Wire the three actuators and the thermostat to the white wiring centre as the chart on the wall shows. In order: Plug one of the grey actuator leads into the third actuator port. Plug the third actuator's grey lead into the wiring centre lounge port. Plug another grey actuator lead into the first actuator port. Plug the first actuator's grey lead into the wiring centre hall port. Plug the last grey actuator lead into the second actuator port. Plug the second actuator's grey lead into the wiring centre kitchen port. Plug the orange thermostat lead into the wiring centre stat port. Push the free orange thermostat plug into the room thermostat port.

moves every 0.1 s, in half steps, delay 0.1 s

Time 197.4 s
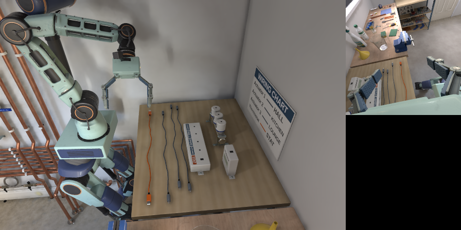C538 R454615412505568427401496489138e367553440

hold
R514506499504502500500e518494494
R538516498512506497500e545486486
R568532494522512494500e571480487
R589548490529518489500e587480504
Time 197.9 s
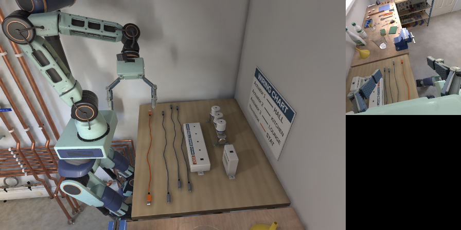C538 R459618412504573431400498492138e372551439

R601556485534518481500e581484510
R603554482538518472500e564490502
R597544483537516464500e542496496
R593534487534514459500e524498494
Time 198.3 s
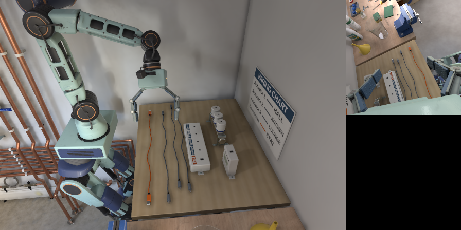C538 R481629409507587452401512508138e390548440

R590520492532514455500e507500491
R586506494528512451500
R584492492523512448500
R582480492519512448500
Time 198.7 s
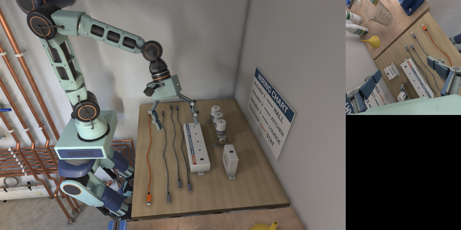C538 R500633407532590470411540524138e394547439

R580474493517514448500
R500500500500500500500
hold
hold
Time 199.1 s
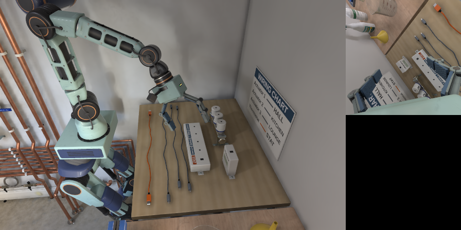C538 R507631407543586474419550530138e394547439

hold
hold
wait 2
Re497502490
hold
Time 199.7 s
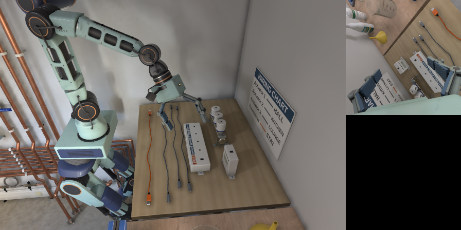C538 R507631407543586473419550530138e394547439

Re496502482
hold
hold
R500500500
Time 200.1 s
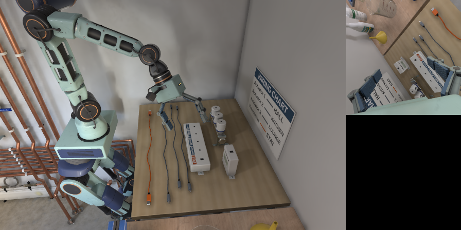C538 R507631407543586474419550530138e393548436

hold
hold
hold
B494496504
B482487510
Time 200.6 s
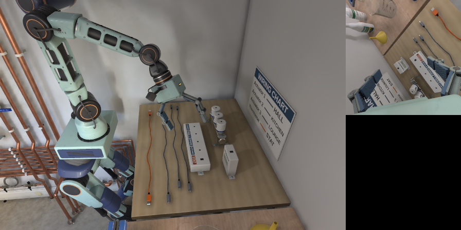C538 R507631407543586474419550530138e393548436

B471479516
B465474520
B465474521
B470478518
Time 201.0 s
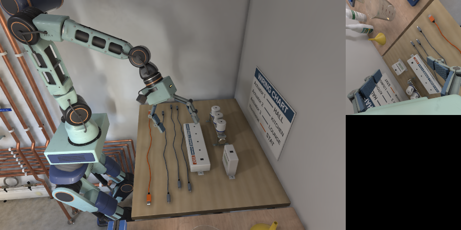C538 R498631404544586475417550526138e383548428

B480486511
hold
hold
hold
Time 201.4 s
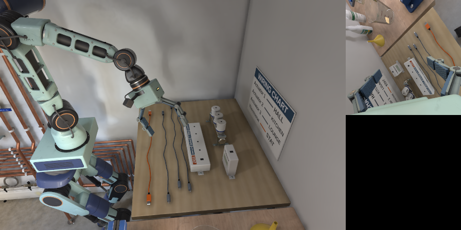C538 R490631400545586477417550523138e374548420

hold
hold
hold
hold
R502500504
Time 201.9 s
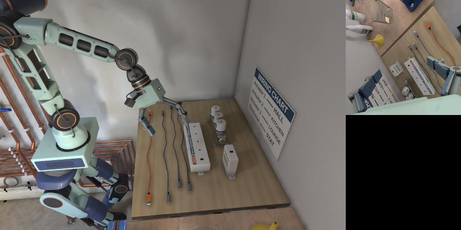C538 R491632401545586477416550523138e375548421

R509500509504502496500
R518500518505502493500
R525500526507502491500e512498517
R533502533511504489500e514498523
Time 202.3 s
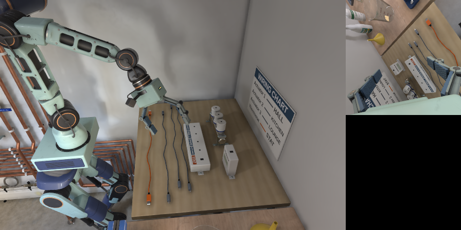C538 R492631403547586479418551525138e375548421

R540502538515506485500e518498522
R546504544516508482500e522498524
R553506549520510482500e528498523
R559510551522510480500e534500523
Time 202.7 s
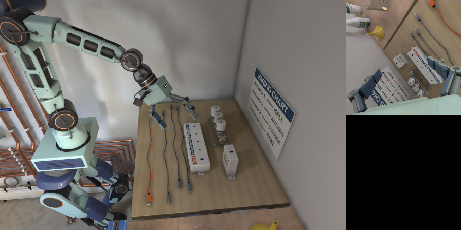C538 R501632411555582484425557534138e380547427

R563512548526512477500
R564514544530516477500
R570516542532520477500
R569520534534524477500e553508505
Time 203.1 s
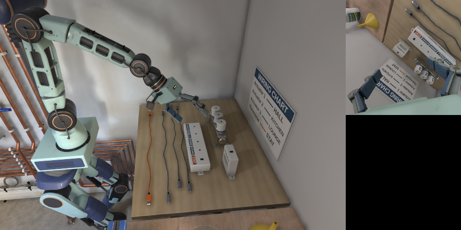C538 R514634422566575494438558553138e388548432

R566522522538526476500
R569522508544534474500
R566526494542538474500
R553522483540538476500
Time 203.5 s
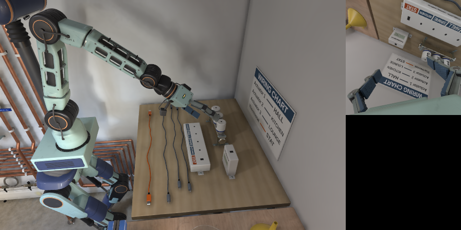C538 R529639427576564498462548579138e401550432

R545524462542544476500e550518457
R537524448542546478500e546520452
R524526435540550480500e541522446
R511522429539550482500e533522443
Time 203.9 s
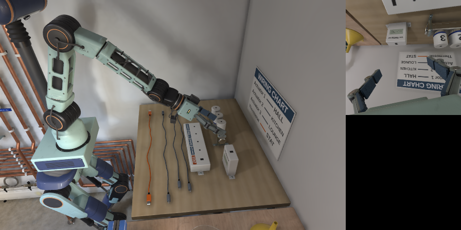C538 R540645420584553490497523597138e412554424

R499524422537550485500e527522441
R490526419535550485500e520522440
R480526419531550487500e515524440
R471524422527548489500e507522443
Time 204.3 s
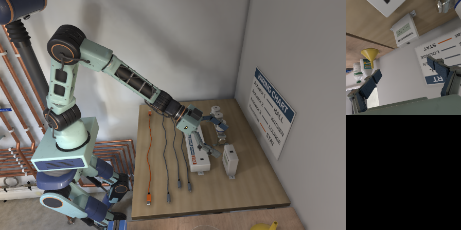C538 R541650403583548471537493593138e418559411

R463524427527546491500e501520446
R462522437524542494500e499518450
R463518445520538496500e496518456
R464516455518532496500e494516462
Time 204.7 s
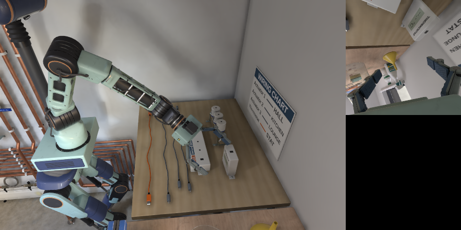C538 R534655387573551454564473571138e419563399

R469514465514526497500e493512469
R473510472510520499500e496510476
R480508482508516499500e496508482
R489504489504508500500e499504490
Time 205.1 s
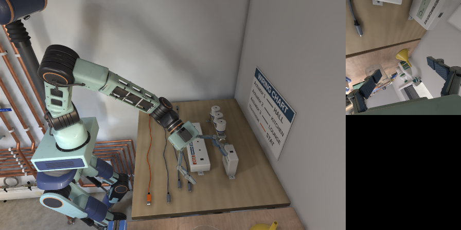C538 R527658379563556446577464553138e417566392

hold
hold
hold
hold
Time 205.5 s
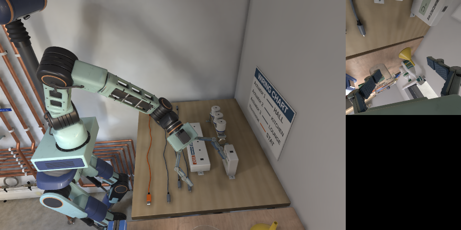C538 R526659377561557445579463550138e417566391

R498496500500506504460
R494494503503510510460
R487500511505514516460
R475510516506520522460
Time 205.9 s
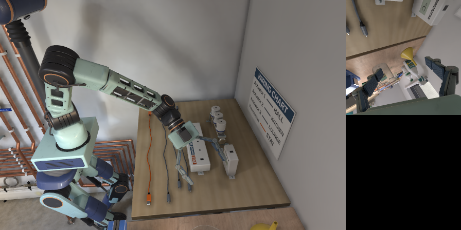C538 R525658378556560443583466545124e418566392

R466526527506522526460
R461542532506522526460
R459552532506524524460
R459558530506524524460
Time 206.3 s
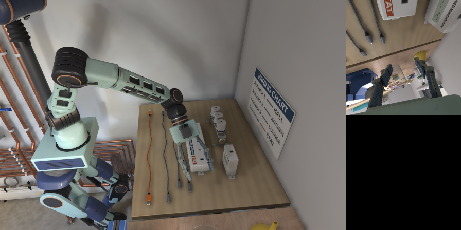C538 R517665383534571438594481529067e424568395

R464562525506522524465e552544495
R472560519506520522500e552550493
R483546512506516518500
R493530507503512512500
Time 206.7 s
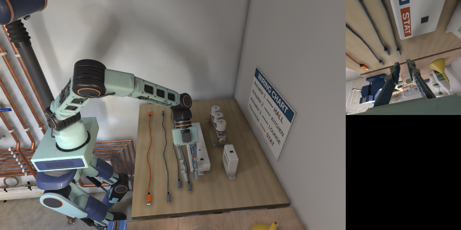C538 R510678388511578438599496513025e435577395

R498514500
hold
hold
hold
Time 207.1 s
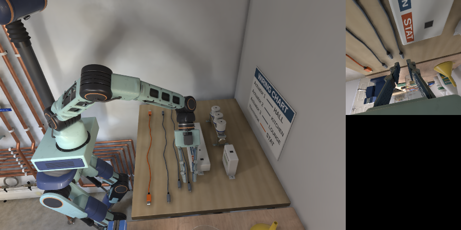C538 R509680388506578438600499509025e439581395

R500516500
R500532498
R500540498
R500536500
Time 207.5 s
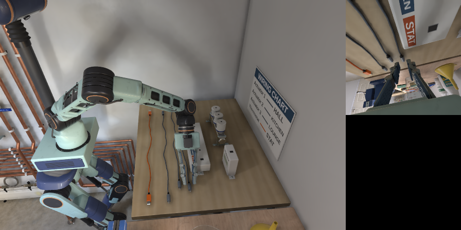C538 R510685388506578438600499509025e440582394

R500528502502498500500
R500518502
R500508498500500500500
hold
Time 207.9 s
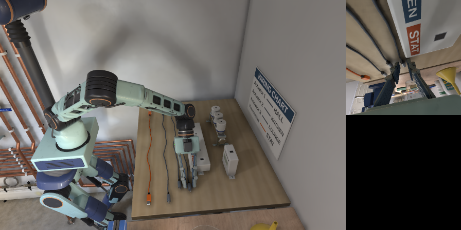C538 R510689388507579439600499510025e442585394

R500508498500500502490
R500508498502500502490
R500508498502500502490
R496508498500500502481
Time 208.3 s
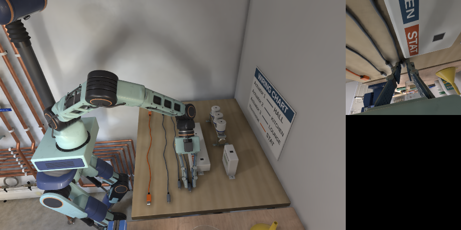C538 R510689388507579439600498510015e442585394

hold
hold
hold
hold
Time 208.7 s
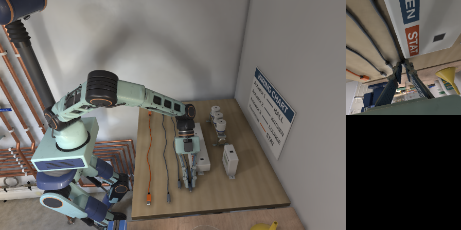C538 R510689388507578438599499510013e442585394

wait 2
R496490500
R496468502502502498500
R505436510502510480500e466460503
R510418519502518462500
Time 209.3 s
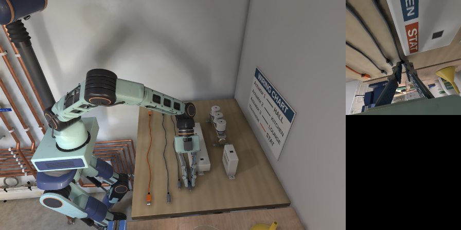C538 R510686389507579439600498509013e441583394

R513416527504522453500
R515422537507522451500
R520430546513520451500
R523438552516520452500
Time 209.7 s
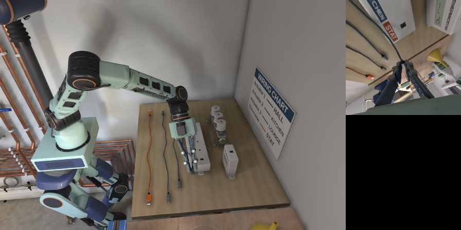C538 R512669395524576440594466494013e430571398

R525444556520520454500e466468519
R528450562524518454500e467474517
R528456562526518457500
R530460567530516457500
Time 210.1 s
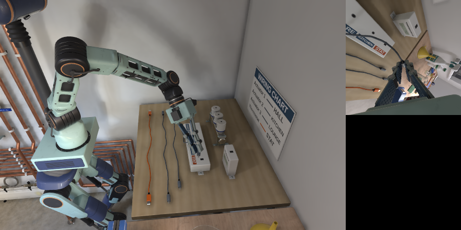C538 R517657407542574447574439474013e422563403

R533466569534516459500
R532474567537516462500
R534478567539514466500
R534482565541514468500e496498500
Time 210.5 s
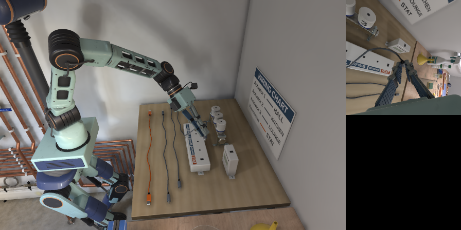C538 R524649422558571459549430448013e418560408

R532486563543514470500e501502494
R534492561546512472500
R534498559548512475500
R533502553550512479500
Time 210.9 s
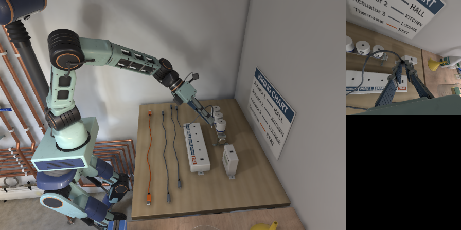C538 R531646436570567475528443423013e418560407

R533506547553510483500
R532510541553510487500
R531514535553510491500e522528460
R531518529550508493500e526536453
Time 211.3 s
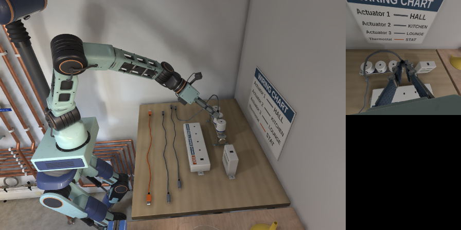C538 R538647447576565495515474405013e421563403

R528522519536506495500
R523524512518502498500
R515516507
hold
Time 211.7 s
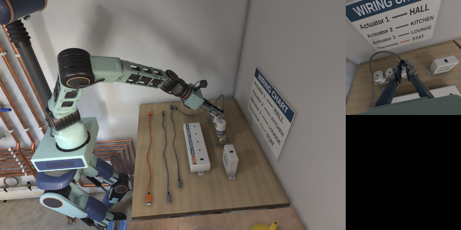C538 R544651452578562509511500401013e427570396

hold
hold
hold
hold
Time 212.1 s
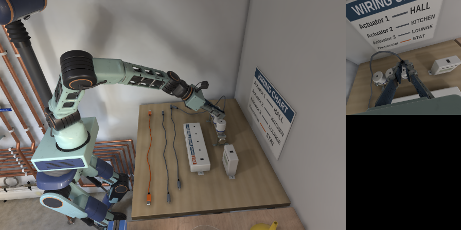C538 R544652453578562509511501401013e428571396

hold
R498504504
R499508506
R499510506498502500500
R499510506
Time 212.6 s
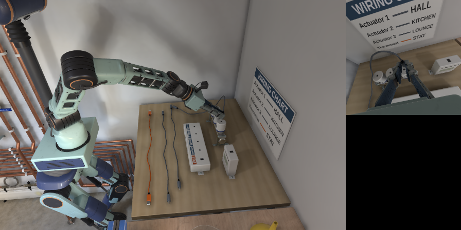C538 R544653453578562509511500401013e429571396

R499512506
R500512502
R500510500
R500510500
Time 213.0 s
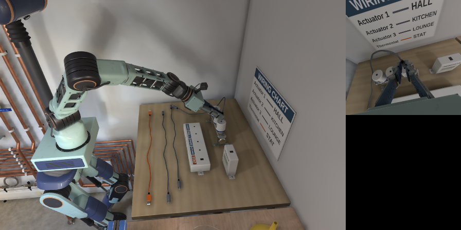C538 R544655454578563508510500401013e430572396

R500510502
R500512502
R500512500
R500514498
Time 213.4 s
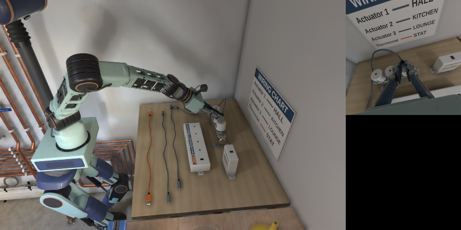C538 R544657455578562508510500401013e432573396

R500516498
R500518498
R500522498
R500526498500500504500
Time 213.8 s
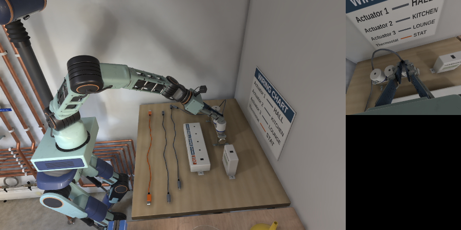C538 R544658455579561508510500401013e433574395

R500526498
R500526498
R500530498
R502536498
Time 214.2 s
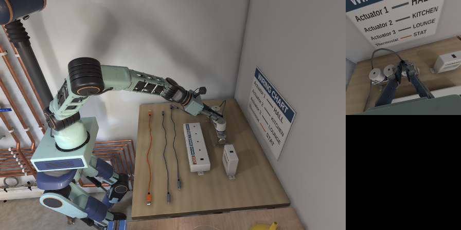C538 R544660455579561508510500401013e433576395

R502540498
R504504502500500502500
hold
hold
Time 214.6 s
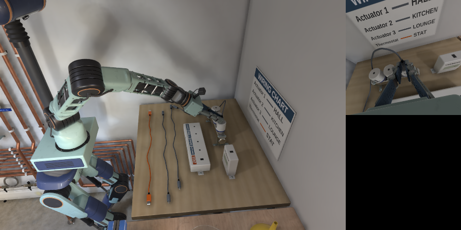C538 R544660454580560508510500401013e433576394

hold
hold
hold
R502498500
R502496500
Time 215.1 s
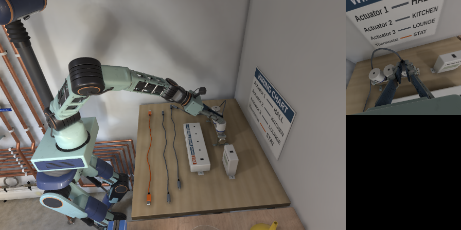C538 R544660455579560508510500401013e433575395

hold
hold
R500496500500500498512
R500498500
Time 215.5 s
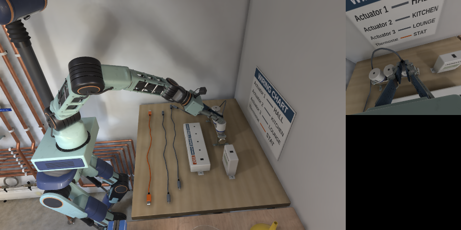C538 R544660455579561508510500401013e433575395

hold
R500504500
hold
R498498500
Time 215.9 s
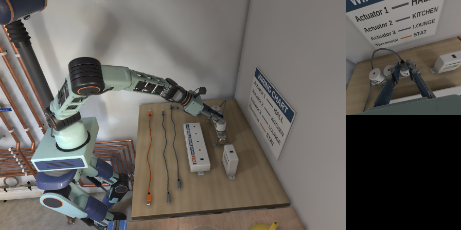C538 R544660455579560508510500401025e433575395

R488488501
R474476502502500502500
R453462510513500511500
R442454522524500522500e436454502
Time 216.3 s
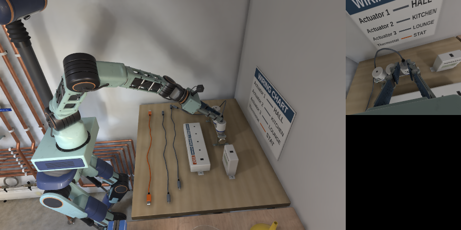C538 R540656455578561509510502401025e430572395

R443456533531502529500e457488472
R452466541533502535495e489524445
R454476548534502541500e515546440
R451480559532502545500
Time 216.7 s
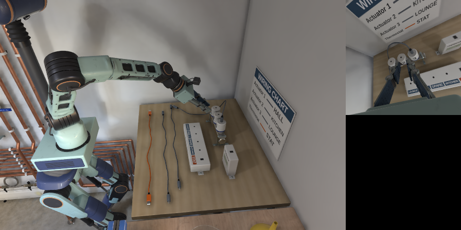C538 R528647462563574523505526403020e421569390

R452488567529502550500
R453494573527502552500
R453504579523502554500
R452512583517504555500
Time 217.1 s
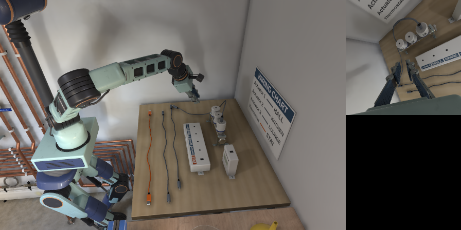C538 R518645476534586538490544411020e430579385

R456524584511506555500
R458532586509506555500
R460542586505506556500
R460550584499506554500
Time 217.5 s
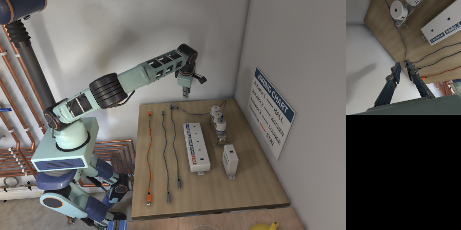C538 R508650495498589545467542415020e446588396

R461560582495506553500e571572590
R463570580491508553500e569594594
R469582573485510552500e560606603
R474588561483510550500e544606608
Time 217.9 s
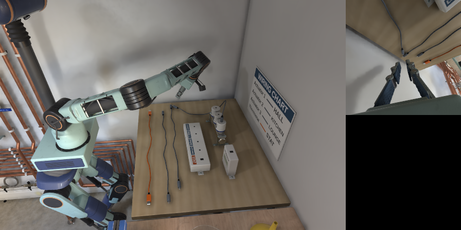C538 R499664512464584541450520416020e462605416

R482578542487506535500e526586584
R492560521493502513500
R497534506498502502500
hold
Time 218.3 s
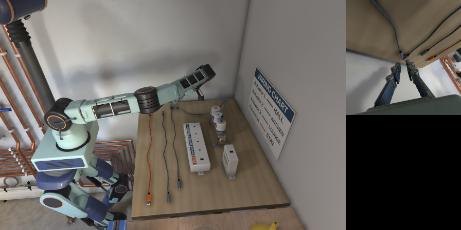C538 R496679520448578535444501417020e468623434

hold
hold
R500514500500502498500
R498530502500504498500
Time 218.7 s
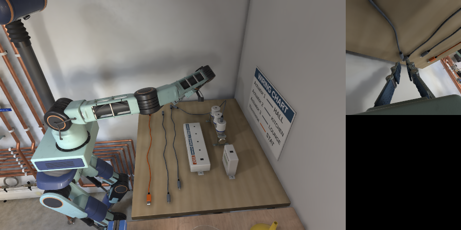C538 R496680520449578536444501417020e468623433

R498538500
R500536500
R500528500
R500516500
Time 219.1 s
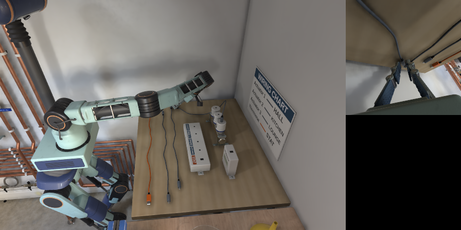C538 R496688520450578537442501418020e469626432

R500508500
hold
hold
R500506500500500498480
hold
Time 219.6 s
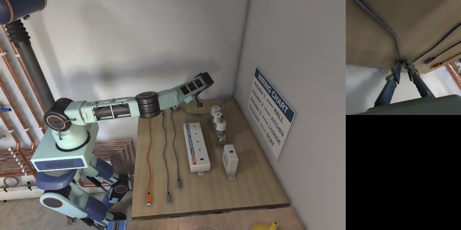C538 R496689520450578537442501418020e469627432

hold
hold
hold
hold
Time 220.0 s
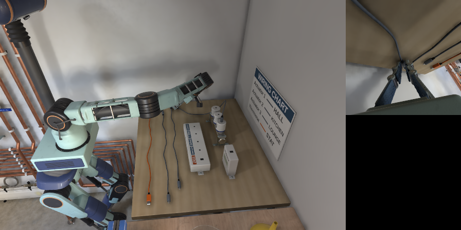C538 R495689520450578537442502418013e469627431

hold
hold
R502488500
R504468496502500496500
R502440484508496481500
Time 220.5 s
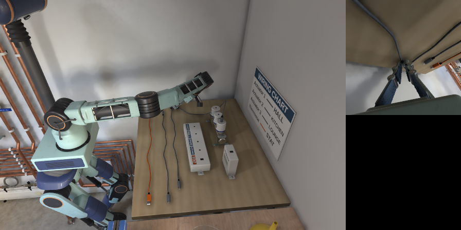C538 R496687520450579537442502418013e469626431

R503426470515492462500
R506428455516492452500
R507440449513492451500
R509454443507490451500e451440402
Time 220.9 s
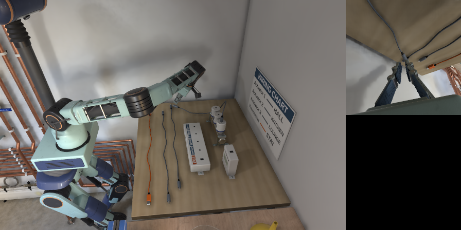C538 R497673513473586543451526417013e464612414

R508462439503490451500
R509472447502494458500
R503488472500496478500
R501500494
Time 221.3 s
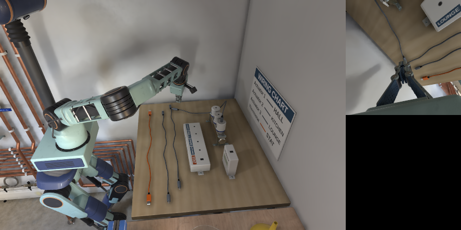C538 R498666501500589545467542416000e452599395

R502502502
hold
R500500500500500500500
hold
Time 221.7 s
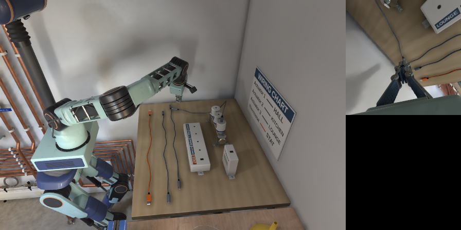C538 R499666501500590544468542415000e451598394

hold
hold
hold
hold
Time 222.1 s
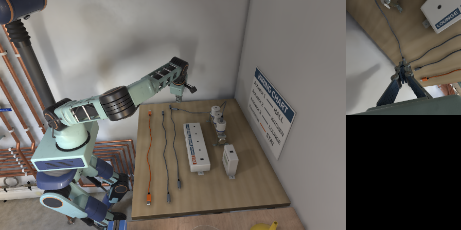C538 R499666501500590544468542415000e452598394

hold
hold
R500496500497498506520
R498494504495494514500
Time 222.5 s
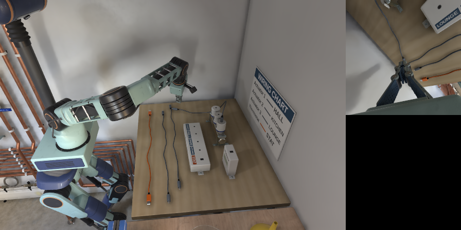C538 R499666501500590544468542415000e452598394

R497498514492490523500
R496504524487488529500
R493516535485488532500
R494526541487486531500
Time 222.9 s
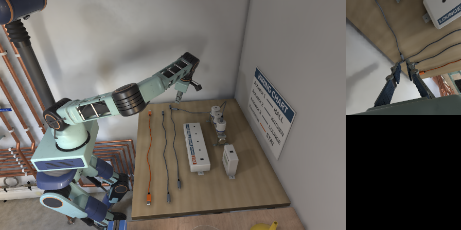C538 R498665505480591536468529410020e458602405

R494536541487486531500
R494542541487488531500
R495546535487488531500
R496546526487488529500
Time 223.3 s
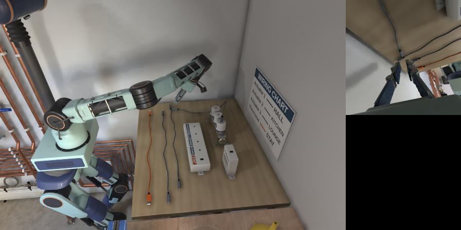C538 R497673513455586524472512405020e466614429

R498536516488490523500
R499522506493494515500
R500510500497498506500
hold
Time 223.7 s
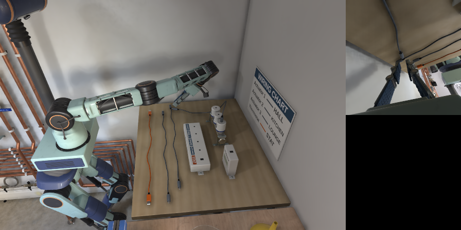C538 R496680516440579515477502403020e466627453

hold
hold
hold
R500514500
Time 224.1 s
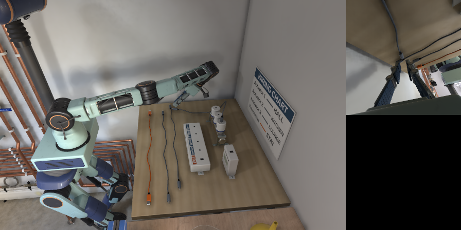C538 R496680516440579515477501403020e466628455

R500530500500498500500
R502538500
R500536500
R500528500
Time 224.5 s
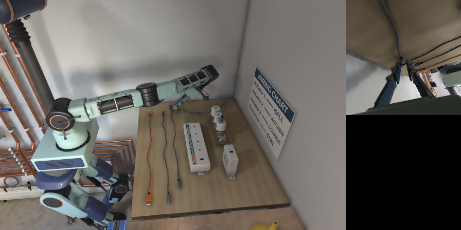C538 R496686516440579514478501402020e466630456

R502518500
R500508500
hold
hold
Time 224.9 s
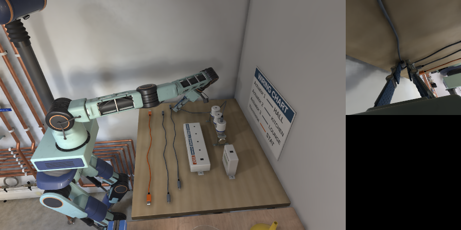C538 R496689516440579514478501402020e466632456

R500506500500500500490
R500506500500500500490
R500506502500500500490
R500506504500500500486
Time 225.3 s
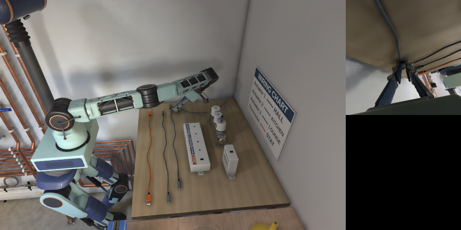C538 R496689516440579514478501402013e466632455

hold
hold
hold
hold
R502488502
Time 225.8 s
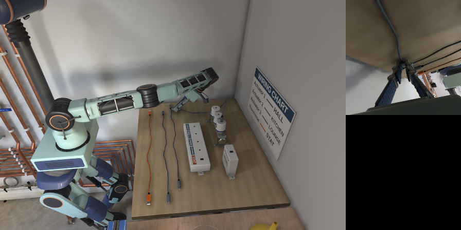C538 R496689516440579514478501402013e466632456

R502470500502500498500
R503454490509500489500
R504448482516502480500
R504444478520504476500
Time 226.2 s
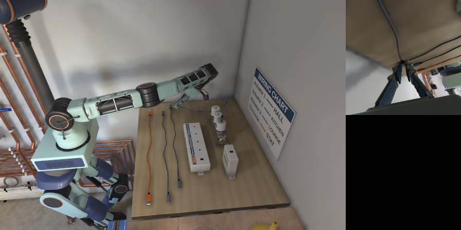C538 R497682515444581517479506402013e467627450

R503444470521502470500
R506446457525502462500
R509450445524502456500e460438349
R508456439520502452500e447442360
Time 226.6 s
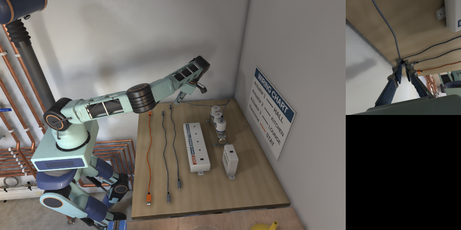C538 R498671507467589532482527406013e465612421

R510466439513502451500e438446379
R512474437509502451500
R512482439503502451500
R512486439499502450500
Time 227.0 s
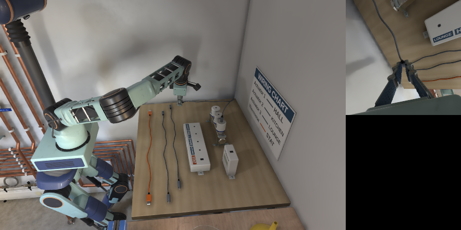C538 R500664493502591541493541409013e452600393

R515490440495502450500
R517494440491502451500e424444463
R519500442485504451500e426434485
R519504444481506452500e431426511
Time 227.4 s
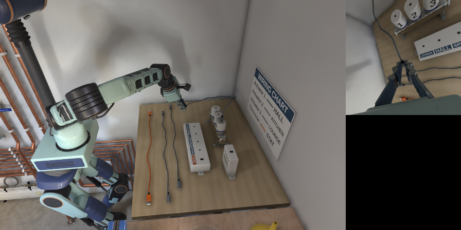C538 R504662480537585537507537407013e434587381

R521510448478506454500e445428533
R522514452474504456500e473448539
R526518459470506459500e511480535
R531522467468508461500
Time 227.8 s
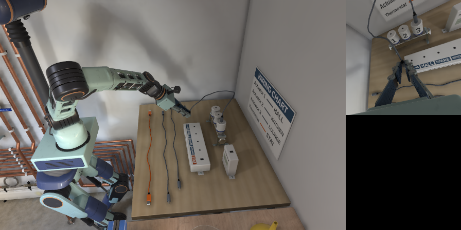C538 R508665469565573521513517402013e423574385

R530524481475506472500
R525524492487504487500
R518516496495502494500
hold
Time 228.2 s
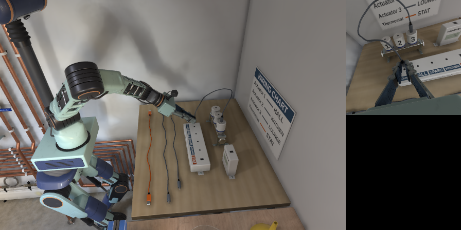C538 R514671466577563509511500401013e432577391

hold
hold
hold
hold
R498504502
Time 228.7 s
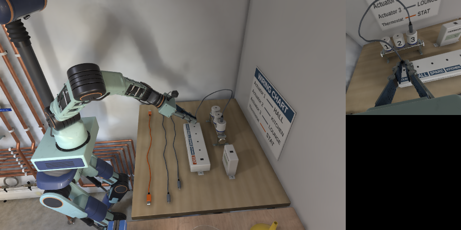C538 R514671465578562509511500401013e434578391

R498508504
R498510504
R498510504
R498510504
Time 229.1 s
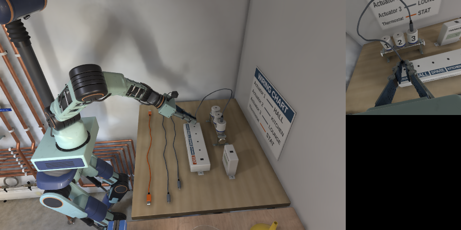C538 R514672466578562509511500401013e435579391

R498512502
R498512502
R498510500
R500510500
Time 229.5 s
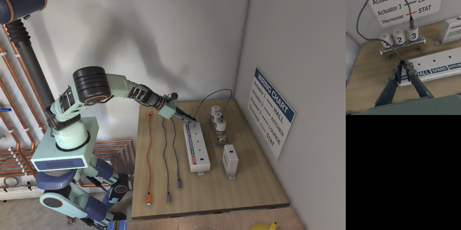C538 R514675467578562509511500401013e437581392

R500512500
R500512500
R500512500
R500516500
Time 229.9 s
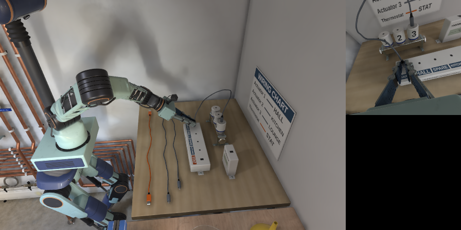C538 R513677467578562509511500401013e438582392

R502518500
R502520500
R502522500
R502522500
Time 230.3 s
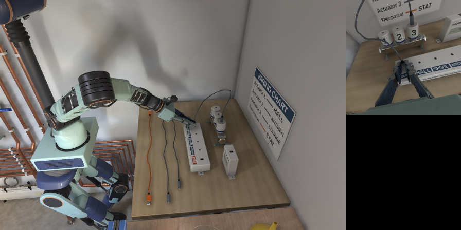C538 R513678467579561509511500401013e440584392

R500526498498500504500
R500532498
R500536498
R504502502500500502500
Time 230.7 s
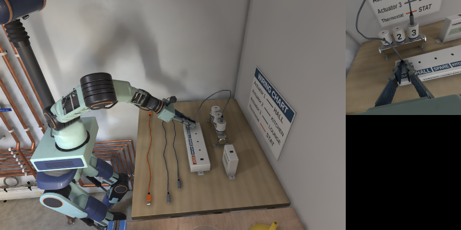C538 R513679467580559509511500401013e441585392

hold
R502496502
hold
hold
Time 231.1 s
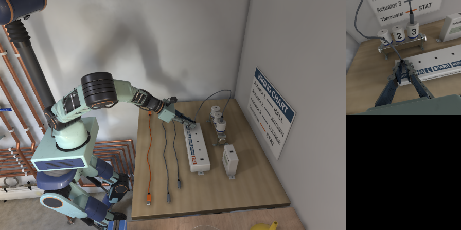C538 R514679467579561508511500401013e441585392

hold
R500496500
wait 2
R500496500500500498512
R498498500
R498500500
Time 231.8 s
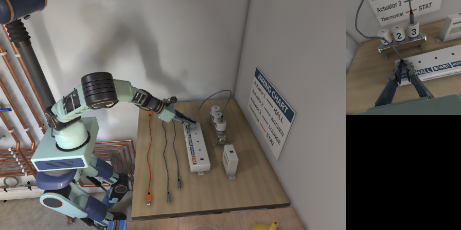C538 R514679467580560508511500401016e441585392

hold
R500502500
R498498500
R488488497
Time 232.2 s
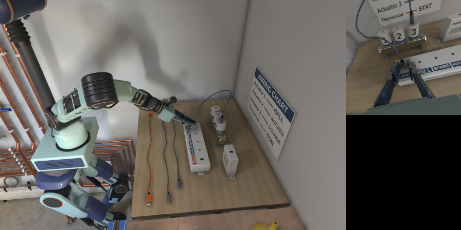C538 R514679467580560508511500401025e441585392

R475476492498498500500
R462462481484494505500
R457454468469488511500
R460454460457482518500e404402543
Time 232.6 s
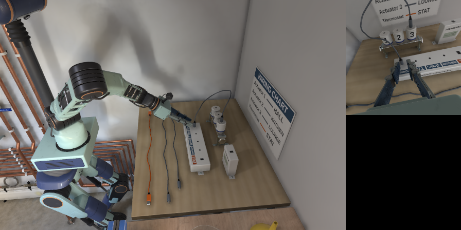C538 R507673464578562506514492401025e434577392

R467460453452480523500e403412553
R475466446452480525500e409432555
R480468442454480526500e426452543
R484472433454478528500e446472521
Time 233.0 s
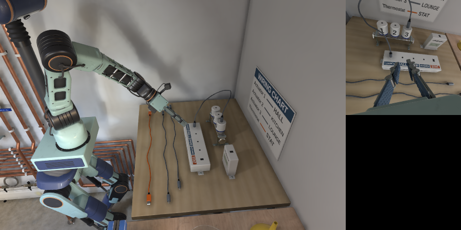C538 R501665453567574493532462413025e413559403

R487478429457476530500e471492495
R489486423459476532500e492504477
R490490419459476534500e509512471
R494496414459476536500e519518470
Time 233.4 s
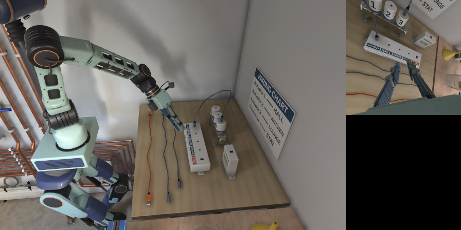C538 R498660437553582478556447436025e405556403

R496502416463476538500e525522472
R498510414465476537500e534526473
R498516412466474539500e540528474
R500522414466472541500e546532478
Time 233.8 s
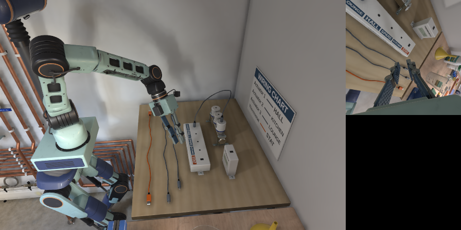C538 R498661418535586463579452462025e410560396

R502528417470472541500e548536479
R503536425472472541500e550540481
R501544430474472543500e557544483
R503550443476472542500e559548488
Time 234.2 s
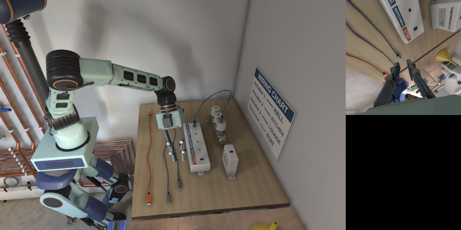C538 R499668400517584449596474490025e421568391

R502554454480472540500e558548493
R501554470486480525500e544542494
R501544486495492509500
R499524494498498502500
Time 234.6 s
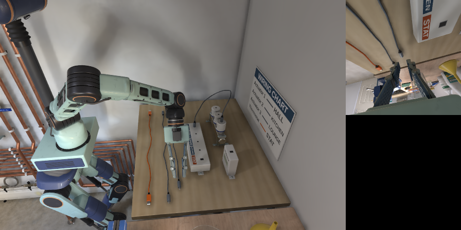C538 R499679392507580440600498508025e432578389

hold
hold
R500500502
R500504502500502500500
R502516502500512500500
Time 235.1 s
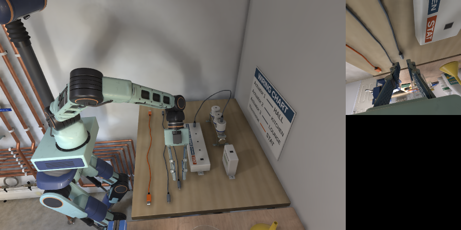C538 R499681391506580440600498509025e434580388

R502528502500520500500
R502536502500514500500
R500534502
R500526500
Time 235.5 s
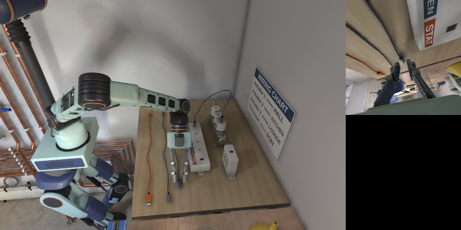C538 R500686392500580440600499499025e439585389

R500518500
R500508500
R500508500502500500500
R500508500502500500490
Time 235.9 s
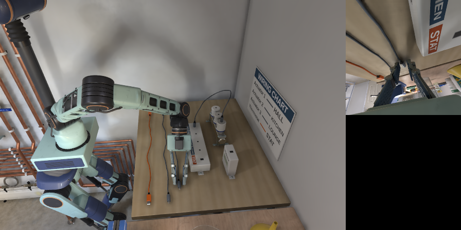C538 R500689392500579439600498498025e440586389

R500508500502500500490
R500508500502500500490
R502508500502500500484
hold
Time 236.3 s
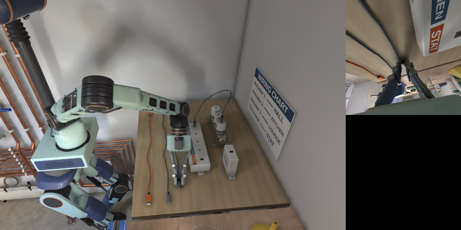C538 R499690392500580439600499498015e440586389

hold
hold
hold
hold
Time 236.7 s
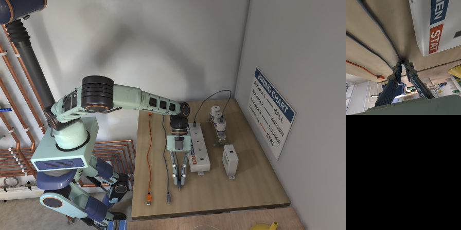C538 R500690392500580440600498498013e440586389

hold
R502490502
R505468506502502498500e486482499
R508432517506512481500e464460499
R511410531513522465500
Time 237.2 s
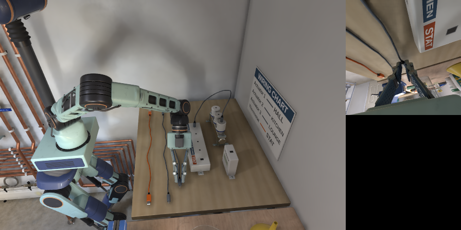C538 R500685393501581441600496496013e439585389

R517408549516526458500
R524418562520526458500
R529430574522524458500
R532436583524524458500e468466519
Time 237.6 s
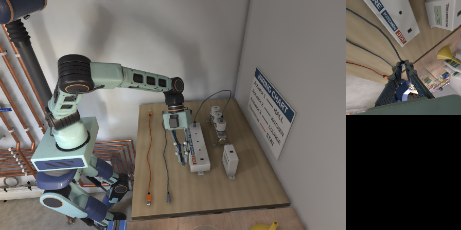C538 R504666404517585451591468475013e427572392

R534446589524524460500e480476520
R539452595528524459500e484478524
R542456601530522461500e488482525
R542464601533520463500e496486524
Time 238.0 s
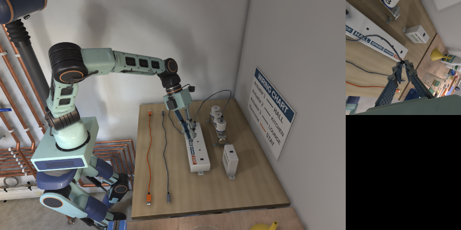C538 R512654425536586464572450451013e422565397

R544472600535520463500e502490524
R544476600535522465500e506492526
R543480598537520466500e510498525
R545486596539520466500e512500523
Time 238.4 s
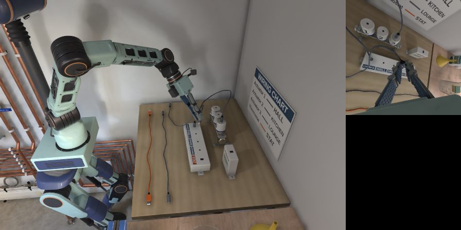C538 R520647447553582479549450428013e422563403

R547492590541520468500
R546498584543518470500
R545504576544518472500
R543508570546518474500
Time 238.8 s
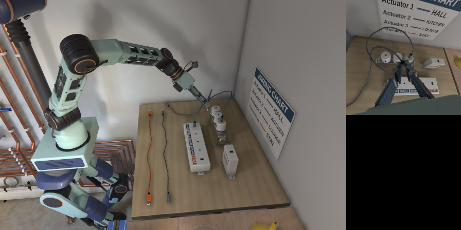C538 R530646467569572494527468409013e426564408

R542514558546518478500e534524501
R539520547546516480500
R535526531533510487500
R528524517516504495500
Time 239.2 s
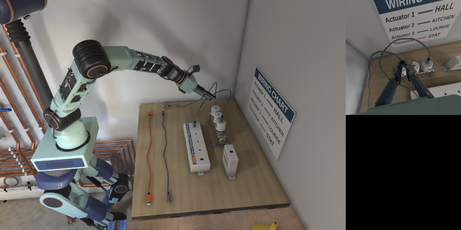C538 R539649479579561508512497401013e434569410

R516514504
hold
hold
R498500500
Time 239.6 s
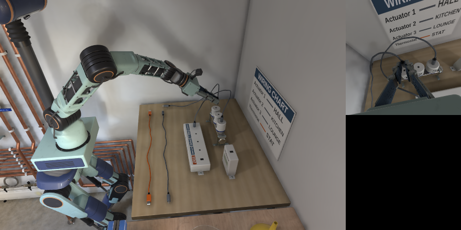C538 R541652480579560509511501401013e438573410

hold
hold
hold
hold
hold
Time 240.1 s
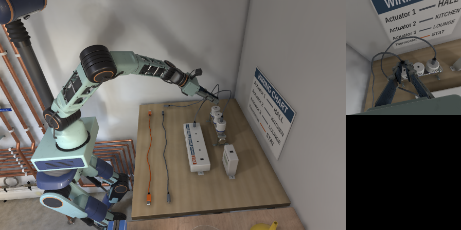C538 R541652481579560509511501401013e438572410

R500504502
R500508504
R500510504
R498512504
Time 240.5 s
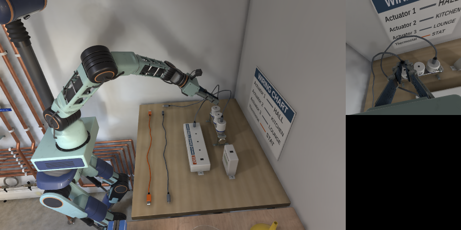C538 R541653481579560509511501401013e439573410

R498512504
R500512502
R500510500
R500510500
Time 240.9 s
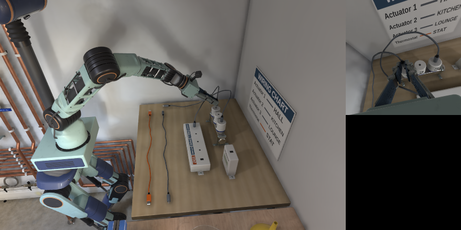C538 R541655482579560509511501401013e440574410

R500512500
R500512500
R500512500
R500516500
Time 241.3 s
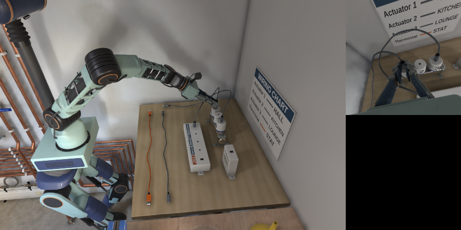C538 R541657482580560509511501401013e441575410

R500516500
R500518500
R500522500
R502526500
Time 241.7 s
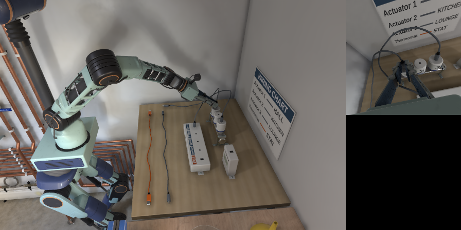C538 R541658482580559509511501401013e442576410

R502526500
R502526500
R502532500
R502536500
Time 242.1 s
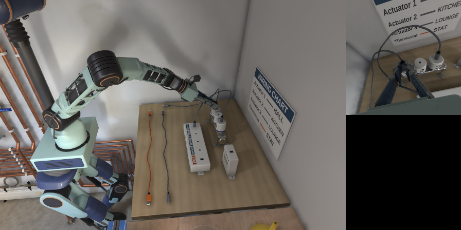C538 R541659482581558509511501401013e443577410

R502540500499500506500
R504504502500500504500
R504502500501500506500
hold
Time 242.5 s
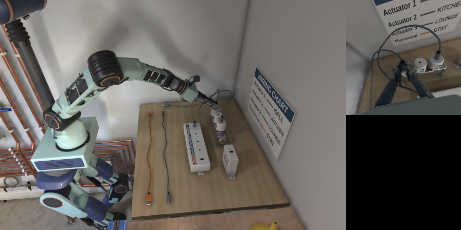C538 R541660482581558509511501401013e443577410

hold
hold
hold
R498500500498500504500
R498496500
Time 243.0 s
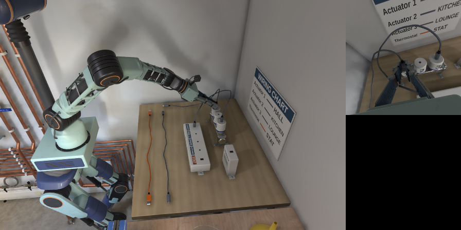C538 R541660482580559509511501401013e443577410

hold
hold
R498498498500500500512
hold
R498500498
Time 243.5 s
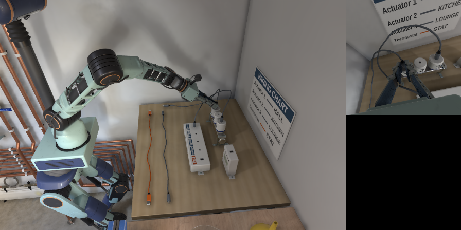C538 R541660482580560509510500401013e442576411

R500502500
hold
R498496500
R488486499
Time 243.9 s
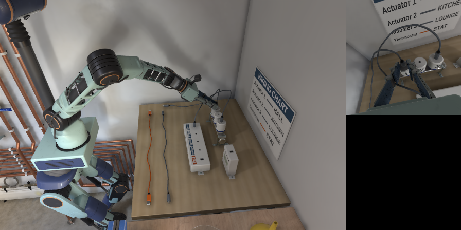C538 R541660482579560508510500401025e442576411

R474476500500500502500
R452464506501502516500
R435452514501504532500e452458504
R428450525500506544500e474478500
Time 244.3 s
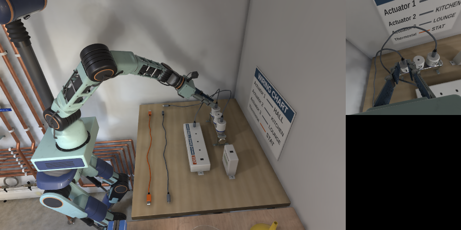C538 R535655482577564508510501400025e436570411

R429462535501506554506
R428474547501504558500
R427484555501504556500
R424496563501506558500
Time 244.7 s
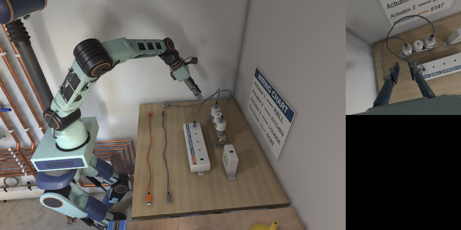C538 R520646488550587506505504400031e436569413

R424508567501506558500
R428524569501506558500
R430536571501506556500
R434550570501506554500
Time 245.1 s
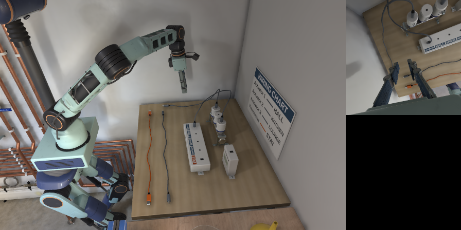C538 R503647502510599505499505400031e448579425

R438558566501506554500
R443570562501506554500
R449578557501506554500
R456582548501506554500
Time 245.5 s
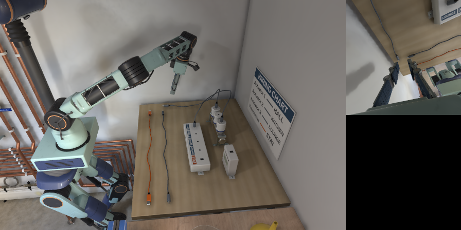C538 R490659517469595506492504400031e459597441

R465582537501506550500
R478572522501504532500
R489552509
R496524502
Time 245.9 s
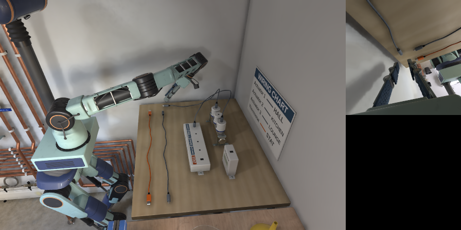C538 R482677525439579508488500401031e465619455

hold
R502500500
hold
hold
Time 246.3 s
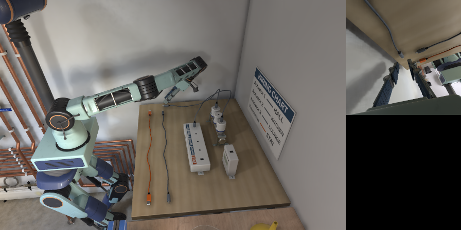C538 R482680525439579508488500401031e465621454

hold
R504516502
R506532501502498498500
R504540502
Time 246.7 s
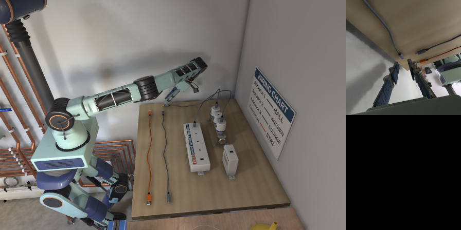C538 R482682525439579508488501401031e465621455

R502538500
R500530500
R500518500
R500508500
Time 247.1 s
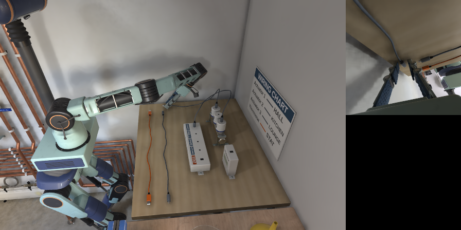C538 R483689525439579508488501401031e466625455

hold
R500508500500500500469
hold
hold
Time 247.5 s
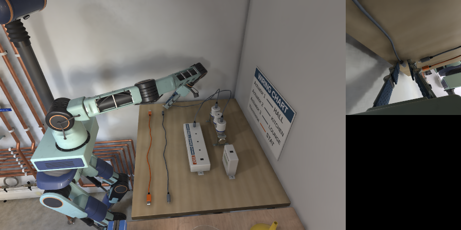C538 R483689525439579508489501401027e466625455

hold
hold
hold
hold
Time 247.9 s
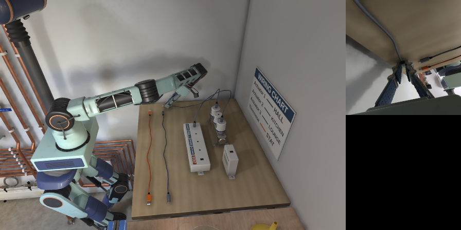C538 R483689525439579508489501401013e466626455

hold
R500488502
R502470498500500496500
R508444481500498480500
R513430463500496462500e492398418
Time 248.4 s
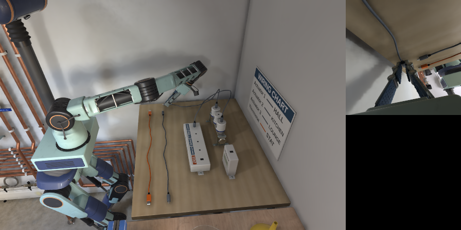C538 R483685525442581507489501401013e466623454

R517428442500494452500e478382398
R521440428499494450500e466388397
R526450415499494450500
R527456405499494450500
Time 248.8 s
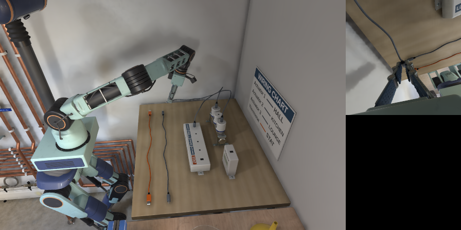C538 R487671511475597506494505400013e461599434

R529466399500494452500
R532474393498494452500
R536482392498496452500e412432414
R538488392499496450500
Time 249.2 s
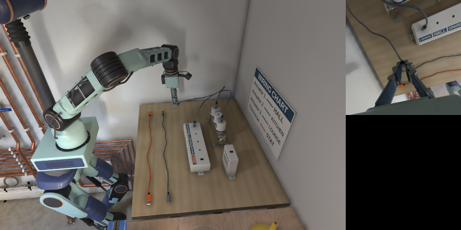C538 R495664489512599506500506400013e445579412

R540494394499494450500
R541500398497494450500
R540508414498496452500e420456485
R541512426498496452500e435458514
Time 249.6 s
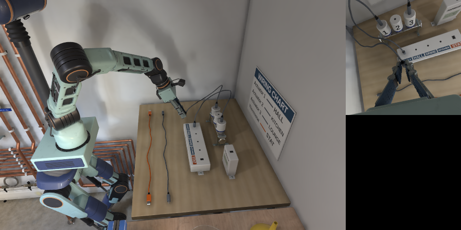C538 R504663466548588506506504400013e424566398

R537516440498496458500e462470522
R526518459499496466500e502508484
R527520469499498468500e536550434
R530520479502498474500e545566427
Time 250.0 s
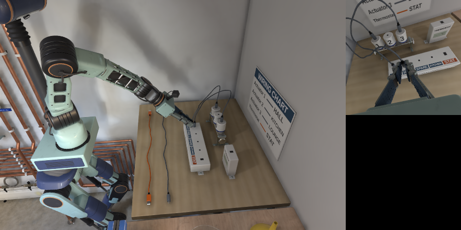C538 R510668454571570508510501400013e416562398

R529520491502498482500
R520516496
hold
hold
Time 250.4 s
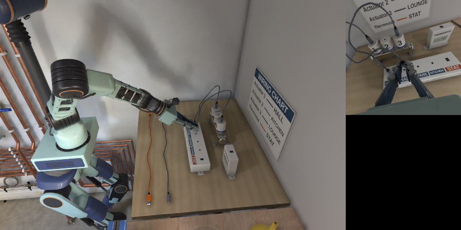C538 R516671452578562509511501401013e424573387

R500500500
hold
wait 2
R500502500
R498506504498500498500
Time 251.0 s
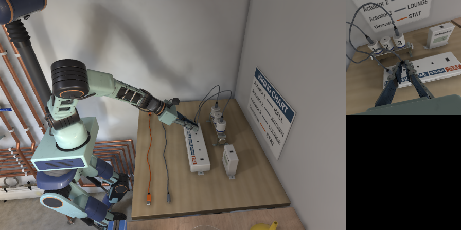C538 R516671452578562509511501401013e424573387

R499508506
R498510504
R496512504
R498512502
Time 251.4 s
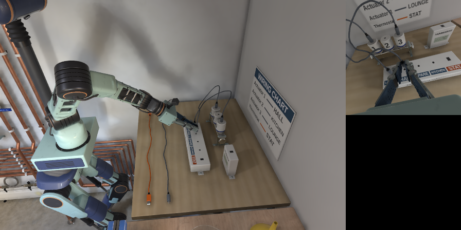C538 R515673453578562508511500401013e426574387

R500510502
R500510500
R498512500
R498512500
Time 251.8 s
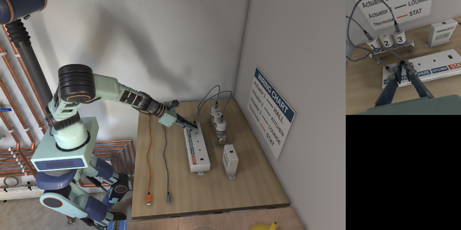C538 R515675453578562508511500401013e428577387

R500514500
R500514498
R500516498
R502520498
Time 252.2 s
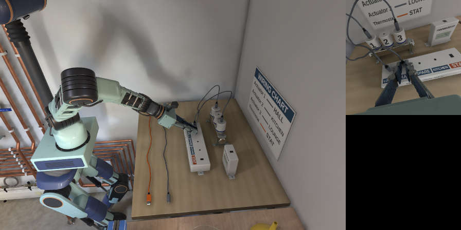C538 R515677453579561508511500401013e430579386

R502522498
R502522498
R502526498
R502530498
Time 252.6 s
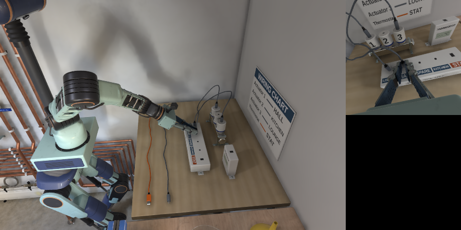C538 R515678453580560509511499401013e432581385

R504504500500500502500
R502504500501500506500
hold
R502504500
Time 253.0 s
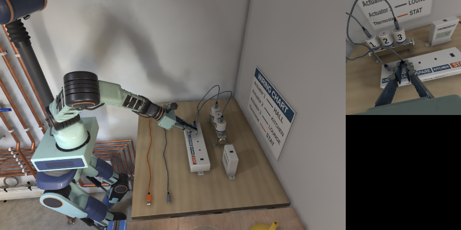C538 R515678453579560509511500401013e431580385

hold
hold
R500500498500500504500
R498496498
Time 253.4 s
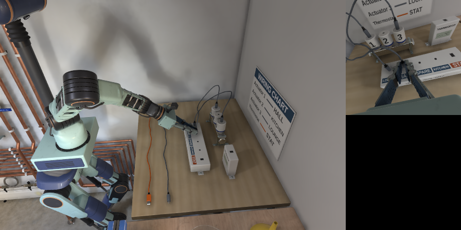C538 R515678453579561509511500401013e431580385

R498496498
R498496498500502500500
hold
hold
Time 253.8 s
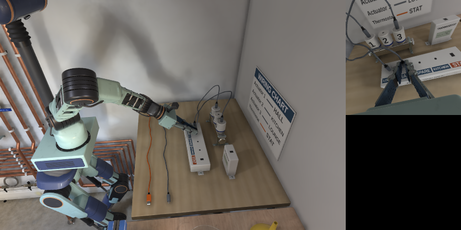C538 R515678453578562509511500401013e430579386

R498498498500500500512
hold
R498500498
hold
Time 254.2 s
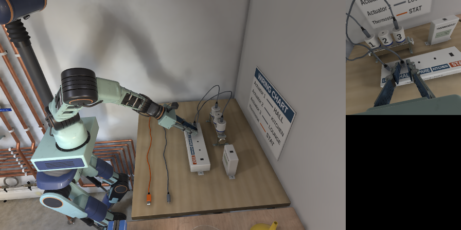C538 R515678453578562509511500401025e430578386

hold
R498496500
R490486499
R477476494496500500500
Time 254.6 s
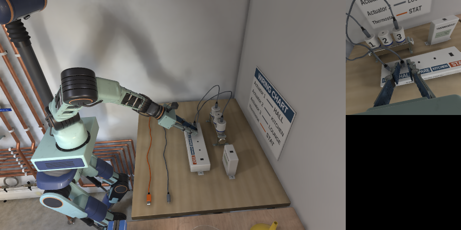C538 R514677453578562509511500401025e430578386

R464464483482498502500
R457456472466494503500
R459458468454492506500
R466462461447490509500
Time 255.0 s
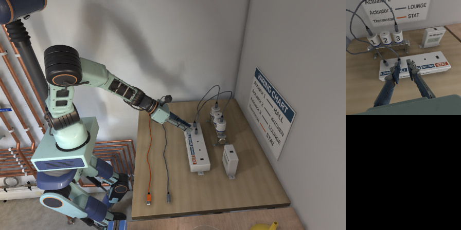C538 R506669448577564500514483402025e419566393

R472468454447490513500e433440595
R473470448450490519500e437456580
R474472442450488523500
R476476438450488525500
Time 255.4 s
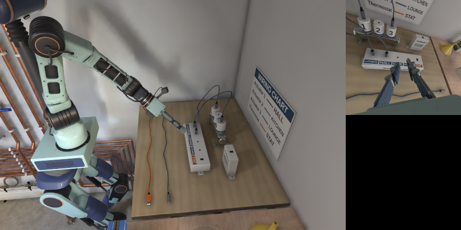C538 R500662438571567480525449418025e404552414

R477480430450486529500
R479486426453486533500
R481490423457486534500
R481496421461484538500e504504482
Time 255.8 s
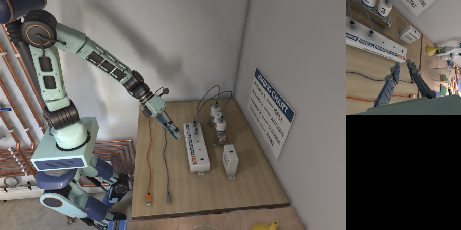C538 R496658423560571462546431444025e396549423

R482502419464484540500e515508464
R482508415466482543500e524512456
R484514417470480545500e531516449
R486518417472480547500e537522442
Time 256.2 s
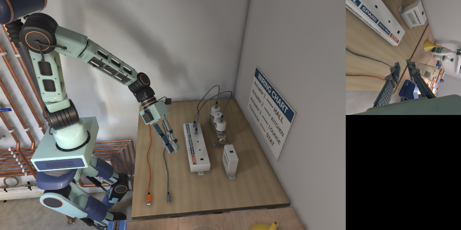C538 R492659405544574449572437469025e398550417

R487526421476480546500e542528438
R489532425480480548500
R489538429485478550500
R490544439489478549500
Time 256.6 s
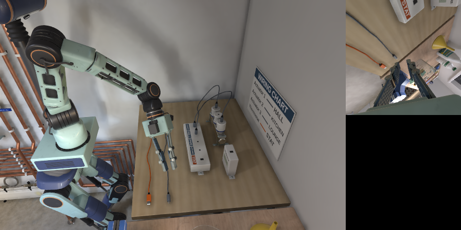C538 R490665387524577442593464491025e407556404

R491548449493476551500
R492552459496478547500
R495552472499486530500
R497544486499494512500e526530475
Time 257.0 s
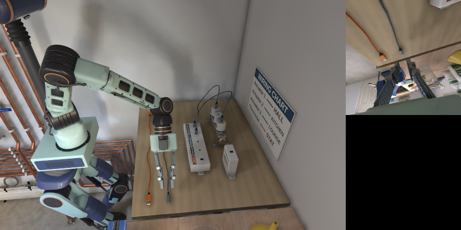C538 R488676377506580440600498508025e418566392

R498526496
hold
hold
hold
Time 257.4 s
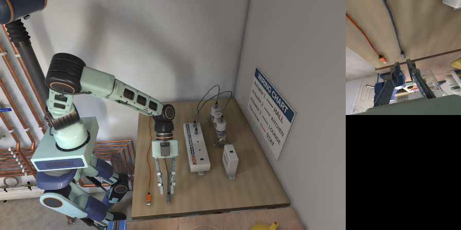C538 R488681376505580440600501509025e422570389

R504514500502498498500
R508530501502496496500
R506540501500496496500
R502538502
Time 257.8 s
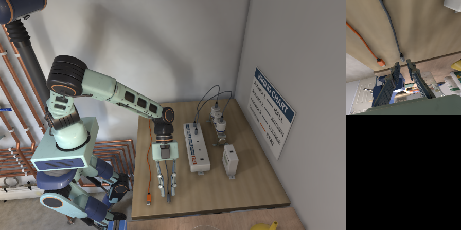C538 R489685376507580441599499511025e423571388

R500528502
R500516500
R500508500
R500508500502500500490
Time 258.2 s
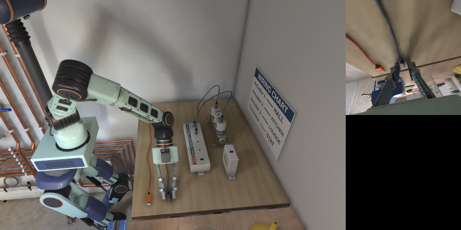C538 R489689376508580440599498511025e426574387

R500508500502500500490
R500508500502500500490
R502508500502500500480
hold
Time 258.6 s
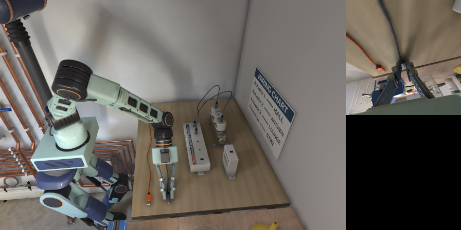C538 R489690376508580440599499511014e426574387

hold
hold
hold
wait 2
R504488502
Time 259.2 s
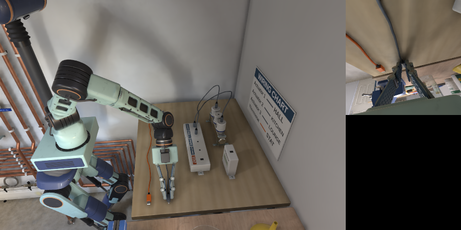C538 R489690376508580440599499511013e426574387

R507466505502500496500e480482506
R507436515500510480500e462462520
R515418527502520462500
R522418542506522453500
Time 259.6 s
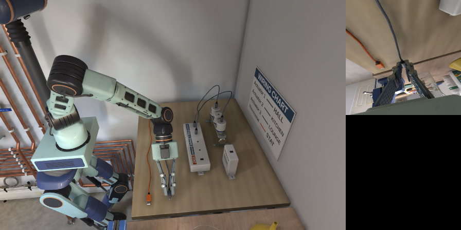C538 R490682377512580441599492508013e421570389

R527422554507522451500
R534430565512522453500
R539438575516522452500e470470543
R544444582520520454500
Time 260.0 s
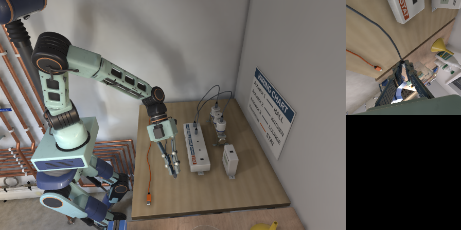C538 R496665389530576443590457490013e411558401

R546450588524518454500
R549456592528518455500
R551462596530516457500
R553468597534516461500e509500513
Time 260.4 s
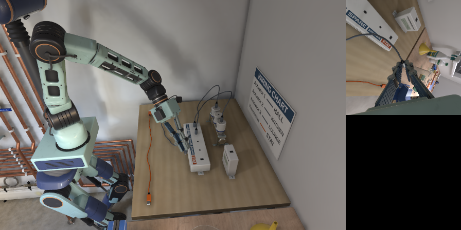C538 R505654408548573450567434468013e407554410

R555472599537516462500e517504506
R555478595539514464500e522506504
R553484595543512466500e526508502
R553488589545512470500e530512497
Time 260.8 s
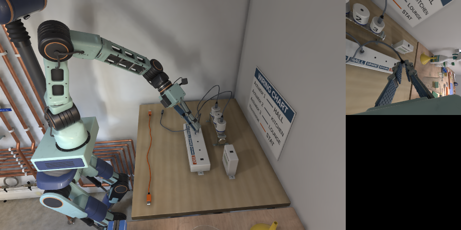C538 R517648430562569463543431442013e411555412

R552494588548512471500e534518495
R552498582550512475500e535520491
R549502574550510479500e535522487
R546506564551510483500e534524481
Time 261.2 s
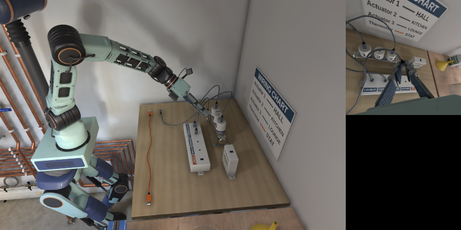C538 R528646450573565481523450417013e418559411

R543510556553510485500e536528475
R541514546555508489500e535532465
R536518537552506493500e534538459
R532522525534504495500
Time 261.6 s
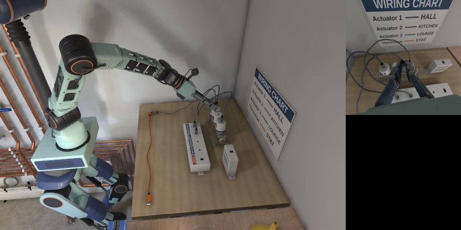C538 R537648463579562501513484402013e427565406

R528524515516502497500
R515516509506500499500
hold
hold
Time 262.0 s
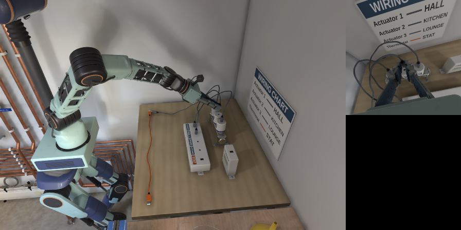C538 R542652467580559510511501401012e433571402

hold
hold
hold
R500502500
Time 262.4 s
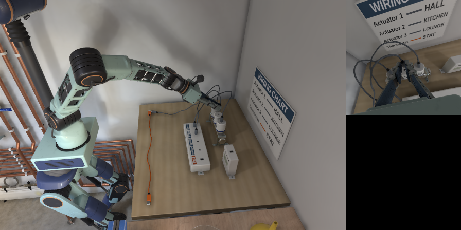C538 R542652467580560510511501401013e433571402

R500508502498502502500
R500512504
R500510504
R500510502
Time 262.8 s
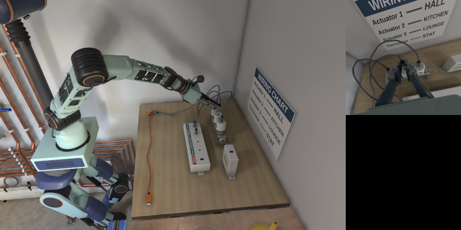C538 R542653468579560509511500401013e434572403

R500510502
R500512502
R500512502
R500512500
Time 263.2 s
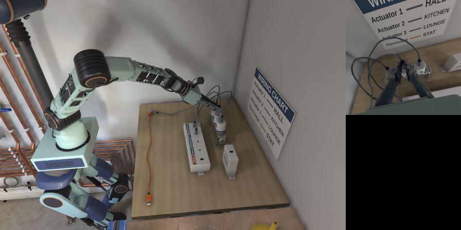C538 R542656468579560508510500401013e436573402

R500512500
R500510500
R500512498
R500514498
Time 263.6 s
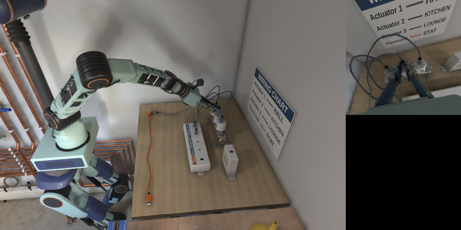C538 R542658468579560508510500401013e437574402

R500518498
R500520498
R500524498
R502528498
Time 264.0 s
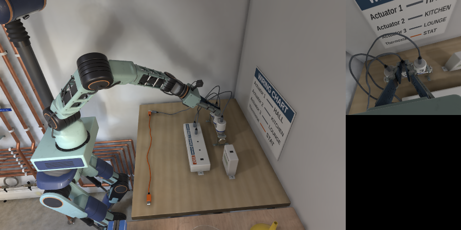C538 R542659468580559509511500401013e438575402

R502530498
R502528498
R502534498
R502538498
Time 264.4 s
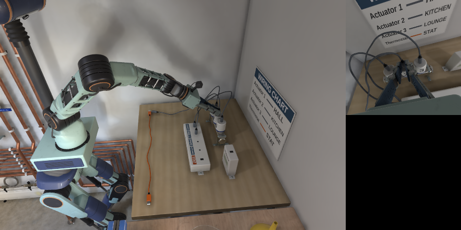C538 R542660468581558509511500401013e439576401

R504504502500500502500
hold
hold
R504504502500500500500
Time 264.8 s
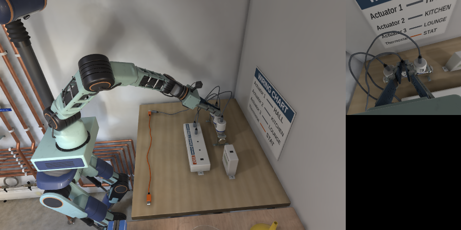C538 R542660468581558509511500401013e438576402

hold
hold
R502500500
R502498500
R502496500
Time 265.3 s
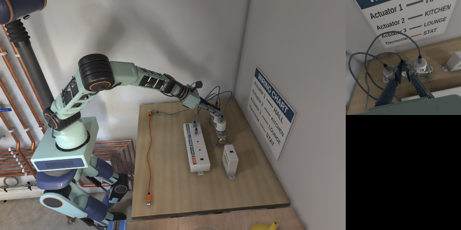C538 R542660468581558508511500401013e438576402

hold
hold
R500498500500500498512
hold
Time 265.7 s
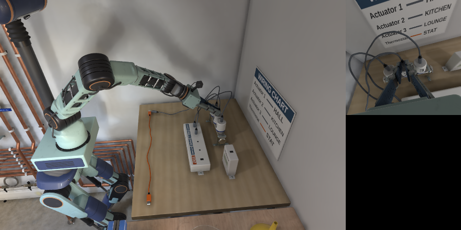C538 R542660468581559509511500401013e438575402

R502500500
R500504500
hold
R496498500
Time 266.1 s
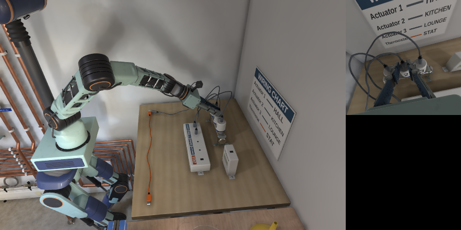C538 R543660468581558508511500401025e438576402

R488488499
R474478500500500504500
R446464505501502516500e449450515
R425452513503506530500e436440520
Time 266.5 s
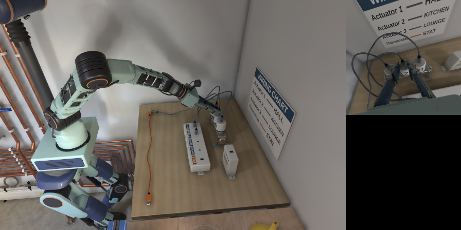C538 R540657468581559509511500401025e435573402

R416452524504508542500e453462510
R417462534505508552495e486494497
R414476542505508556500e516512499
R407482553505506558500e533518509
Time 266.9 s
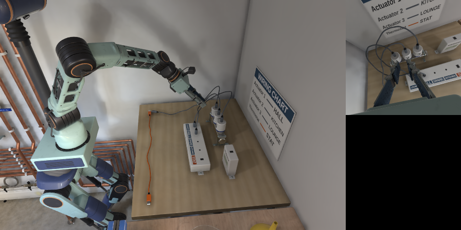C538 R523648472562578506504504400025e425565404

R403494559503506556500e544524522
R402508565503508556500e553530531
R400522568503508558500
R404534567503508556500
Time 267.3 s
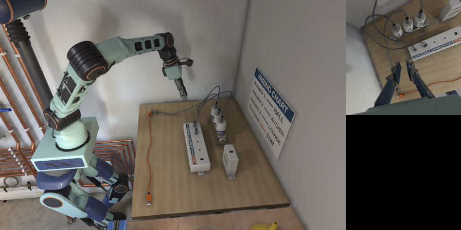C538 R502646484526596506496507400020e434569408

R408548569505508556500
R412558567505508554500
R417570562503508556500
R425578557503510556500
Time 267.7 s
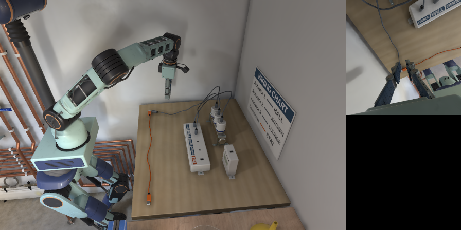C538 R482655498486599509487507401020e447579416

R438584550505510554500e569604528
R451584539505508550500e568628516
R470570523503506534500e547604508
R485556511
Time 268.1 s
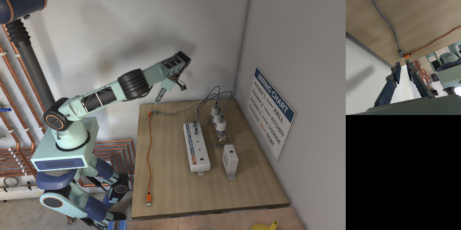C538 R468673509449585513479502402020e462602423

R492528505502500502500
hold
R502500500
hold
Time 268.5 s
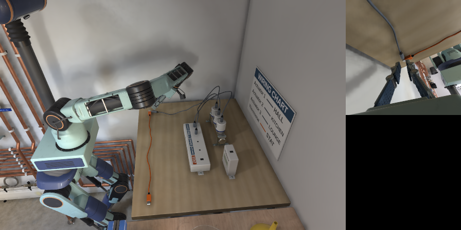C538 R466681511443581514478501403020e465610423

hold
hold
R500514498498500498500
R498530498498498498500
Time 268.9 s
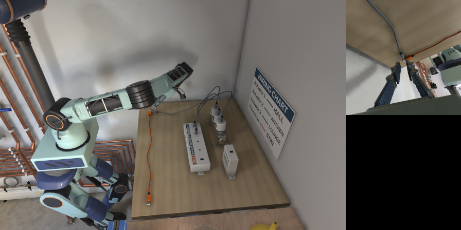C538 R466681511444581514478501403020e465609423

R498538500
R500538500
R500528500
R500516500
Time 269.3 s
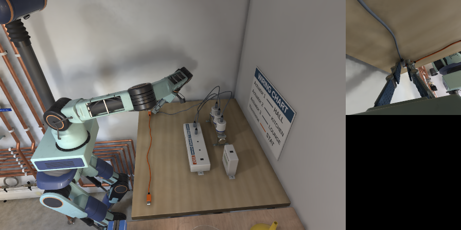C538 R466689510444582513479500402020e466612424

R500508500
hold
R500506500500500500490
R500506500500500500490
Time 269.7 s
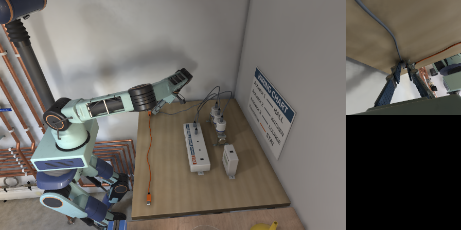C538 R466689510444582513479501402020e466613424

R500506500500500500490
R500506500500500500486
hold
hold
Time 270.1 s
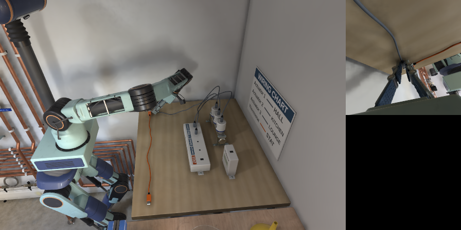C538 R466689510444582513479501402013e466613424

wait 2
R502488498
R505466491500500496500
R513440471498496476500
R523424450498494456500
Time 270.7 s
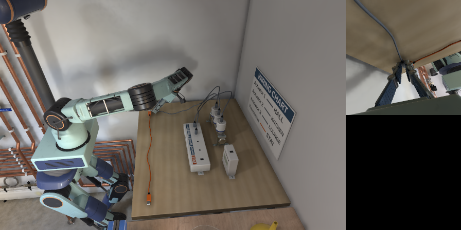C538 R466686510445582513479501402013e465611423

R535426426497492446500e433386432
R544438408495490448500e425402425
R551450397495492450500e416416421
R552460391496492452500e410428420
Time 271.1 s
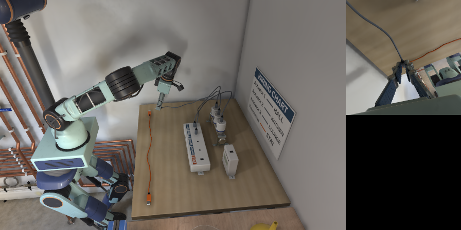C538 R473671495477597509486506401013e452588409

R556470388496492454500e409442424
R556476388496492456500e409456428
R558482388496494456500e407466430
R560488388496494454500e408476436
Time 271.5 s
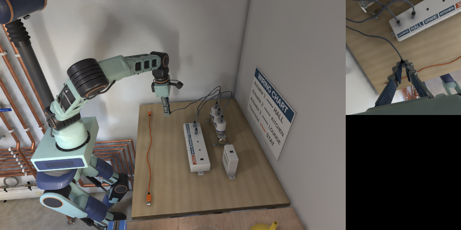C538 R486664471512599506494507400013e432575392

R562496388496492454500e410484442
R564500388496492452500e415490448
R565504396497494450500e426494459
R565510402495494448500e439492474
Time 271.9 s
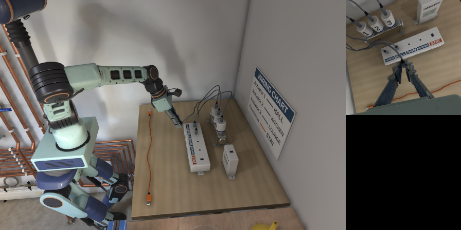C538 R499663446545589506502506400013e412572379

R555518423496494452500e469516467
R545522446496494458500e496564432
R542520460498494462500
R540522472499496472500
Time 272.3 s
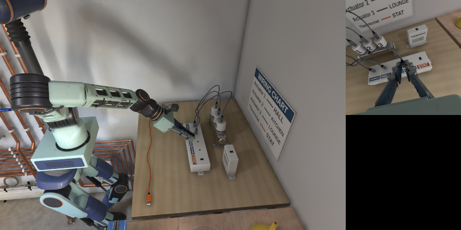C538 R511667429572569507509501400013e405577369

R531524485501498486500
R520518494499500494500
hold
hold
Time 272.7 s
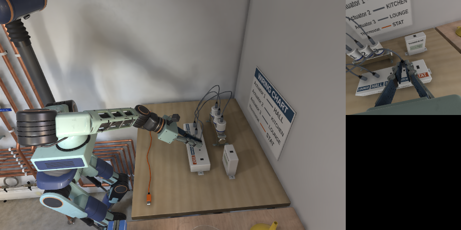C538 R518671425581558509511500401013e408592359

hold
hold
R500504504
R499506506
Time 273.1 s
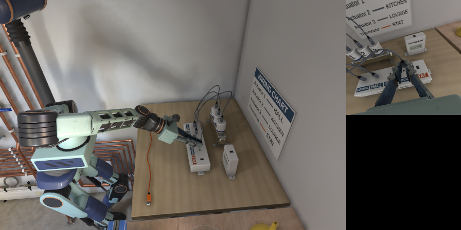C538 R518671425581558509511500401013e408592359

R499508506
R499510506500502502500
R498512504
R498512504500500500500
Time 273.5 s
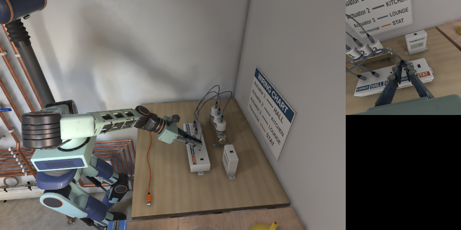C538 R518673426581559508510500401013e410594359

R498510502
R500510502
R500512500
R500512500
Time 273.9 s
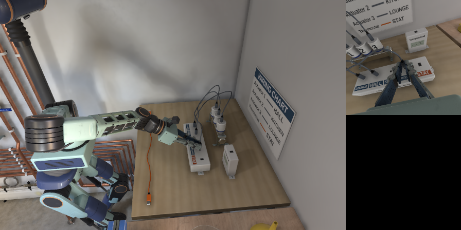C538 R518675427581559508511500401013e412596358

R500510500
R500510502
R500514500
R500516500
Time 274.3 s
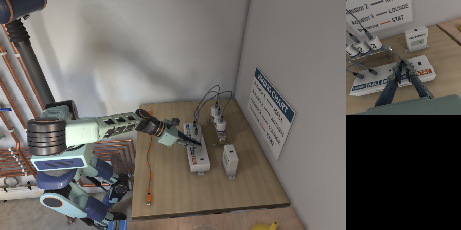C538 R518677427581558508510500401013e413598358

R500518500
R500522500
R500526500
R500526500
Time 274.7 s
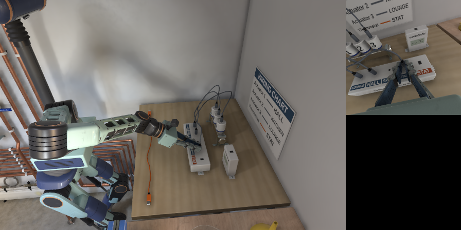C538 R518679427582557508511499401013e413600357

R500526500
R500532500
R500536500
R504502500500500502500
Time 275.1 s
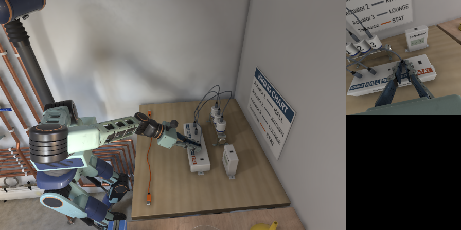C538 R518679427583555509511499401013e414603355

hold
hold
hold
hold
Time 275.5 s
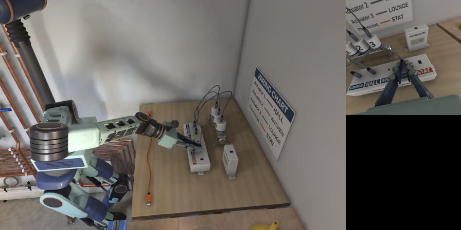C538 R518680427582556509511500401013e413602356

hold
R500496500
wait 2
R500496500500500498512
R500498500
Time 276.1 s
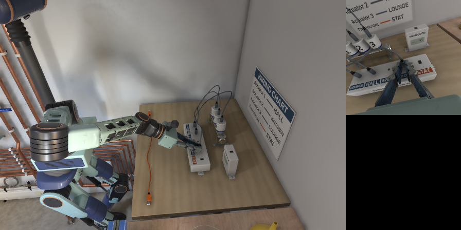C538 R518680427582557509511500401013e413602356

R498502500
hold
hold
R498498498
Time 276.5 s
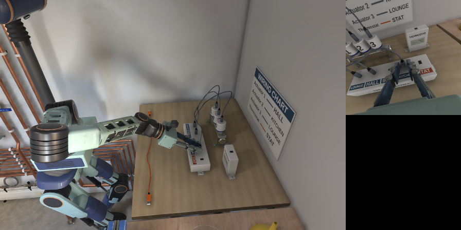C538 R518679427583556509511499401025e413602356

R488488497
R477478494498500500500
R469466487484498501500
R468458477468498503500
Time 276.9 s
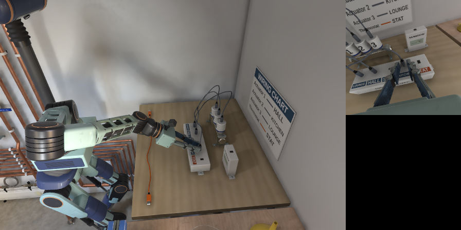C538 R515677426583556508511499401025e410600356

R472458475456496506500
R479466470451494509503
R483470467449494513500
R483472465449494515500
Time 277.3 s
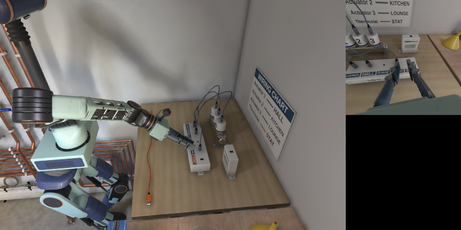C538 R509669421581559494515470406025e405578369

R483472463450492519500e483422596
R480476460452492523500
R478480458452492525500
R476484456454492526500
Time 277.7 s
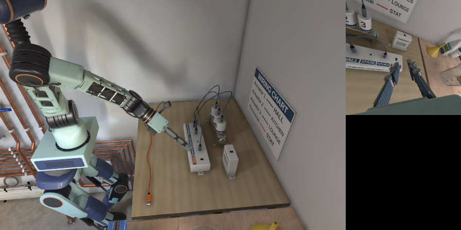C538 R505663412574563475526440424028e401560389

R472488454459490530500
R467490453459488534500e485478554
R465494453461488536500e491488535
R463500451465488537500e496494520
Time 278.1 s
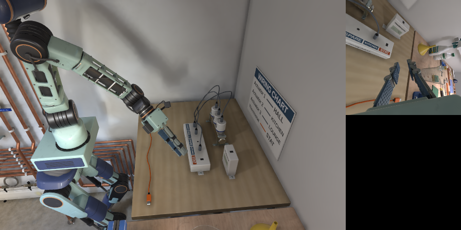C538 R499660402562566459545426450028e397552406

R459506452468488539500
R453510452468486543500
R452514454472486545500
R452520456476486546500
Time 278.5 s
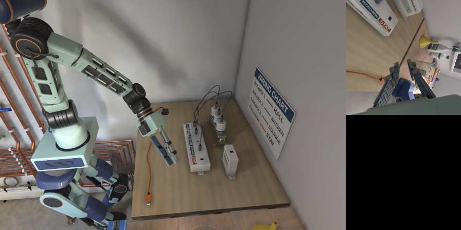C538 R491661392547570447570433474028e397551409

R450526458478484548500e515514468
R450530462482482548500e519516464
R451536466487482549500e525518462
R455540470489482549500e530524457
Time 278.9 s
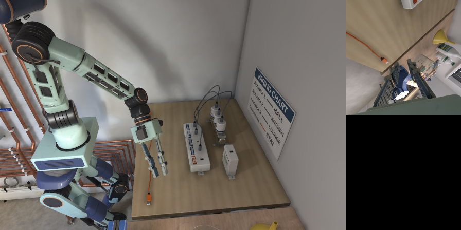C538 R480666382529574439591459494028e399554404

R462544475493480549500e536532452
R466548481496482547500
R477548486499488530500
R487544493
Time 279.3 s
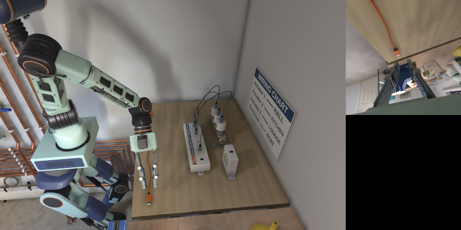C538 R471675377511577437599493509028e407560394

R494524499
R500508500500500500500
R500500500
hold
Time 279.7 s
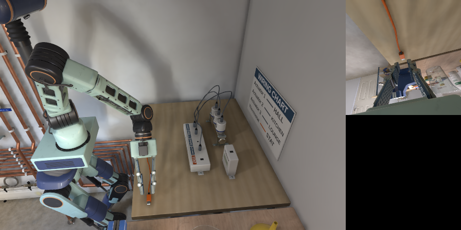C538 R469681376508577437599499511028e411563391

hold
hold
R502514502500498500500
R502530502500494500500
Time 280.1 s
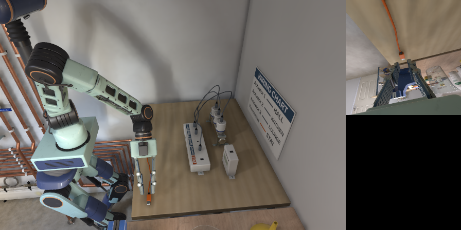C538 R470681376508577437599499511028e411563391

R502538502
R500536500e524526478
R502526500
R500516500
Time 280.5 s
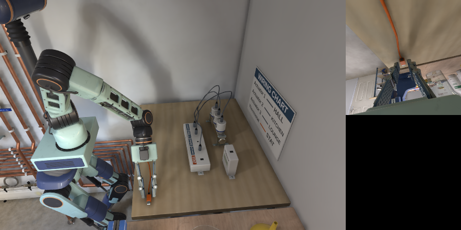C538 R470688376510577437599499514028e416568387

R500508500
hold
R500508500502500502490
R500508500502500502490
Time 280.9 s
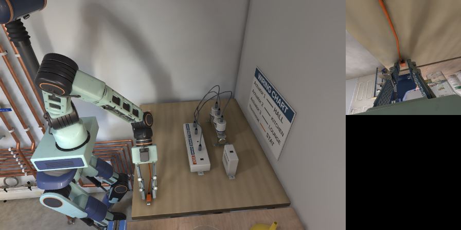C538 R470690376510577437599499514028e417569386

R500508500502500500490
R494508501502500500481
R496508500
hold
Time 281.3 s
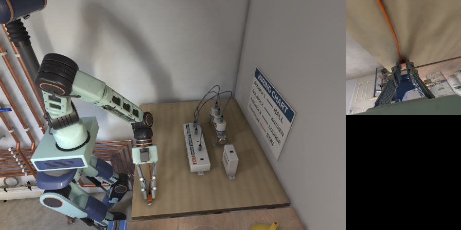C538 R470690376510577437599498514017e417569386

hold
hold
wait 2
R498490502
R502470504504500500500
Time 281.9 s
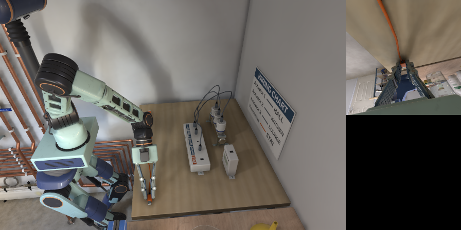C538 R470690376510577437599498514016e417569386

R517436508515496489500e422448527
R534414517530492477500e382430545
R544418524538490472500e382442545
R557430531544490474500e403472517
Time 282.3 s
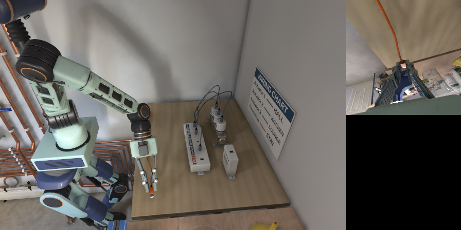C538 R474678378518583447598489516016e402559392

R565442534546490480500e430506464
R572450535548490481500
R572460537551490485500
R570468540553490491500
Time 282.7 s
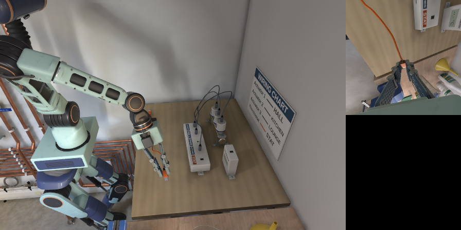C538 R487665386534591478594469516016e386559387

R570476540554490497500
R570482540552490501500
R568488542551490507500
R564494538547490512500
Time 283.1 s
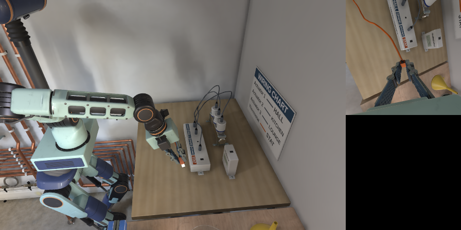C538 R502658394536591518592462508016e391579364

R562502536545492514500
R559506535546490518500
R557510533544488524500e612608500
R551518529539488529500e618616519
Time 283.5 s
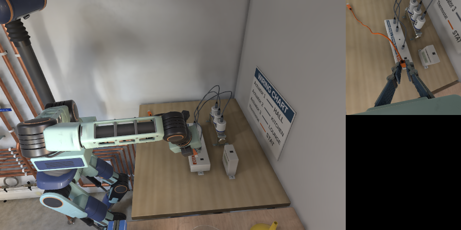C538 R516658403523582552596471503016e411600356

R540526524533490531500e616608539
R532532519529490531500e614584562
R521534514520492524500e588554560
R513534509509494513500
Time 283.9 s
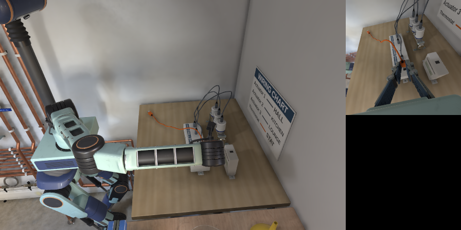C538 R525663408499568574599493507016e437623364

R504522502
hold
hold
hold
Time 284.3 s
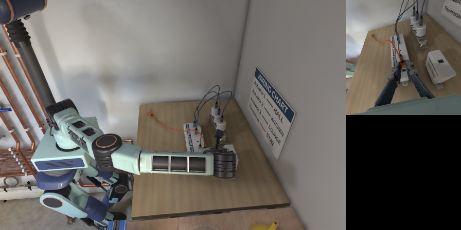C538 R526668409493564576599499510016e444628370

hold
hold
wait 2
R498504500
R496508500
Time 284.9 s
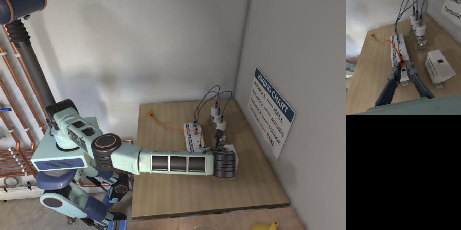C538 R527668409493564576600499510016e444628370

R494510499
R494512499
R496512498
R498510500
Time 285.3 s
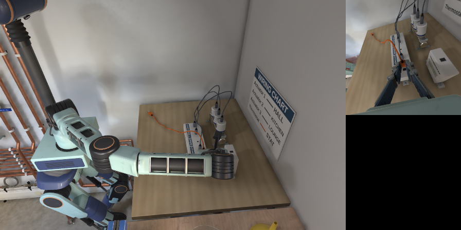C538 R525670409493564576600499510016e442629368

R498510500
R498510500
R498512498
R498512498
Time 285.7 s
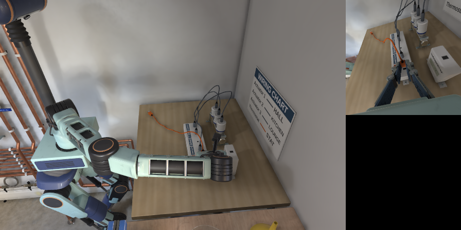C538 R525672409493564576600499510016e442630367

R500512500
R500510500
R500512500
R500514500
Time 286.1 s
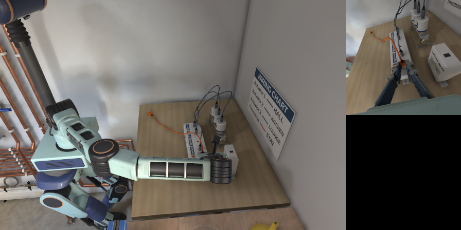C538 R525674409493564576599499510016e442631367

R502514500
R502516500
R502518502
R502520502498502500500
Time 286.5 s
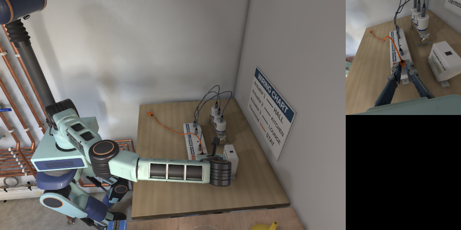C538 R525676409493564577599499510016e442632367

R502524502
R502528502
R502530502
R502528502
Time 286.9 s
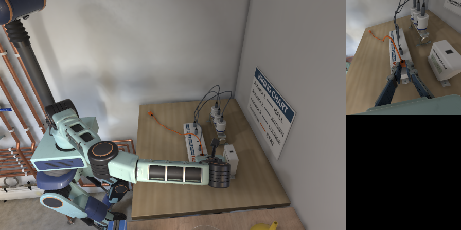C538 R525677409494563577600498509016e441633366

R502532502
R504504500500500500500
R502502500496500502500
R502502502496500500500
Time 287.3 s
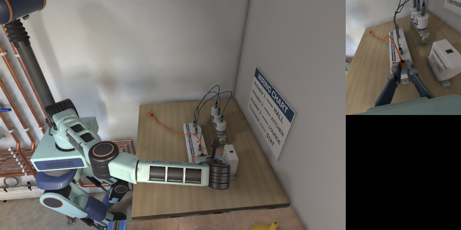C538 R525678409494563578600499509016e442634367

hold
R502504500
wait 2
R502500500498500500500
R502496498
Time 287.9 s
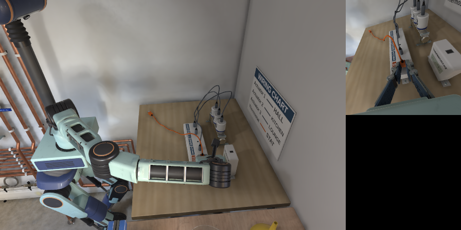C538 R525677409493564577600499509016e442633367

hold
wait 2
R502496498498500500512
R502498498
R502500498
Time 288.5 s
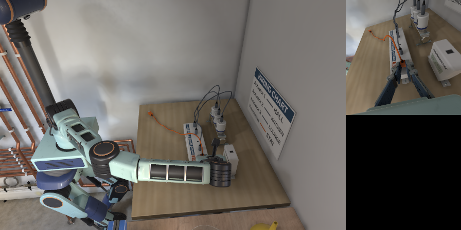C538 R525677409493564576600499510017e442633367

R500502500
hold
R500496498
R499486488
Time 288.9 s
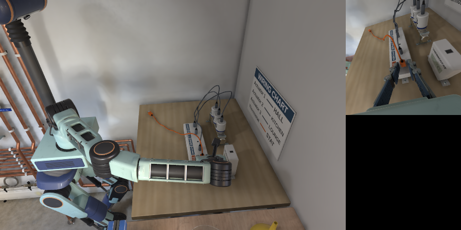C538 R525677409493565576600499510028e442632367

R494472478500502502500
R481458472497512510500
R469448473492524523500
R460448482487534531500
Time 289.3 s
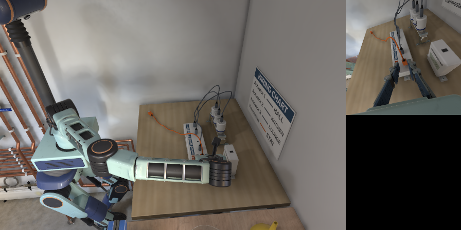C538 R523672405494565576600503505028e440629365

R457456494485538536500e446456465
R452458504486540540500e443462469
R449460515487540537500e447464473
R444464527487538537500e446454481
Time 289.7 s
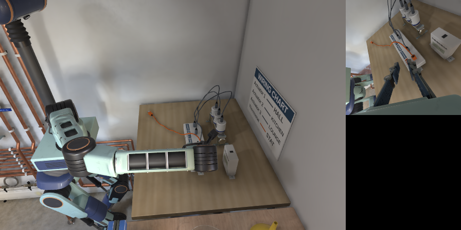C538 R514661403497572570593527476028e427619358

R441466538488540539500e451454487
R442470548488540539500e457458492
R441476556488540539500e461462496
R438482568486540540500e468462501
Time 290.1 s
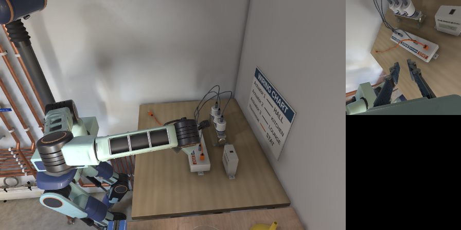C538 R501654411496577563571547447028e416609354

R437486580486540540500e478466506
R440492588488540539500e489466511
R444500594488540539500e503476512
R447506601487540537500e516482517
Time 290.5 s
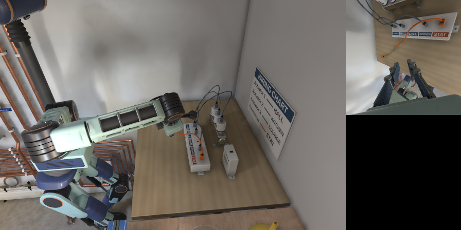C538 R487652428491582556535555425028e411600356

R448512607487540537500e526482522
R450518613488540539500e543488526
R456524615488538539500e553490533
R459530618488540539500e564496540
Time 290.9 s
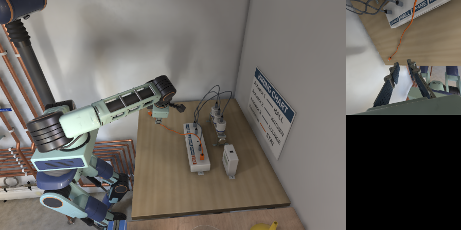C538 R475654451484584551495551414028e416596360

R462534614487540537500e568506544
R466538612487540537500e573508551
R472544607487540537500e575518553
R475548603487542537500e574522557
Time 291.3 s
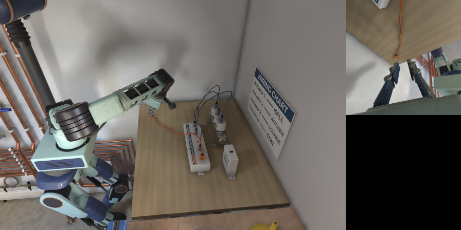C538 R466662476474583549457535417028e431596371

R481550592487542537500e567530554
R485552580487540537500e561536551
R490552565487538533500e552544541
R494550545492524521500e539544527
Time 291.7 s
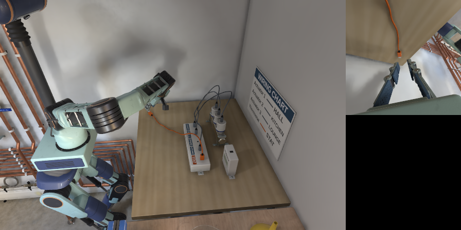C538 R461673496465580549427510432028e446602383

R498544524499510506500
R499526510
hold
R502500500500500500500
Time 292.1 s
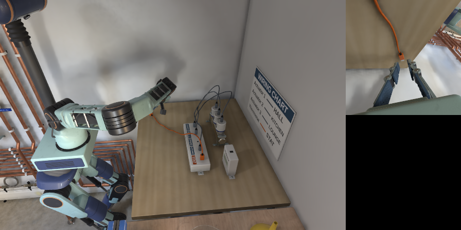C538 R459682503463578550419500441028e452608388

R502500500
R500502500
R500514500502498500500
R502526502
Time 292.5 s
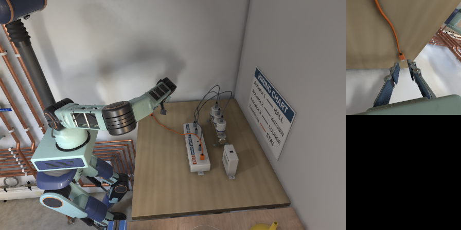C538 R460682503463578550419500441028e452608388

R502534502
R500532502
R498524500
R500516498
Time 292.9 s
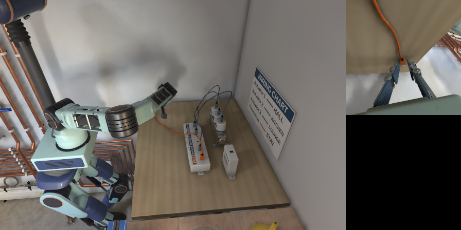C538 R460688504462578551420500440028e454612388

R500508500
R500508500500500500490
R500508500500500500490
R500508500498500498490
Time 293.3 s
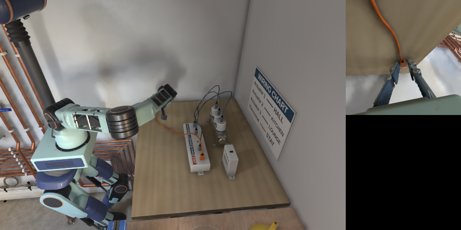C538 R460689503462577551420500440028e454613388

R500508500498500498475
hold
hold
hold
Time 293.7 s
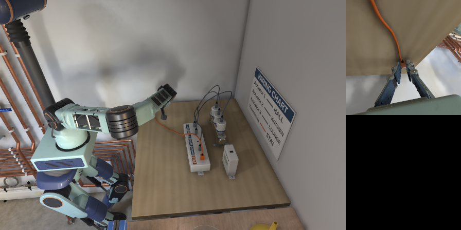C538 R460690503463578551420500440016e454612388

hold
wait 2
R502488498
R503464494498500498500
R508424479489502495500
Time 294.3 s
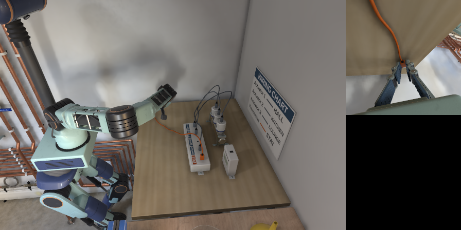C538 R460689503463578551420500440016e454612388

R514396460477506492500e461406508
R521392442471508491500e448400507
R526402429471508491500e442410503
R534412416471508491500e444424503
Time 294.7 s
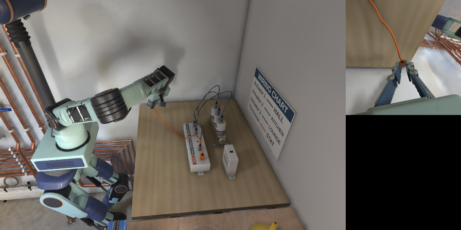C538 R463669495470586540417497444016e445594388

R542418408471508491500e448436505
R547428403471508491500e454446506
R553438401471508491500e463456512
R559444398471508489500e471464515
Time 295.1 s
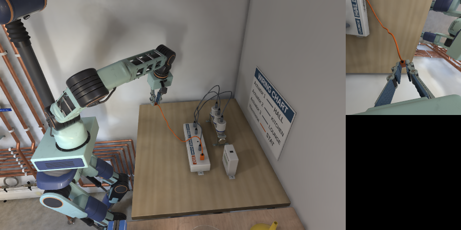C538 R471651476479595523413493450016e433579389

R565450396469508489500e480472518
R569456395469508489500
R573462399469508491500
R579466400469508489500
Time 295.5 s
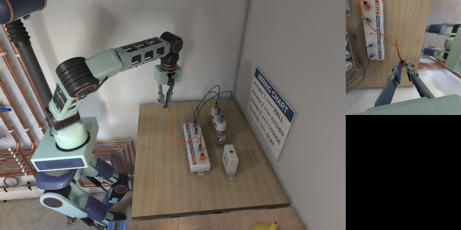C538 R485640454488599504410491458016e428573392

R583472404469508487500
R590478405467508487500e531508531
R594486409465510487500e543518534
R602494412460510486500e550524542
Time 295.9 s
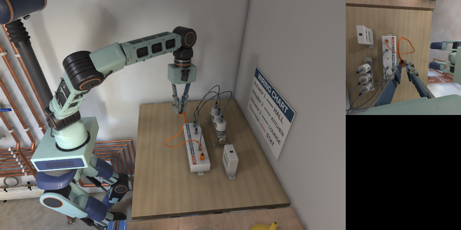C538 R503633434496598482407490466016e432572398

R605500420458510484500e555532549
R608510428454512482500
R613522437452512480500
R604534456448512479500
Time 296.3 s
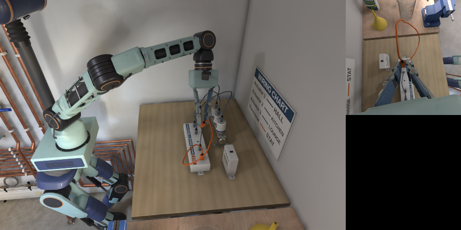C538 R526632417503589455403492477016e445580409

R596546471448512479500
R582564494458508484500
R568578514471504489500
R540570524
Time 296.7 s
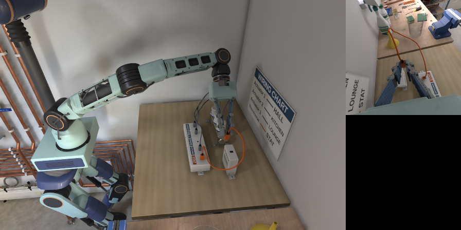C538 R546642410508569428401499489016e460597426

R517550527
R503526516
R501512506500500500500
hold
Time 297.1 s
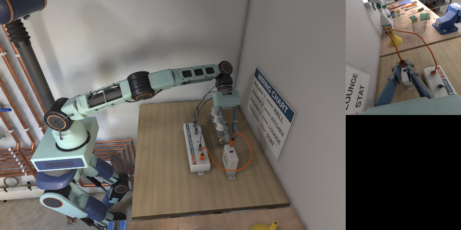C538 R551653415510564424401501489016e464607434

hold
hold
hold
hold
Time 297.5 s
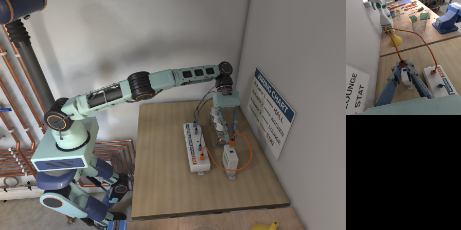C538 R551653415509564424401501489016e464607434

hold
hold
R502504500
R504508500
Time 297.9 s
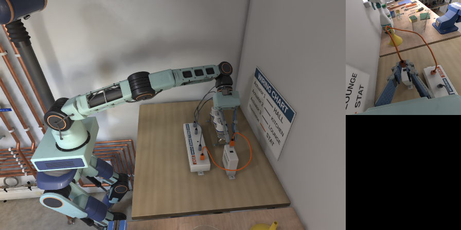C538 R551653415509564424401501489016e464607434

R504510500
R502512500
R502512500
R504512500
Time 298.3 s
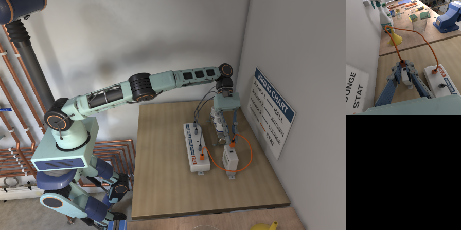C538 R552656415509564423401501489016e465608434

R502510502
R502510502
R500510500
R500512500
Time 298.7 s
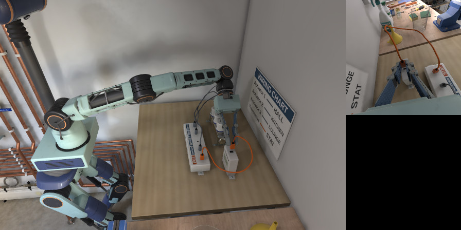C538 R553658415509564423401501489016e465610434

R500510500
R500510500
R500512500
R500512500
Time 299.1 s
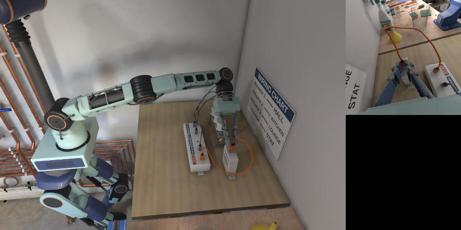C538 R553660415509564423401501489016e465610434

R500514500
R500516500500500500500
R500516500
R500520500
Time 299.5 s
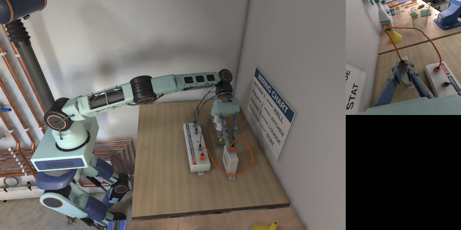C538 R553662415510563423401502489016e466611434

R500524498
R500526498
R500526498
R500528498
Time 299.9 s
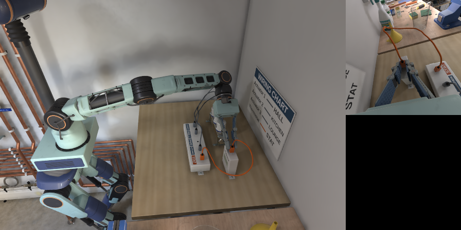C538 R553663415510562423401502489016e466612434

R500534498
R500538498
R502504500502500502500
hold
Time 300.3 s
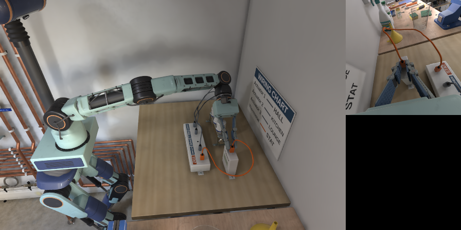C538 R553663415511561422401503489016e466612434

hold
hold
hold
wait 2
R500500500504500502500
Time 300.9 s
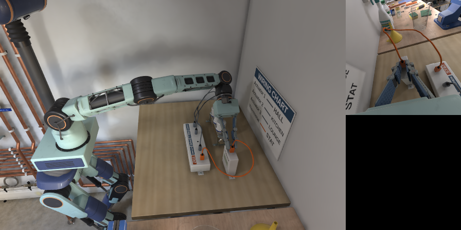C538 R553663415510562422401502489016e466612434

R500496502
hold
hold
R500496502500500500500
R500496502500500500512
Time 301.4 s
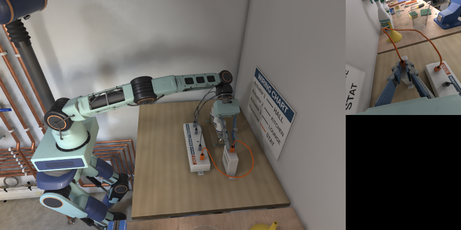C538 R553663415509563423401502489016e466612434

R500498502
hold
R500504500
R500504500
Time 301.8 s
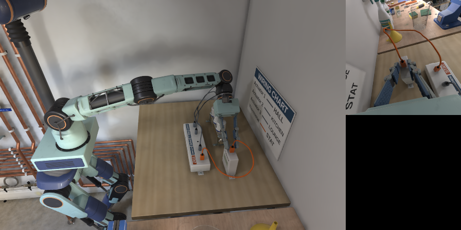C538 R553662416509563423401502489028e466612434

R500500500
R499492506
R498482516
R497462528
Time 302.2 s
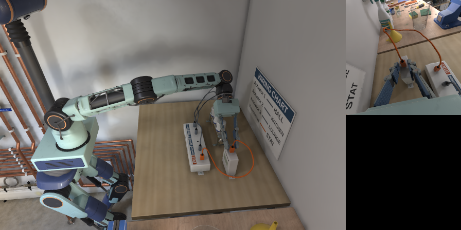C538 R553662416509563423401502489028e466612435

R494438543
R492420545502498500500
R490410539504496502500
R485410528506490503500
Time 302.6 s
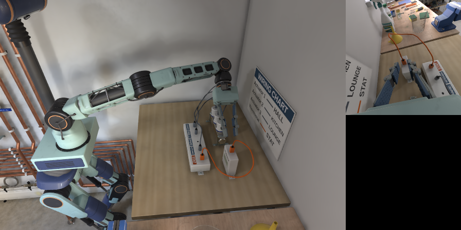C538 R551650424510564424401502488028e464608441

R482408524508484503500
R473408515513480505540
R467412509514478505540
R456418504514478505540
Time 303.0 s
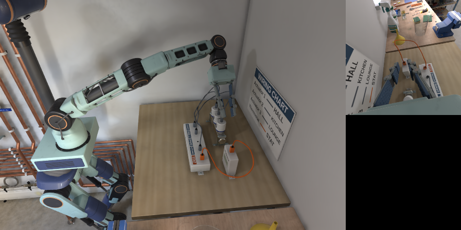C538 R547630430517569430403500477028e458594438

R444424503515478507540
R432436498515478507540
R419452494514480505540
R423470493513484505540
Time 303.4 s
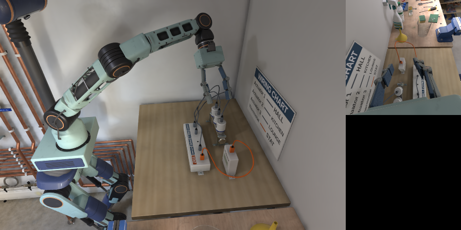C538 R535613430525576441408499460075e444575425

R442486497509488505540e442460457
R468498501506494503535
R488502499
hold
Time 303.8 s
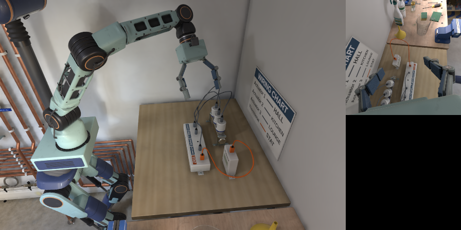C538 R522609429529580448413500451131e430564415

hold
hold
hold
hold
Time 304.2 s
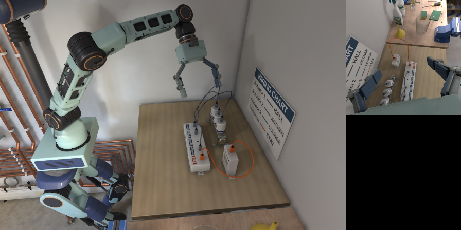C538 R521609429529581449412500452138e430564415

hold
hold
hold
hold
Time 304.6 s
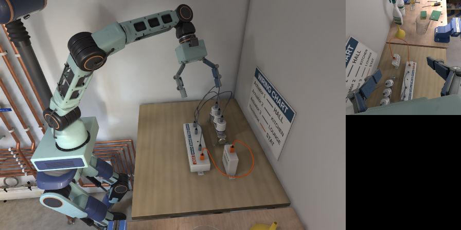C538 R521609429528581449412500452138e430564415

hold
hold
hold
hold
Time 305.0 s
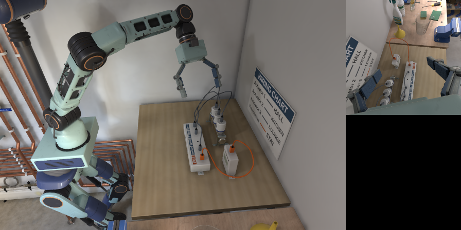C538 R521609429528581449412500452138e430564415

done
